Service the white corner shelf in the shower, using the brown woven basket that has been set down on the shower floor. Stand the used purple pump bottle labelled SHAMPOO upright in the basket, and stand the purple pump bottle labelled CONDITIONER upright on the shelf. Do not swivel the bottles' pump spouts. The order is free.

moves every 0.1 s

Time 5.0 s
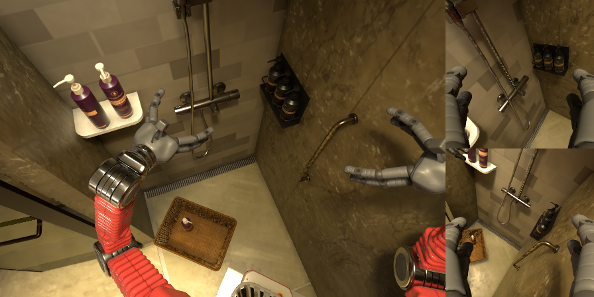C564 R577625313448554566561470573126t518426647i518574647m482574647r482426647e614674256 L476642343543535583578532446126t518574647i518426647m482426647r482574647e428698272

R500501499 L500501499
R497506501501501501500e503505497 L493502502500497499500t500496500i500504500m500504500r500496500
R493513504503503502500e508514492 L481505507500493498500t500493500i500508500m500508500r500492500
R490519506504505502500e512521488 L467508512499489497500t500490500i500510500m500510500r500490500
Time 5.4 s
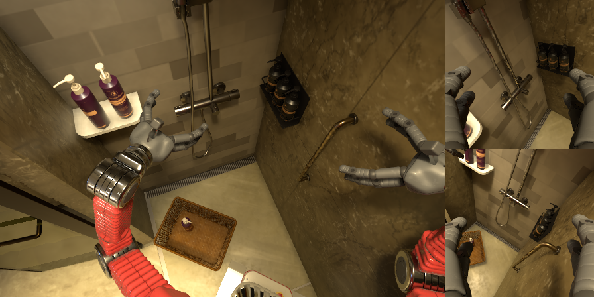C564 R575628314449551569564470571126t518426647i518574647m482574647r482426647e615676254 L471644345539534586582530451120t518568647i518432647m482432647r482568647e428699271

R488521507505505502500e514522486 L457511516499485497500t500490500i500510500m500510500r500490500
R487522507505505503500e507523486 L452512518499482497500t500491500i500510500m500510500r500490500
R490523507505506503500 L451512519499481496500t500493500i500510500m500510500r500490500
R491523507505505503500 L452511520498481496500t500495500i500511500m500511500r500489500
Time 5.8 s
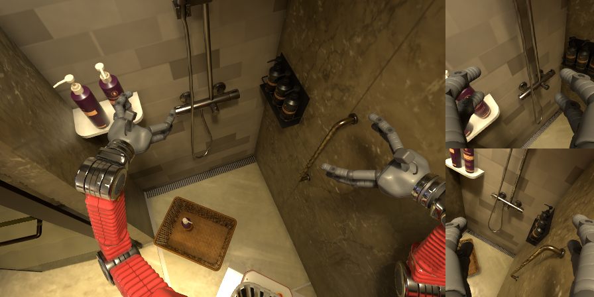C564 R571637318453544576571467563126t518426647i518574647m482574647r482426647e618686249 L451648353519534592593524472096t518557647i518445647m482445647r482555647e429702267

R488522507505505502500 L450512519498482496500t500495500i500511500m500511500r500489500
R486522507505505503500 L448513518498482496500t500494500i500510500m500510500r500490500e501502499
R487521507505505503500 L449514517498482495500t500492500i500504500m500504500r500496500e502502501
R489522507505505503500 L451515515497483495500t500492500i500503500m500503500r500497500e501500502
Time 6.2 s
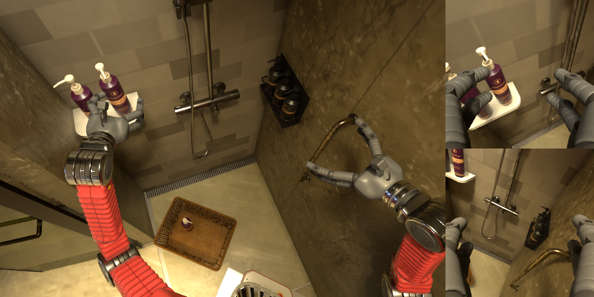C564 R566645321457537582576466555126t518426647i518574647m482574647r482426647e613696243 L430653361498537593598518495078t518549647i518455647m482455647r482545647e429703266

R489522508505505502500 L450517513496484494500t500499500i500507500m500507500r500493500e499498502
R488521507505505502500 L448519509495486493500t500489500i500524497m500524497r500476497e497496502
R489519506504505503500 L448521507494487492500t500501500i500499500m500499500r500501500e496495502
R492514504503504502500 L451520504493488492500t500499499i500493500m500493500r500507500e495493503
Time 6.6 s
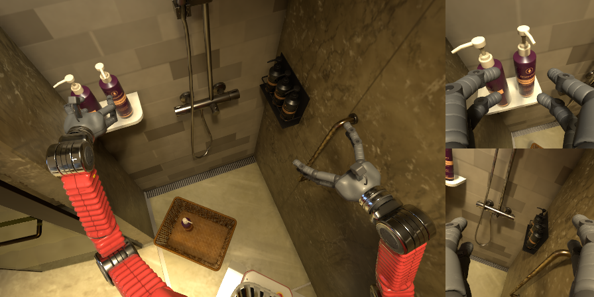C564 R562653325462531587581466548126t518426647i518574647m482574647r482426647e609704238 L409661365485545588599508513063t518544647i518465646m482465646r482536646e428702267

R496507502 L456520502493490492500e495493503
L464517500494492493500t500499500
R500501499 L474514499496495495500
L484508499498497497500
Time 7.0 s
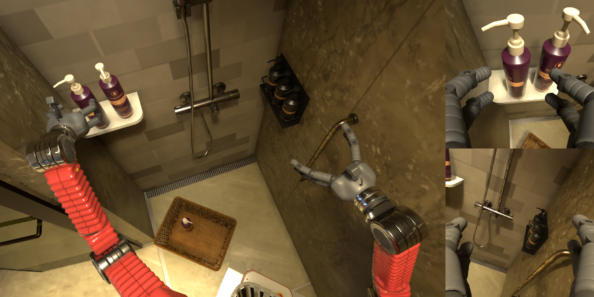C564 R561654325463530588581465546126t518426647i518574647m482574647r482426647e608706236 L395668366482553583598500522071t518544647i518456646m482456646r482544646e426699268

hold
hold
hold
hold
hold
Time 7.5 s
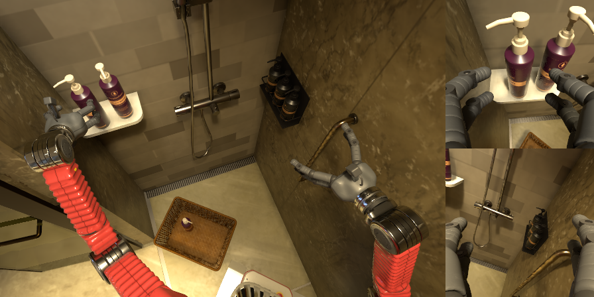C564 R561654325463530588581465547126t518426647i518574647m482574647r482426647e608706236 L394668366481554582598500522071t518544647i518456646m482456646r482544646e426699268

hold
L499501499
R500502499
hold
L500501499
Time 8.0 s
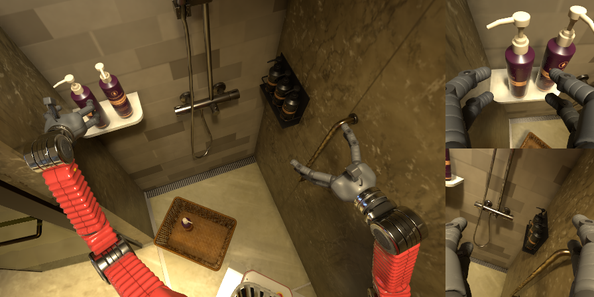C564 R561654325463530588581465547126t518426647i518574647m482574647r482426647e608706236 L394668366481554582598500522071t518544647i518456646m482456646r482544646e426699268

hold
L500503502
L497508511499499500500
L494514522
L492519531
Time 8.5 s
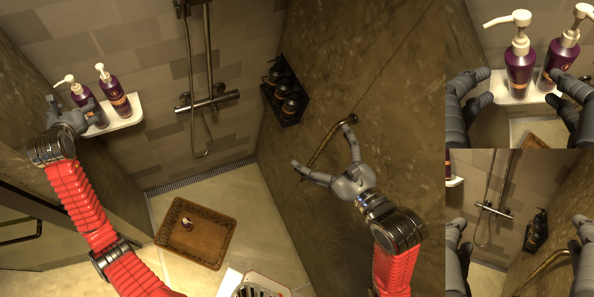C564 R561654325463530588581465547126t518426647i518574647m482574647r482426647e608706236 L393671370481554582597500523071t518544647i518456646m482456646r482544646e425698269

L492522533e504495512
L493521530e505496512
L494517524t500498500i500502500m500502500r500498500
L495514519t500494500i500506500m500506500r500494500
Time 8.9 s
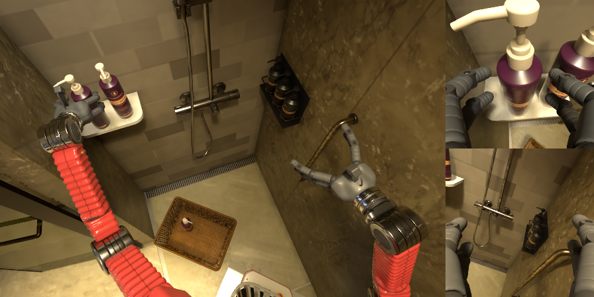C564 R561654325463530588581465547126t518426647i518574647m482574647r482426647e608706236 L390679383481555582597500523071t518543647i518457646m482457646r482543646e427696273

L496510514t500491500i500509500m500509500r500491500
L498506507t500495500i500505500m500505500r500495500
Lt500495500i500505500m500505500r500495500
Li500504500m500504500r500496500
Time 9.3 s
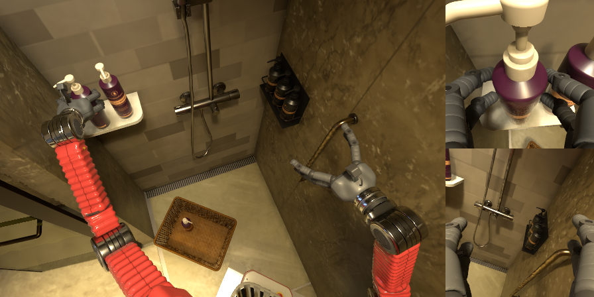C564 R561654325463530588581465547126t518426647i518574647m482574647r482426647e608706236 L389681387481554582597500523057t518536647i518463647m482463647r482537647e427695275

Lt500492498i500511498m500511498r500489498
Lt500485496i500521495m500521495r500479495
Lt500480494i500527492m500527492r500473492
Lt500481495i500526493r500474493
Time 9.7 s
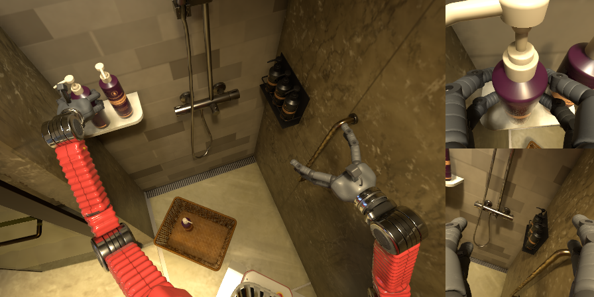C564 R561654325463530588581465547126t518426647i518574647m482574647r482426647e608706236 L390681386481554582597500523050t518533646i518467646m482467646r482533646e427695275

hold
hold
L500494496
L501487491
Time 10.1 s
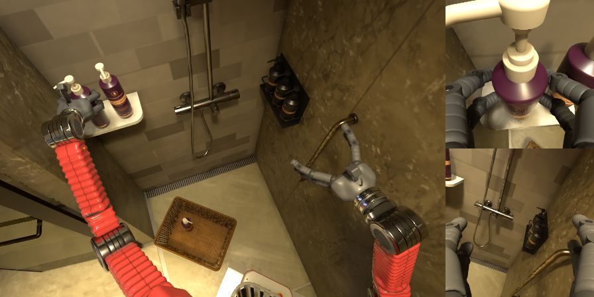C564 R561654325463530588581465547126t518426647i518574647m482574647r482426647e608706236 L390681386481554582597500523049t519533646i518467646m482467646r482532646e427694275

L504486480
R500500499 L507490470e502513487
L509495460e505520482
L511498454500501500500e507523477
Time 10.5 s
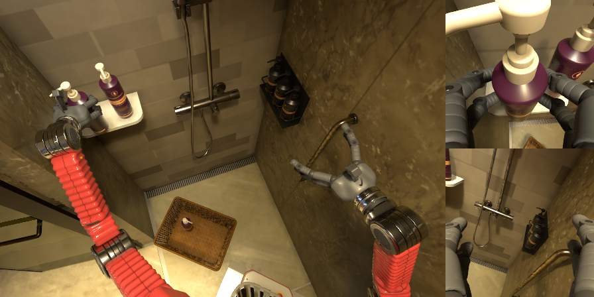C564 R561654325463530588581465547126t518426647i518574647m482574647r482426647e608706236 L392676375481554582597500523049t519532646i518467646m482467646r482532646e427699270

L515503452
L518509454500501500500
L523520462500503500500
L528531471500505500500e523530471
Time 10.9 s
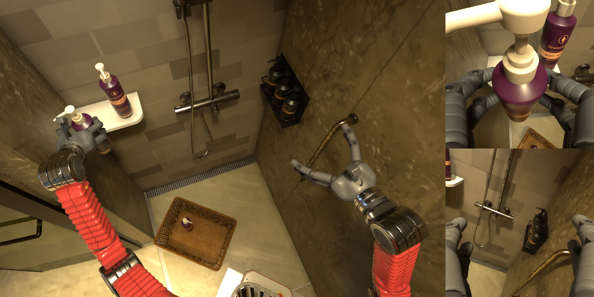C564 R561654325463530588581465547126t518426647i518574647m482574647r482426647e608706236 L399680357482554583598500521049t519532646i518467646m482467646r482532646e431709258

L532540482500506500500e527529473
L534545489500506499500e529528472
L533546494500506500500e527523473
L533545494500507500500e528520473
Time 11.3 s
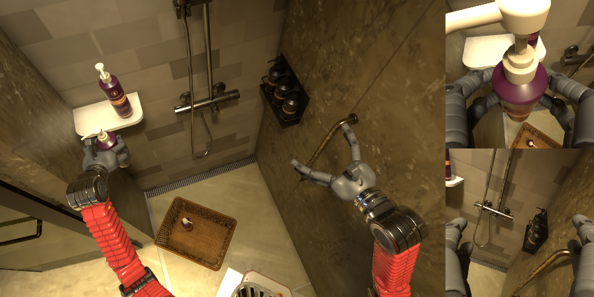C564 R561654325463530588581465547126t518426647i518574647m482574647r482426647e608706236 L412696352489554584599500513049t519532646i518467646m482467646r482532646e442721246

L535544492499509500500e526517471
L537540489500510500500
L539538486500512500500
L540536483500514499500e517508466
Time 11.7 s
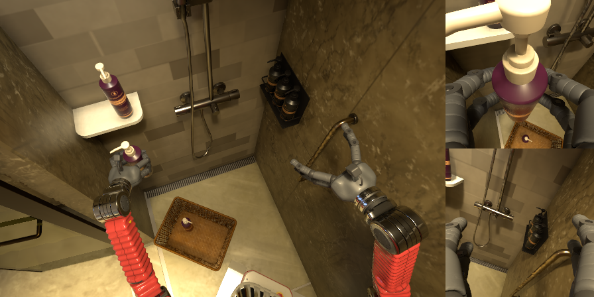C564 R561654325463530588581465547126t518426647i518574647m482574647r482426647e608706236 L428713347501554584600501499049t519532646i518467646m482467646r482532646e452727233

L539535481500514499500e517506467
L537538481500512500500
L533540482500509500500
L530544483500506500500
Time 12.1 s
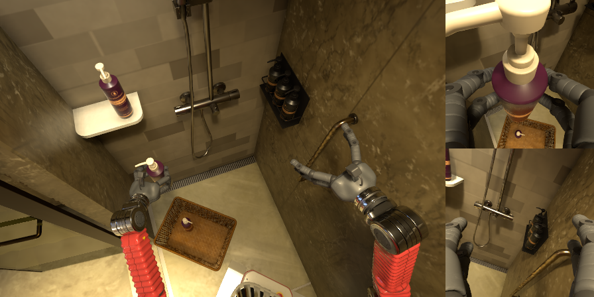C564 R561654325463530588581465547126t518426647i518574647m482574647r482426647e608706236 L443729340515554583598500482049t519532646i518467646m482467646r482532646e459729219

L528547483500504500500e528502471
L526547483e529500473
L526547483500502499500e526499475
L526548482500503500500e522497477
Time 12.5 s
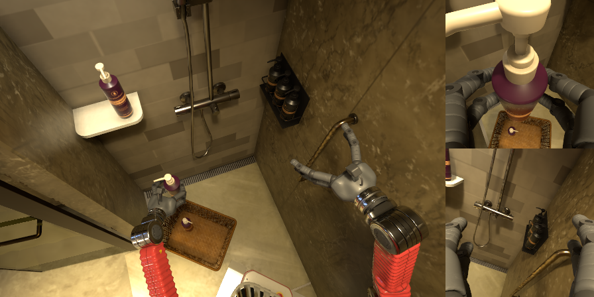C564 R561654325463530588581465547126t518426647i518574647m482574647r482426647e608706236 L455747333518554582598500478049t519532646i518467646m482467646r482532646e470729208

R499501499 L524545483e518497480
L521539485499502500500e514496484
L516530489
L511521493
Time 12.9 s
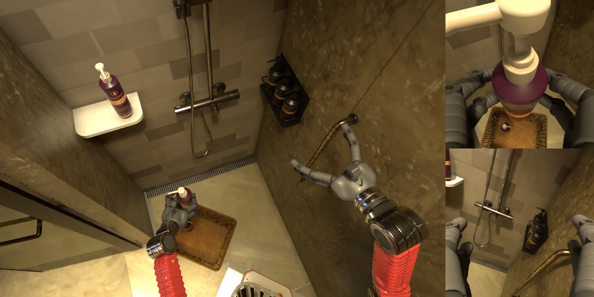C564 R561654325463530588581465547126t518426647i518574647m482574647r482426647e608706236 L463763327521554581597500475049t519532646i518467646m482467646r482532646e477727201

L506512496
hold
hold
hold
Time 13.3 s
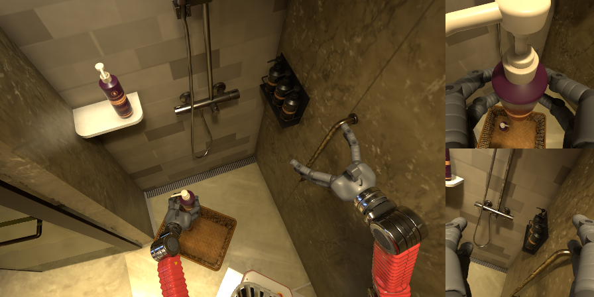C564 R561654325463530588581465547126t518426647i518574647m482574647r482426647e608706236 L465766326521554581597500475049t519532646i518467646m482467646r482532646e477727200

hold
hold
L500500500
hold
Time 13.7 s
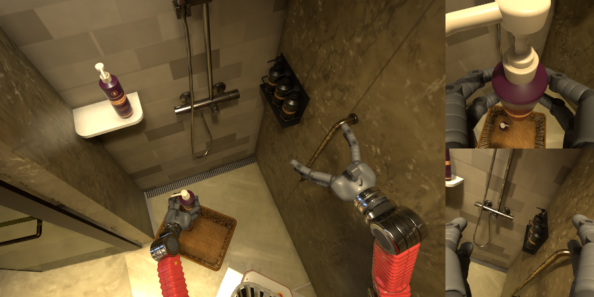C564 R561654325463530588581465547126t518426647i518574647m482574647r482426647e608706236 L465766326521554581597500475049t519532646i518467646m482467646r482532646e477727200

hold
R500502499 L500502500
R500506499e497506500 L500505500e487503496
R500511500e494513500 L500511499e478507494
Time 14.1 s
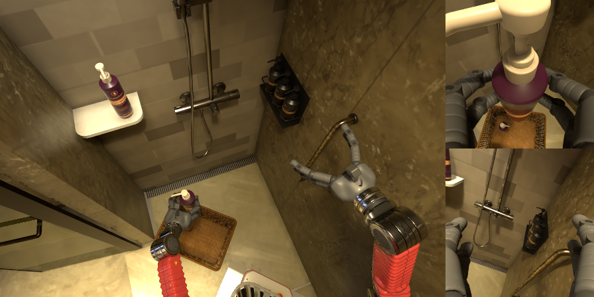C564 R561655325463530588581465547126t518426647i518574647m482574647r482426647e607707236 L465767326521554581597500475049t519532646i518467646m482467646r482532646e476727200

R499517500e493519501 L499517499e476512493
R499521500e493523500 L499521499e479515495
R501526500e494526498 L500526499e481517496
R501529500e494528497 L500528499e482517497
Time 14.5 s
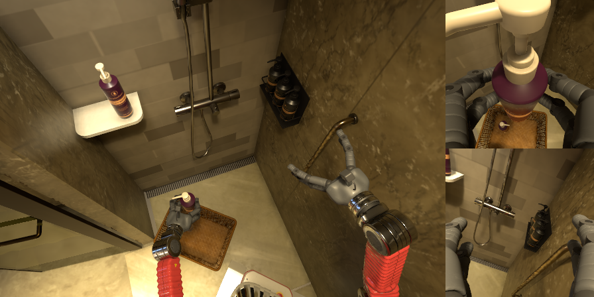C564 R561663325463530588581465547126t518426647i518574647m482574647r482426647e604715236 L465775326521554581597500475049t519532646i518467646m482467646r482532646e467733198

R500527499e495527498 L500527500e485519498
R499525499e496525500 L500525500e488519499
R500521499e497522502 L500521500e491518499
R500523500e497523501 L500522499e492518499
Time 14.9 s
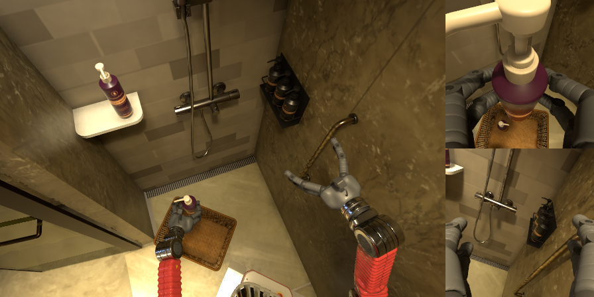C564 R561674325463530588581465547126t518426647i518574647m482574647r482426647e603726235 L465785326521554581597500475049t519532646i518467646m482467646r482532646e462741198

R500521500e497522502 L500521499e493518499
R500523500e496523501 L499523499e492518499
R500522499e497522502 L499522500e492518499
R500522499e497523502 L500522499e493518500
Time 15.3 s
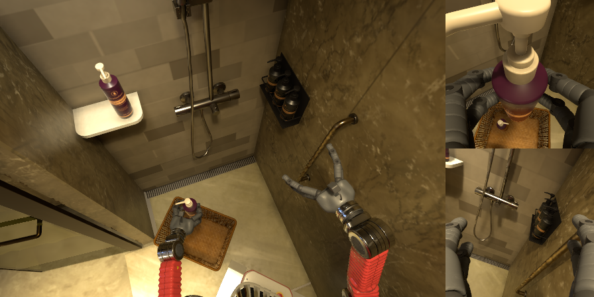C564 R561682325463530588581465547126t518426647i518574647m482574647r482426647e601736236 L465794326521554581597500475049t519532646i518467646m482467646r482532646e459748198

R500524499e497524502 L501523499e493519500
R500524500e496524502 L500523500e493519500
R500523500e496523502 L499523500e493519500
R500523500e496523503 L499523499e494519500
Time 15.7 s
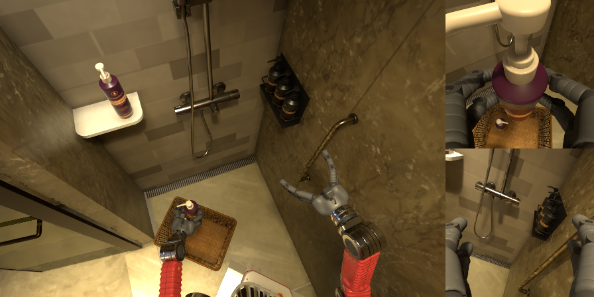C564 R561692325463530588581465547126t518426647i518574647m482574647r482426647e600746236 L465803326521554581597500475049t519532646i518467646m482467646r482532646e456756198

R500523500e497523502 L500523499e494518500
R500521499e497522503 L500521500e494518500
R499521499e496522503 L500521500e493517501
R499522499e495523503 L500522500e493518501
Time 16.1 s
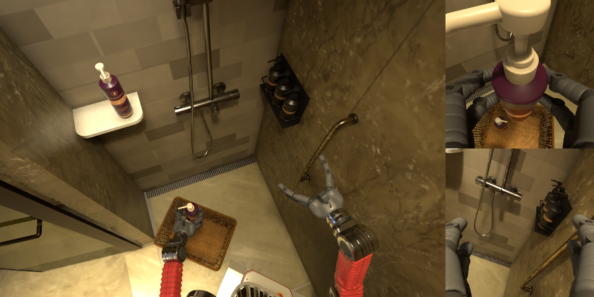C564 R561700325463530588581465547126t518426647i518574647m482574647r482426647e599755237 L465812326521554581597500475049t519532646i518467646m482467646r482532646e453763198

R499522499e494524503 L500522500e493518501
R500518499e494521506 L500518500e494517500
R500514499e494517507 L500513500e494515499
R500507500e495510505 L501507500e494508500
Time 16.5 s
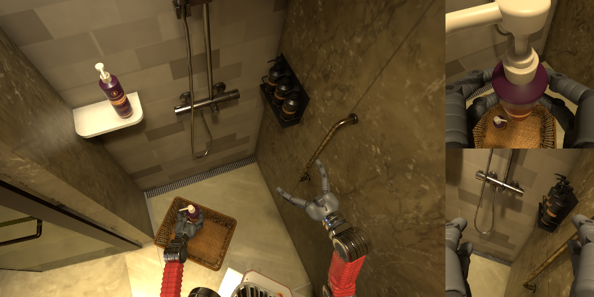C564 R561708325463530588581465547126t518426647i518574647m482574647r482426647e596764239 L465820326521554581597500475049t519532646i518467646m482467646r482532646e451770198

Re496503502 Le495501500
R500501499
hold
hold
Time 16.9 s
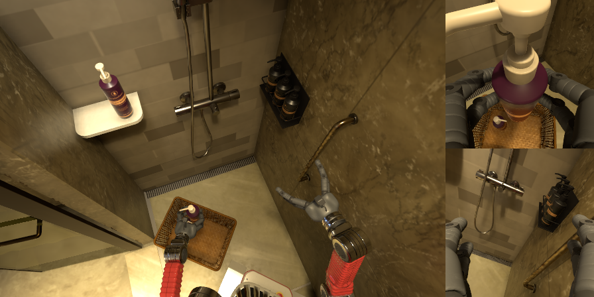C564 R561708325463530588581465547126t518426647i518574647m482574647r482426647e595764239 L465820326521554581597500475049t519532646i518467646m482467646r482532646e450771198

hold
R500502499 L499502499
R500506500e512503502 L499506499e498503500
R500512500e519508503 L500512499e496507500
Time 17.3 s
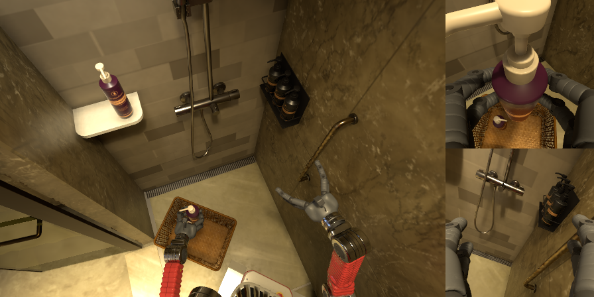C564 R561709325463530588581465547126t518426647i518574647m482574647r482426647e597765239 L465821326521554581597500475049t519532646i518467646m482467646r482532646e449771198

R501518500e514515504 L500517499e496512501
R500522500e507520503 L500521500e496516501
R499526500500500501500e511523502 L500525500e496517502
R500530500e517524501 L500529499e496518503
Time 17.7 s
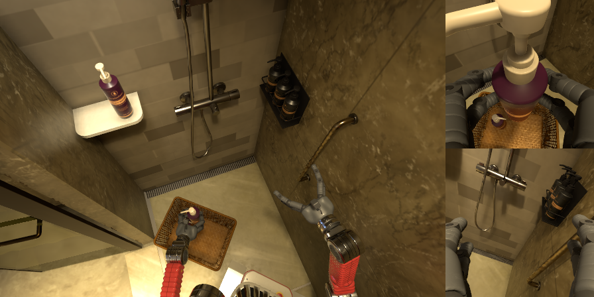C564 R561717325463530588581465547126t518426647i518574647m482574647r482426647e602773240 L465829326521554581597500475049t519532646i518467646m482467646r482532646e447777199

R501526500e512522503 L500526499e496518502
R500526500e505524504 L499526499e497518501
R499524500e500524505 L499524500e498518501
R500525499e500524504 L500524499e498519501
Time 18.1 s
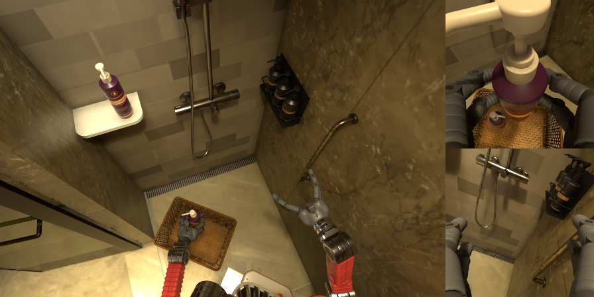C564 R561729325463530588582466547126t518426647i518574647m482574647r482426647e605783241 L465841326521554581597500475049t519532646i518467646m482467646r482532646e446784200

R500523499500500500500e499523505 L500522500e498518501
R500523500e499523506 L500522499e498518501
R500525500e499525505 L500525499e498519502
R500525500e499525505 L500525499e498518502
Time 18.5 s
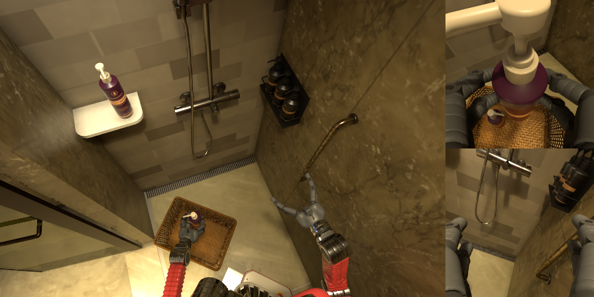C564 R562739326463530588582466546126t518426647i518574647m482574647r482426647e605793243 L465851326521555581597500475049t519532646i518467646m482467646r482532646e445792200

R500524499e499525505 L500524500e499518502
R499523499e499524506 L500523500e499518502
R500523499e499523506 L500522500e499517502
R500522500e499523506 L500521500e498516502
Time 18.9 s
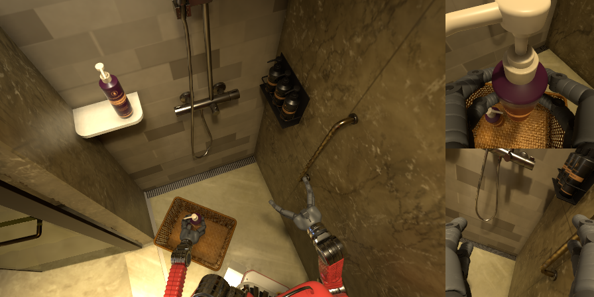C564 R562748325463530588582466546126t518426647i518574647m482574647r482426647e605803245 L465860326521554581597500475049t519532646i518467646m482467646r482532646e445799201

R500522500e499523506 L500522500e498517502
R499523499e499523506 L500523500e499516502
R499523499e501523506 L500523499e499516502
R500521499e508521509 L500522499e499516502
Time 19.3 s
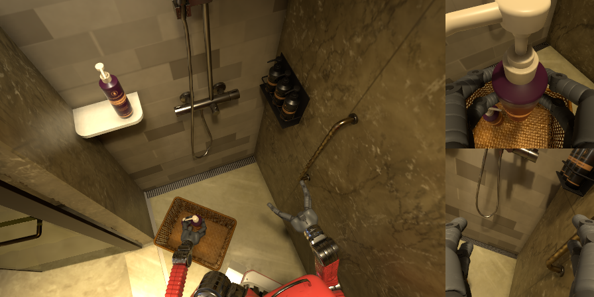C564 R561757325463530588582466547126t518426647i518574647m482574647r482426647e605813247 L465869326521554581597500475049t519532646i518467646m482467646r482532646e444806202

R500518499e514517513 L500519500e499516502
R500516499e512516515 L500515501e499515501
R499510499e504511511 L500510501e500511501
R499504498e500505506 L500505501e500506501
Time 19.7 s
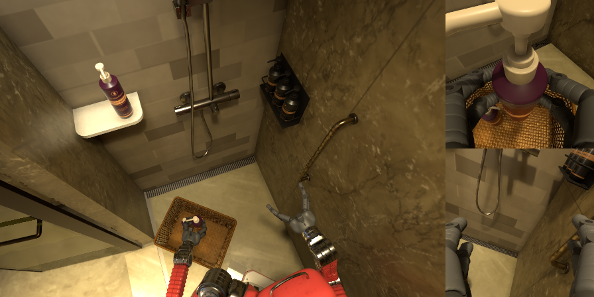C564 R561762325463530588582466546126t518426647i518574647m482574647r482426647e609820252 L465874326521554581597500475049t519532646i518467646m482467646r482532646e444812202

Re500500501 L500501500501500500500e500501501
hold
hold
R500502500
L500502500
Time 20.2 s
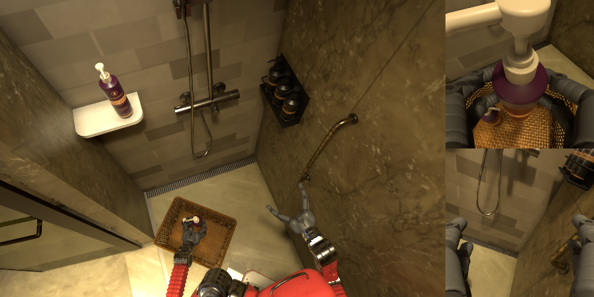C564 R561762325463530588582466546126t518426647i518574647m482574647r482426647e609820252 L465874326521554582597500475049t519532646i518467646m482467646r482532646e444812202

L504511500
L508524499499501500500
L513539499498501500500
R500501499501500499500 L516548500498500501500
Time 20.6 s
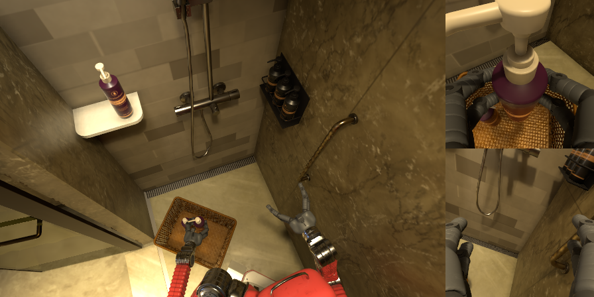C564 R561762325463530588582466546126t518426647i518574647m482574647r482426647e609820252 L468882326521555581597500474049t519532646i518467646m482467646r482532646e445815205

L519553500498500501500
L519555499497500501500
L515556499
L513557499498501500500
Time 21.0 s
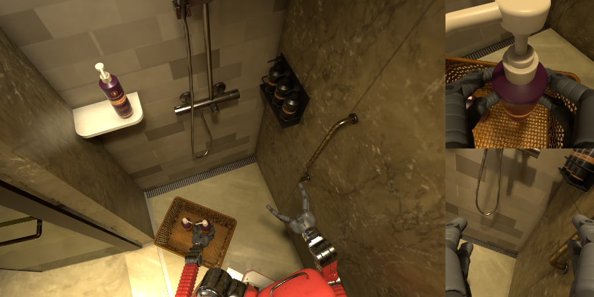C564 R561762325463530588581465546126t518426647i518574647m482574647r482426647e609820252 L475905326521557579597500475049t519532646i518467646m482467646r482532646e452824213

L508557499
L505556499499500500500
L502554499
L500549499
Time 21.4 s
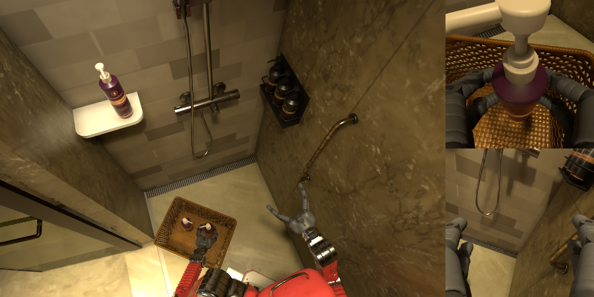C564 R561762325463530588581465546126t518426647i518574647m482574647r482426647e609820252 L478927326521558579597500474049t519532646i518467646m482467646r482532646e451830230

L498538499
L499528499
L499521500
L499518500
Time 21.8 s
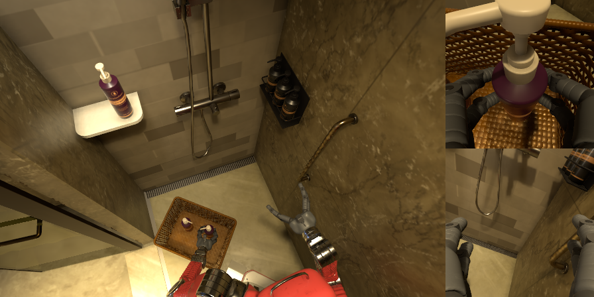C564 R561762325463530588581465546126t518426647i518574647m482574647r482426647e609820252 L478940326521558579597500474049t519532646i518467646m482467646r482532646e454833243

L499512500
L500505499t500483496i501525493m501526494r501475493
Li501525493m501525494r501475493
Li501525493m501525494r501475493
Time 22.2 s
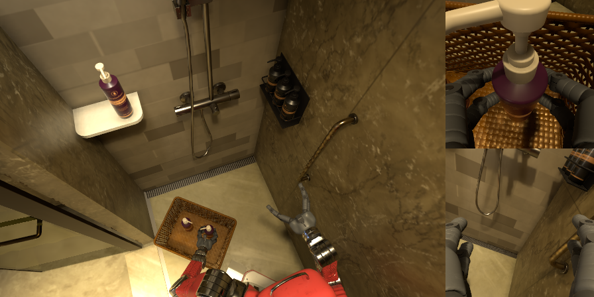C564 R561762325463530588581465546126t518426647i518574647m482574647r482426647e609820252 L478942326521558579597500474049t519532646i518467646m482467646r482532646e456834245

L500501500500500500500t499483496i501525493m501525494r501475493
Li501525493m501525494r501475493
Li501525493m501526494r501475493
Li501525493m501526493r501475493
L500501500i501525493m501526493r501475493
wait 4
Lt500490498i501514497m501515497r501486497
Lt500499500i500501500m500502500r500499500
Lt500501500i500499500m500499500r500501500
hold
Lt500501500
Li500499500m500499500r500501500
Lt500504500i500496500m500496500r500504500
Lt500508500i500491500m500491500r500509500
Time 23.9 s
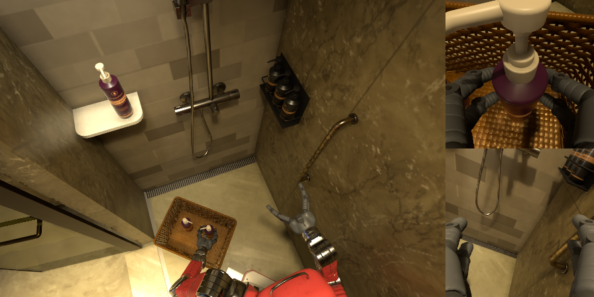C564 R561762325463530588581465546126t518426647i518574647m482574647r482426647e609820252 L478942326521558579597500474055t518536646i518464646m482464646r482535646e456834245

Lt500507500i500493500m500493500
Lr500505500
hold
hold
L499499495t500503500i500497500m500497500r500503500
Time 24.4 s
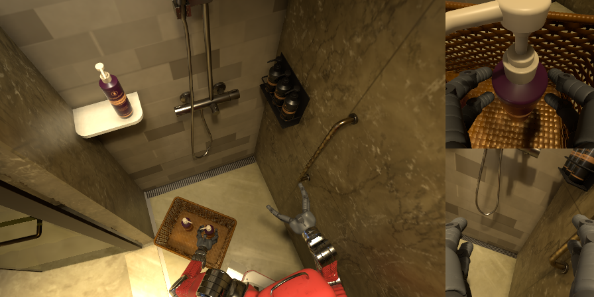C564 R561762325463530588581465546126t518426647i518574647m482574647r482426647e609820252 L478942327521558579597500474069t518542646i518458646m482457646r482543646e456834245

L497494486t500505500i500495500m500496500r500504500
L494489476501500499500t500504500
L492484471502500499500
L488481472
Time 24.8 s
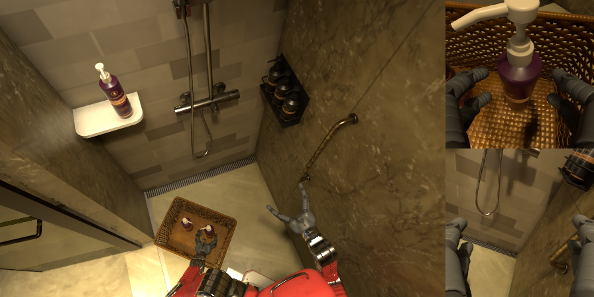C564 R561762325463530588581465546126t518426647i518574647m482574647r482426647e609820252 L476938318521557579597500474077t518547646i518453646m482454646r482546646e451831236

L481479477
L470480486499499501500
L460483497496498501500
L454485507494497501500
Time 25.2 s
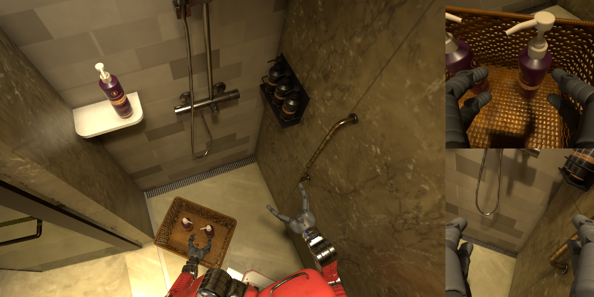C564 R561762325463530588581465546126t518426647i518574647m482574647r482426647e609820252 L464929312520559578597500476078t518547646i518453646m482454646r482546646e441823228

L451489514492497502500
L454493517492497502500
L460496518492497502500
L468499517492498501500
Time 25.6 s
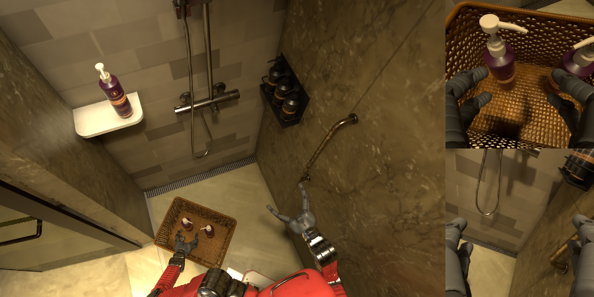C564 R561762325463530588581465546126t518426647i518574647m482574647r482426647e609820252 L446926319515568572598500480078t518547646i518453646m482454646r482546646e431816234

L477500515494498501500
L485501510496498501500
hold
L498501501
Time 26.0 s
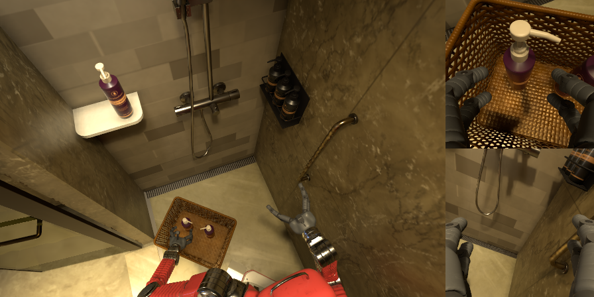C564 R561762325463530588581465546126t518426647i518574647m482574647r482426647e609820252 L439926323513572568598500482078t518547646i518453646m482454646r482546646e428814239

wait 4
L500502500
hold
hold
hold
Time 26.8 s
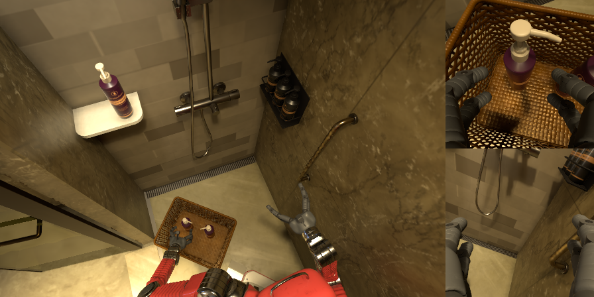C564 R561762325463530588581465546126t518426647i518574647m482574647r482426647e609820252 L439926323513572568598500482078t518547646i518453646m482454646r482546646e428814239

L502508507
L503516516
L504522523
L503524524t500498500i500503500m500502500r500498500
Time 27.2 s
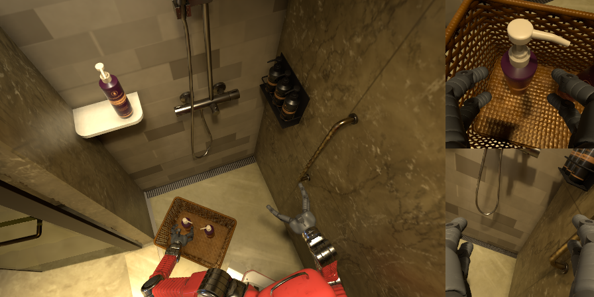C564 R561762325463530588581465546126t518426647i518574647m482574647r482426647e609820252 L440931328513572568598500482078t518547646i518453646m482454646r482546646e431818248

L503522521t500494500i500506500m500506500r500494500
L503519518t500491500i500509500m500509500r500491500
L502516514t500489500i500511500m500511500r500489500
L502512511t500497500i500506500m500505500r500495500
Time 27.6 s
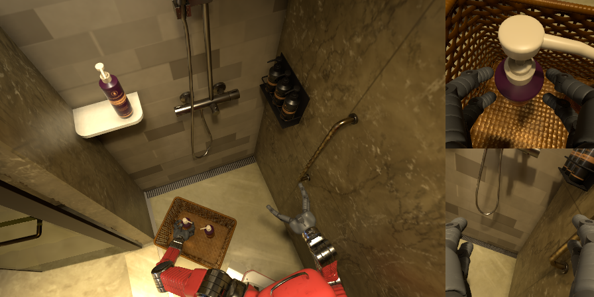C564 R561762325463530588581465546126t518426647i518574647m482574647r482426647e609820252 L442939336513572568598500482061t518538647i518461646m482462646r482538646e438823261

L501508506500500500500t500489499i500517498m500517498r500483498
Lt500498500i500501500m500501500r500499500
Lt500497500i500504500m500504500r500496500
Lt500489498i500516497m500517497r500484497
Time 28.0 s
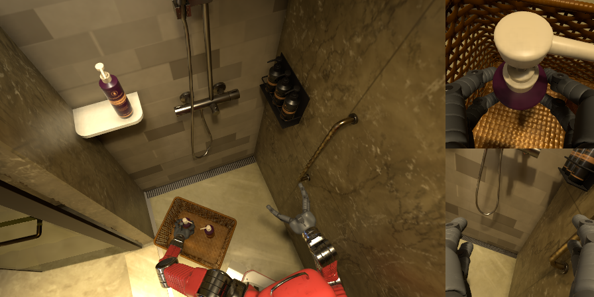C564 R561762325463530588581465546126t518426647i518574647m482574647r482426647e609820252 L442940338513572568598500482052t518534647i518466646m482466646r482533646e441824264

Lt500480494i500530491m500530491r500471491
L500501500t500476493i500534488m500534488r500467488
hold
Lt500478493
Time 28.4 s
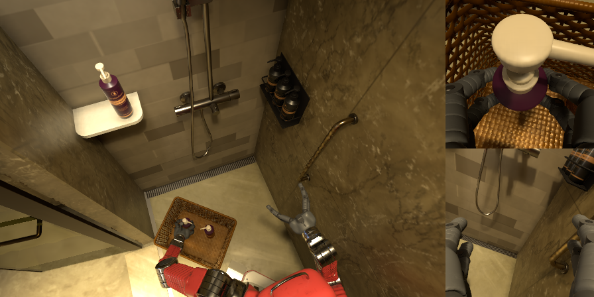C564 R561762325463530588581465546126t518426647i518574647m482574647r482426647e609820252 L442940338513572568598500482047t519532646i518469646m482469646r482531646e441824264

hold
Lr500468489
L500499499
L500488499
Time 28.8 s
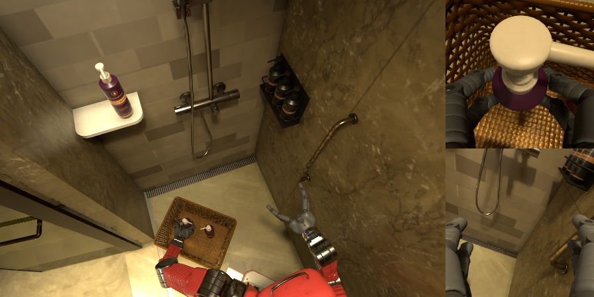C564 R561762325463530588581465546126t518426647i518574647m482574647r482426647e609820252 L442940338513572568598500482047t519531646i518469646m482469646r482531646e441824264

L499474499
L499459502
L500452501
L501449501
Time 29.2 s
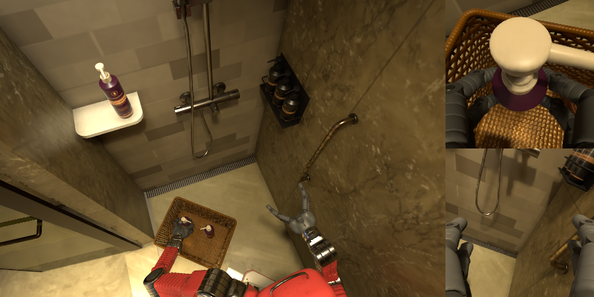C564 R561762325463530588581465546126t518426647i518574647m482574647r482426647e609820252 L442927337513573567598500482047t519531646i518469646m482469646r482531646e431818250

L499445501
L495441504
L491441506502499500500
L488441508502497500500
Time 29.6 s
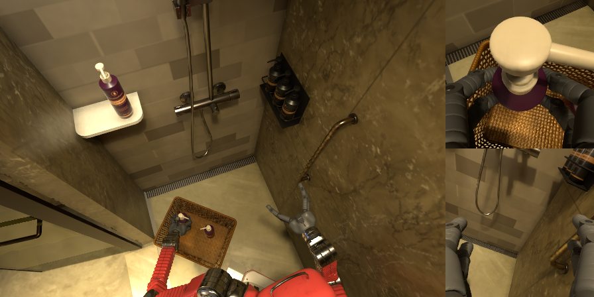C564 R561762325463530588581465546126t518426647i518574647m482574647r482426647e609820252 L440904338512573568598500482046t519531646i518469646m482469646r482531646e430814231

L485444509502495500500
L481444512501495500500
L479446512501495500500
L479446513501495500500
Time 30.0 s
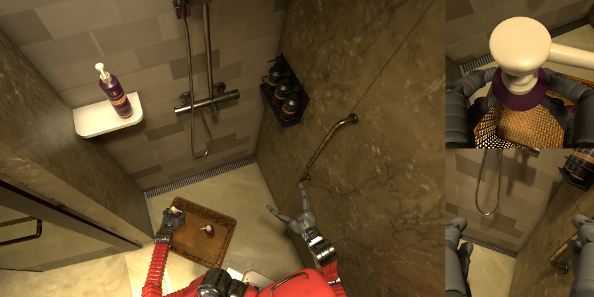C564 R561762325463530588581465546126t518426647i518574647m482574647r482426647e609820252 L433882342508572569599500488046t519531646i518469646m482469646r482531646e427809225

L481446511501496500500
L483444510501497500500
L486445507
L487446506500499500500
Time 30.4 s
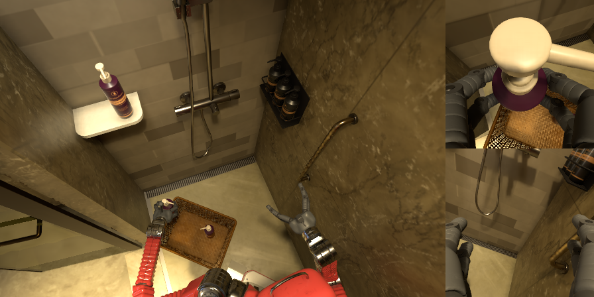C564 R561762325463530588581465546126t518426647i518574647m482574647r482426647e609820252 L426859346505572570600500493046t519531646i518469646m482469646r482531646e421801225

L488449505
L490456504
L494468503
L496478502
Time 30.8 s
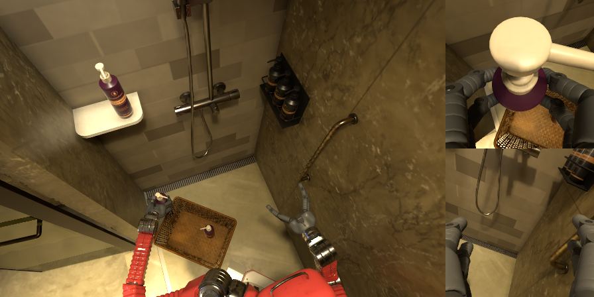C564 R561762325463530588581465546126t518426647i518574647m482574647r482426647e609820252 L422842348504572569600500493046t519531646i518469646m482469646r482531646e416793226

L498490501501499500500
hold
hold
hold
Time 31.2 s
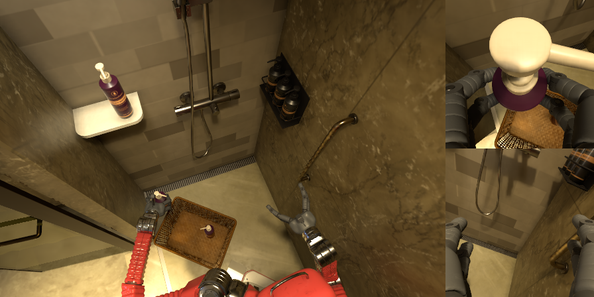C564 R561762325463530588581465546126t518426647i518574647m482574647r482426647e609820252 L422839349504572570600500494046t519531646i518469646m482469646r482531646e416792226

R500499499 L500498499
R499496499e495496499 L500495499t499480494i501533488m501533488r501468489e500498499
R499491499e491492497 L500490499e500494499
R499486498e490487495 L499485499501500499500e499490499
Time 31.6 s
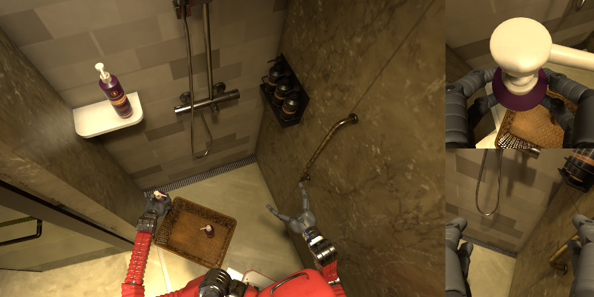C564 R561760325463530588581465546126t518426647i518574647m482574647r482426647e607818252 L422837349504572570600500494047t519531646i518469646m482469646r482531646e416792226

R500482498e492483494 L499481499e498486499
R500479499e493479494 L500478500e498483500
R500474499e492475496 L500473500e497481500
R500473499e492474497 L500472499e497480500
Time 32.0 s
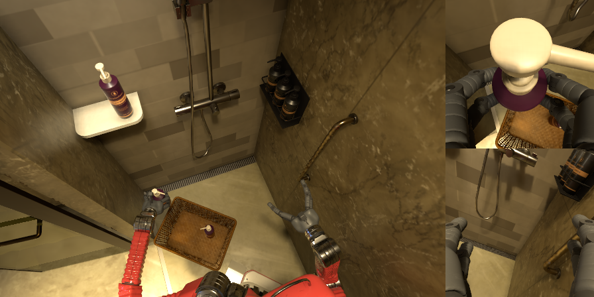C564 R561751325463530588581465546126t518426647i518574647m482574647r482426647e604810250 L421828349504571570600499494047t518531646i518469646m482469646r482531646e415785226

R500474499501500500500e494474496 L500473499e497480499
R500476499e496476495 L500475499i501533488m501533488r501469489e497480499
R500479499e497478495 L500478499e498481499
R500480499e497478495 L500479499i501533487m501533488r501469489e498482499
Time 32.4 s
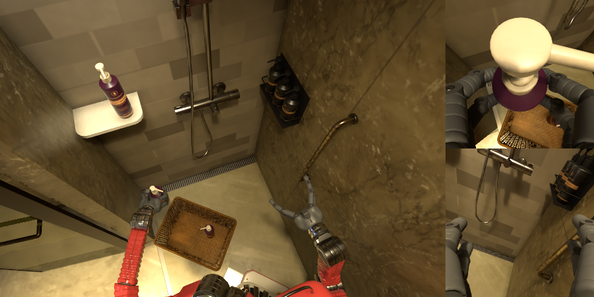C564 R561740325463529588581464546126t518426647i518574647m482574647r482426647e602800248 L421818349504571570600500494047t518531646i518469646m482469646r482531646e414777226

R500480499e497478495 L500478499i501533487m501533488r501469489e498482500
R500480499e497477495 L500478499i501533488m501533488r501468489e498482499
R500481499e498478495 L501479499i501533488m501533488r501468489e498482500
R500481499e498478495 L500480499i501533488m501533488r501468489e498482499
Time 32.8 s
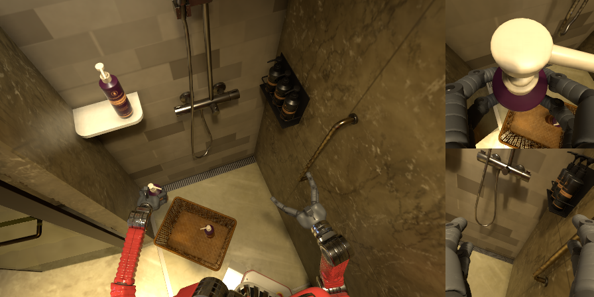C564 R561732325463529588581464546126t518426647i518574647m482574647r482426647e601791246 L421809349504571570600500494046t518531646i518469646m482469646r482531646e413770226

R501480499e497477496 L500478499i501533488m501533488r501468489e498481500
R501479499e497476496 L500477499i501533488m501533488r501468489e498480500
R500479499500500500500e497477496 L500478499i501533488m501533488r501468489e498480500
R500480499e497477497 L500479499i501533488m501533488r501468489e498480500
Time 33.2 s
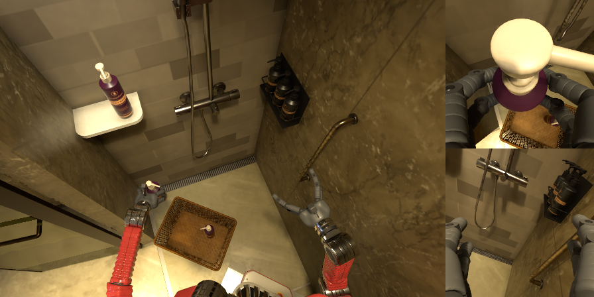C564 R561723324463529588581464546126t518426647i518574647m482574647r482426647e600782244 L421801349504571570600499494046t518531646i518469646m482469646r482531646e412762226

R500480500e497477497 L500478500i501533488m501533488r501468489e498480500
R500481499e498478496 L500479499i501533488m501533488r501468489e499481500
R500480499e498477496 L500478499i501533488m501533488r501468489e499480500
R500479499e498477496 L500478499i501533488m501533488r501468489e498479500
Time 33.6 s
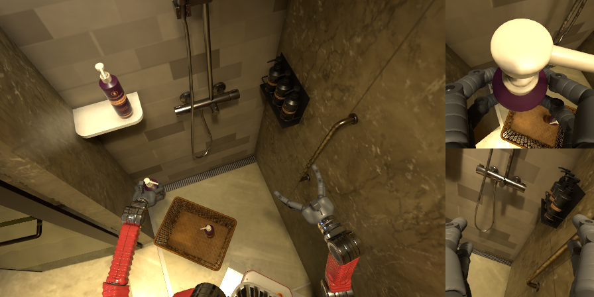C564 R561715325463529588581464546126t518426647i518574647m482574647r482426647e599773242 L421792349504571570600500494046t518531646i518469646m482469646r482531646e411754226

R500479500e497476496 L500478499i501533488m501533488r501468489e498478500
R500480500e497477496 L500479498i501533488m501533488r501468489e499479499
R500479499e497476497 L500477499i501533487m501533487r501468489e498479500
R501480499e497477497 L500478499i501533487m501533487r501468489e498479500
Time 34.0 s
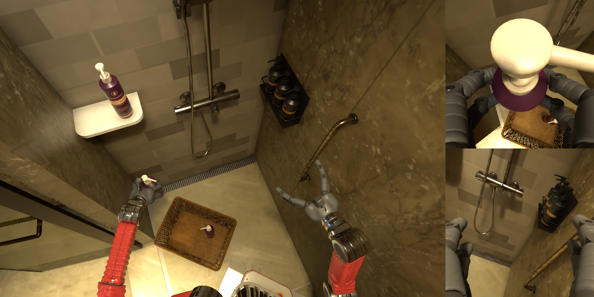C564 R561706325463529588581464546126t518426647i518574647m482574647r482426647e598763241 L421783349504571570600500494046t518531646i518469646m482469646r482531646e411746226

R501480499499500500500e497478498 L500479499i501533488m501533488r501468489e498479500
R500480500e497477497 L500478499i501533488m501533488r501468489e498478500
R500481499e497479495 L500479499i501533488m501533488r501468489e499478500
R501485500e497481492 L500483499i501533488m501533488r501468489e499479500
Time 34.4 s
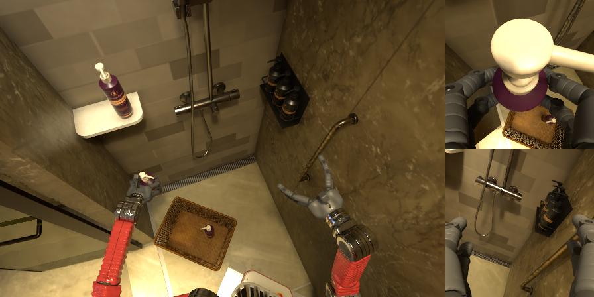C564 R561698325463530588581465547126t518426647i518574647m482574647r482426647e597754239 L421775349504571570600499494046t518531646i518469646m482469646r482531646e410737226

R501489500e497486494 L500488499500500501500i501533488m501533488r501468489e499484500
R500495500e496492496 L500492499i501533488m501533488r501468489e499490501
Li501533487m501533487r501468489
Li501533487m501533487r501468489
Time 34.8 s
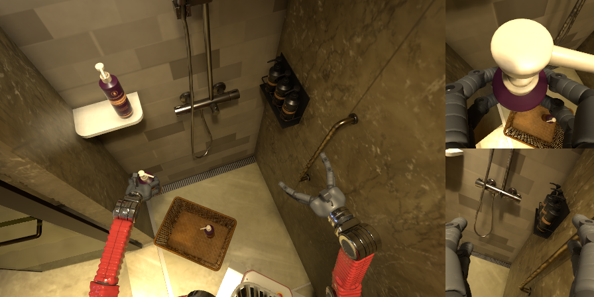C564 R561695325463530588581465547126t518426647i518574647m482574647r482426647e595751237 L421772349504572570600500494046t518531646i518469646m482469646r482531646e410732226

Li501533488m501533488r501468489
Li501533488m501533488r501468489
Li501533487m501533487r501468489
L499495499i501533487m501533487r501468489
L497483500500497500500i501533487m501533487r501468489
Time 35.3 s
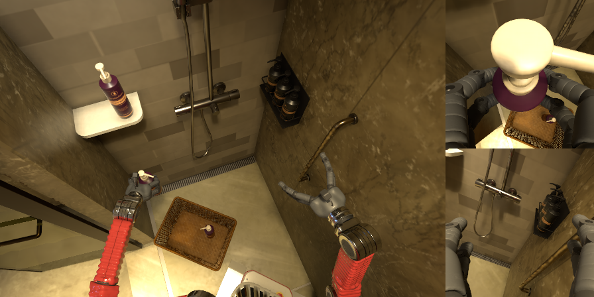C564 R561695325463530588581465547126t518426647i518574647m482574647r482426647e595751238 L421772349504572570600500494046t518531646i518469646m482469646r482531646e410732226

L494468502500494500500i501533488m501533488r501468489
L491454504500491500500i501533488m501533488r501468489
L490447505500489500500i501533488m501533488r501468489
L489442505500488500500i501533487m501533487r501468489
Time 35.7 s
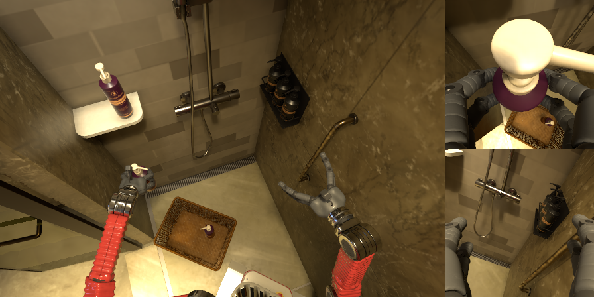C564 R561695325463530588581465547126t518426647i518574647m482574647r482426647e595751238 L418755351496572569600500506046t518531646i518469646m482469646r482531646e408729230

L489442505500488500500i501533487m501533487r501468489
L489444505500488500500i501533487m501533487r501468489
L488442505500488500500i501533488m501533488r501468489
L489444505500488500500i501533488m501533488r501468489
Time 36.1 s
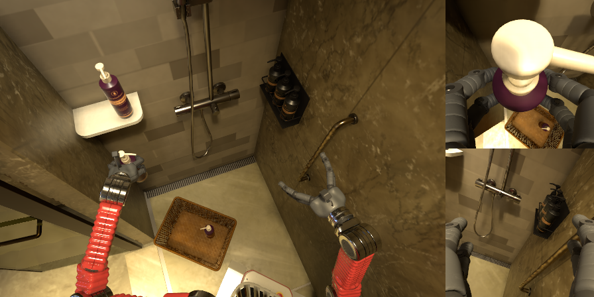C564 R561695325463530588581465547126t518426647i518574647m482574647r482426647e595751238 L413733353485572567598500522046t518531646i518469646m482469646r482531646e405722239

L488442505500489500500i501533488m501533488r501468489
L488444506500490500500i501533487m501533487r501468489
L487443507500491500500i501533487m501533487r501468489
L486443508499493499500i501533487m501533487r501468489
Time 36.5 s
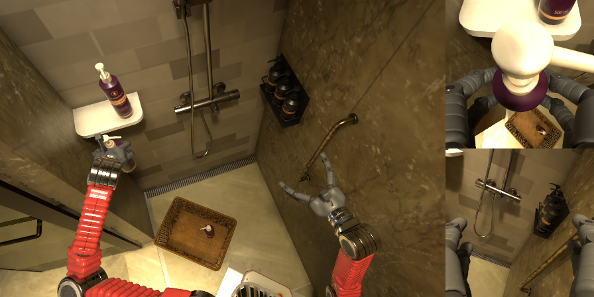C564 R561695325463530588581465547126t518426647i518574647m482574647r482426647e595751238 L407709356475573564593500536046t518531646i518469646m482469646r482531646e402712252

L485445508498495499500i501533488m501533488r501468489
L484445509498497499500i501533488m501533488r501468489
L483446511498498500500i501533488m501533488r501468489
L481447515498499499500i501533487m501533487r501468489
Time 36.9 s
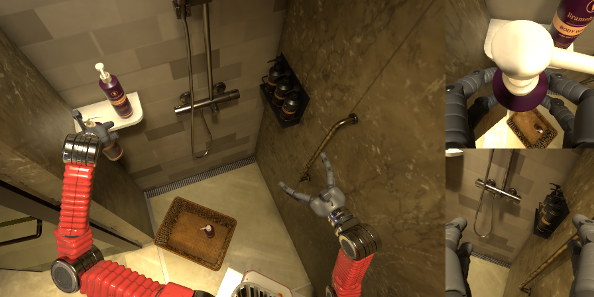C564 R561695325463530588581465547126t518426647i518574647m482574647r482426647e595751238 L401687360474575560591499541046t518531646i518469646m482469646r482531646e403698264

L480455520498499499500i501533487m501533487r501468489
L479470529i501533487m501533487r501468489
L479486537499499501500i501533488m501533487r501468489
L478498542i501533488m501533488r502468489
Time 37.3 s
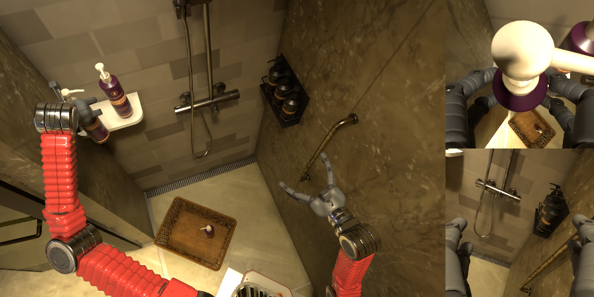C564 R561695325463530588581465547126t518426647i518574647m482574647r482426647e595751238 L392674372474577558591499542046t518531646i518469646m482469646r482531646e407682275

L479503542i501533488m501533488r502468489
L480505541i501533488m501533488r502468489
L482505536i501533488m502533488r502468489
L487507527i502533488m502533488r502468489
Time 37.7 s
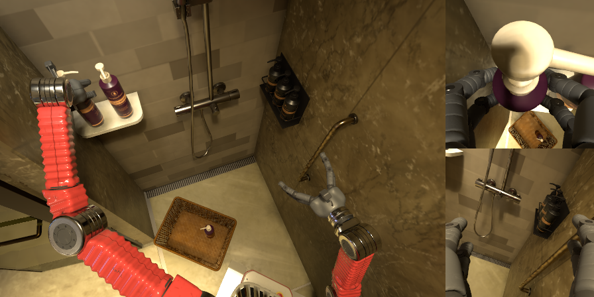C564 R561695325463530588581465547126t518426647i518574647m482574647r482426647e595751238 L384676388474578557591500542046t518531646i518469646m482469646r482531646e414669283

L492510517i502533488m502533488r502468489
L495512508i502533488m502533488r502468489
L498512502i502533488m502533488r502468489
Li502533488m502533488r502468489
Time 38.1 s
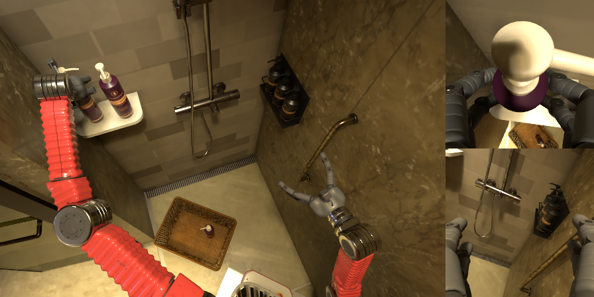C564 R561695325463530588581465547126t518426647i518574647m482574647r482426647e595751238 L382680393473577558591500542046t518531646i518469646m482469646r482531646e416668286

Li502533488m502533488r502468489
Li502533488m502533488r502468489
L499502499500500499500i502533488m502533488r502468489
Li502533488m502533488r502468489
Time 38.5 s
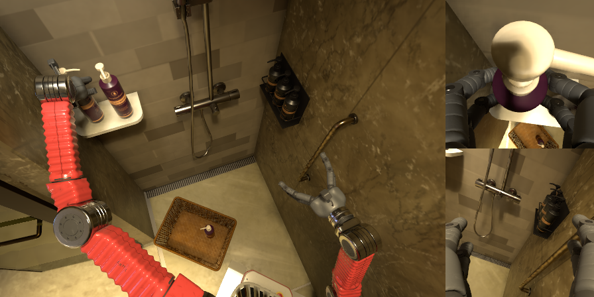C564 R561695325463530588581465547126t518426647i518574647m482574647r482426647e595751238 L383680393473577558591500542046t519531646i518469646m482469646r482531646e416668286

Li502533488m502533488r502468489
L500500499i502533488m502533488r502468489
Li502533488m502533488r502468489
Li502533488m502533488r502468489
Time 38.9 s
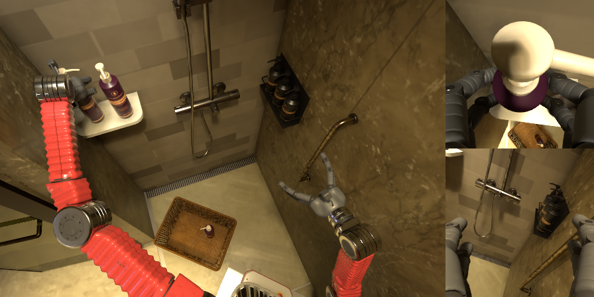C564 R561695325463530588581465547126t518426647i518574647m482574647r482426647e595751238 L383680393474577558591499542046t519531646i518469646m482469646r482531646e416668286

R500500499 Li502533488m502533488r502468489
L500499499i502533488m502533488r502468489
Li502533488m502533488r502468489
Li502533488m502533488r502468489
Li502533488m502533488r502468489
Li502533488m502533488r502468489
Li502533488m502533488r502468489
Li502533488m502533488r502468489
Li502533488m502533488r502468489
Lt500481495i502531489m502531488r502469490
L500500499t500491498i501516496m501516496r501485497
Lt499500500i500501500m500500501r500499500
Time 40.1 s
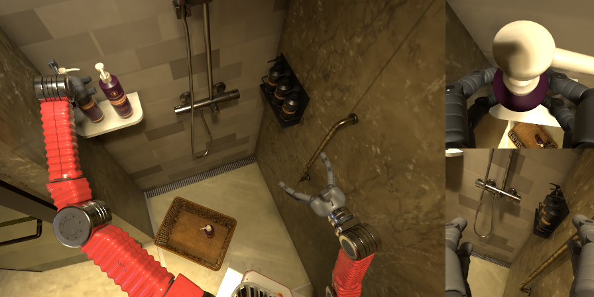C564 R561695325463530588581465547126t518426647i518574647m482574647r482426647e595750238 L383680393474577558591499542047t519532646i518469646m482469646r482531646e416668286

Lt499500500i500499500m500499500r500500499
Lt500500499r500500499
Li500500499m500500499
Lt500501500i500499500m500499500r500501500
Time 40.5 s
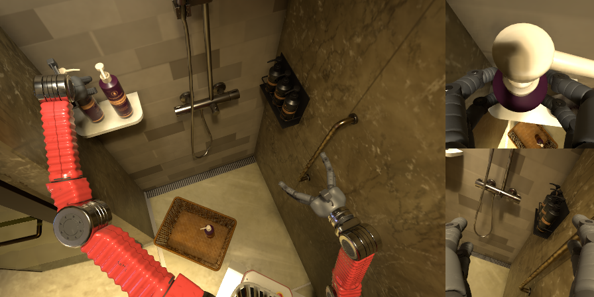C564 R561695325463530588581465547126t518426647i518574647m482574647r482426647e595750238 L383680393474577558591500542051t518534645i518467646m482467646r482533645e416668286

Lt500505500i500495500m500495500r500505500
Lt500510501i500490501m500490500r500510501
Lt500510501i500492501m500492500r500511501
Lt500504501r500506501
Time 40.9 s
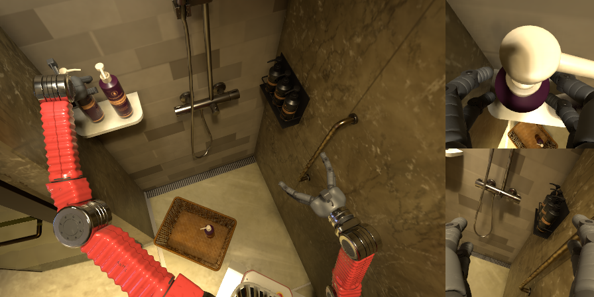C564 R561695325463530588581465547126t518426647i518574647m482574647r482426647e595750238 L383680393474577558591499542068t518543647i518459647m482459646r482542646e416668286

Lr500501500
Lt500499500i500498500m500498501r500500499
L501497494501500501500t500502500i500496500m500496501r500502500
L504489486502500501500m500497500
L508481478503500501500
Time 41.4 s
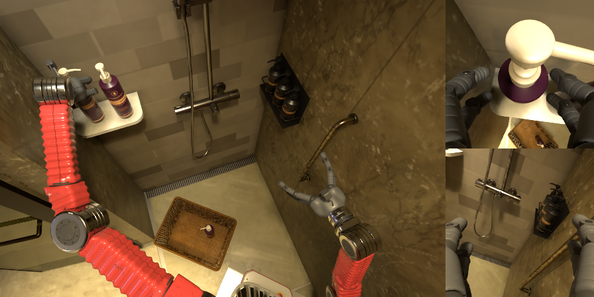C564 R561695325463530588581465547126t518426647i518574647m482574647r482426647e595750238 L384677390473576559591500542074t518545647i518455647m482455647r482545647e414670284

L511475474503500502500
L514475470503500502500m500499500
L515477467503500501500
L516481463
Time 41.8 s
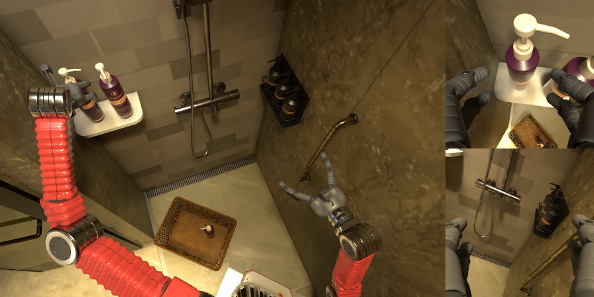C564 R561695325463530588581465547126t518426647i518574647m482574647r482426647e595750238 L389667377471572563591500542075t518546647i518454647m482454647r482546647e409676278

L517485460
L516491465500500500500
L513496473
L508499484
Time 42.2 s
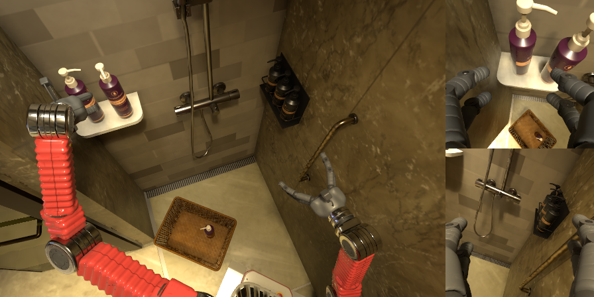C564 R561695325463530588581465547126t518426647i518574647m482574647r482426647e595750238 L395663365471572564591500542075t518546647i518454647m482454647r482546647e406683274

L503500493499500500500
hold
hold
hold
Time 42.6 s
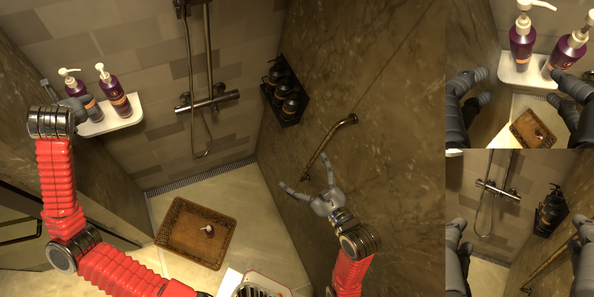C564 R561695325463530588581465547126t518426647i518574647m482574647r482426647e595750238 L395663364471572563591500542075t518546647i518454647m482454647r482546647e406683274

hold
hold
hold
hold
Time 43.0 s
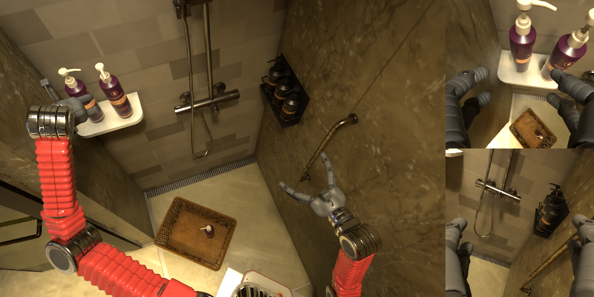C564 R561695325463530588581465547126t518426647i518574647m482574647r482426647e595750238 L395663364471572563591500542075t518546647i518454647m482454647r482546647e406683274

hold
hold
hold
hold
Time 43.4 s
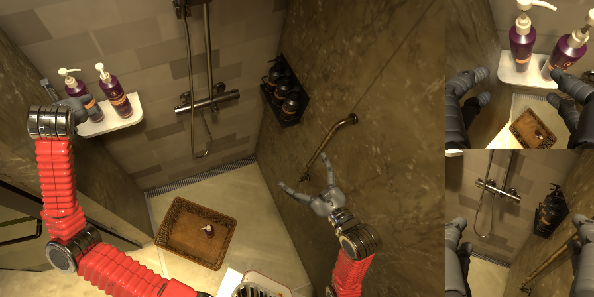C564 R561695325463530588581465547126t518426647i518574647m482574647r482426647e595750238 L395663364471572563591500542075t518546647i518454647m482454647r482546647e406683274

done
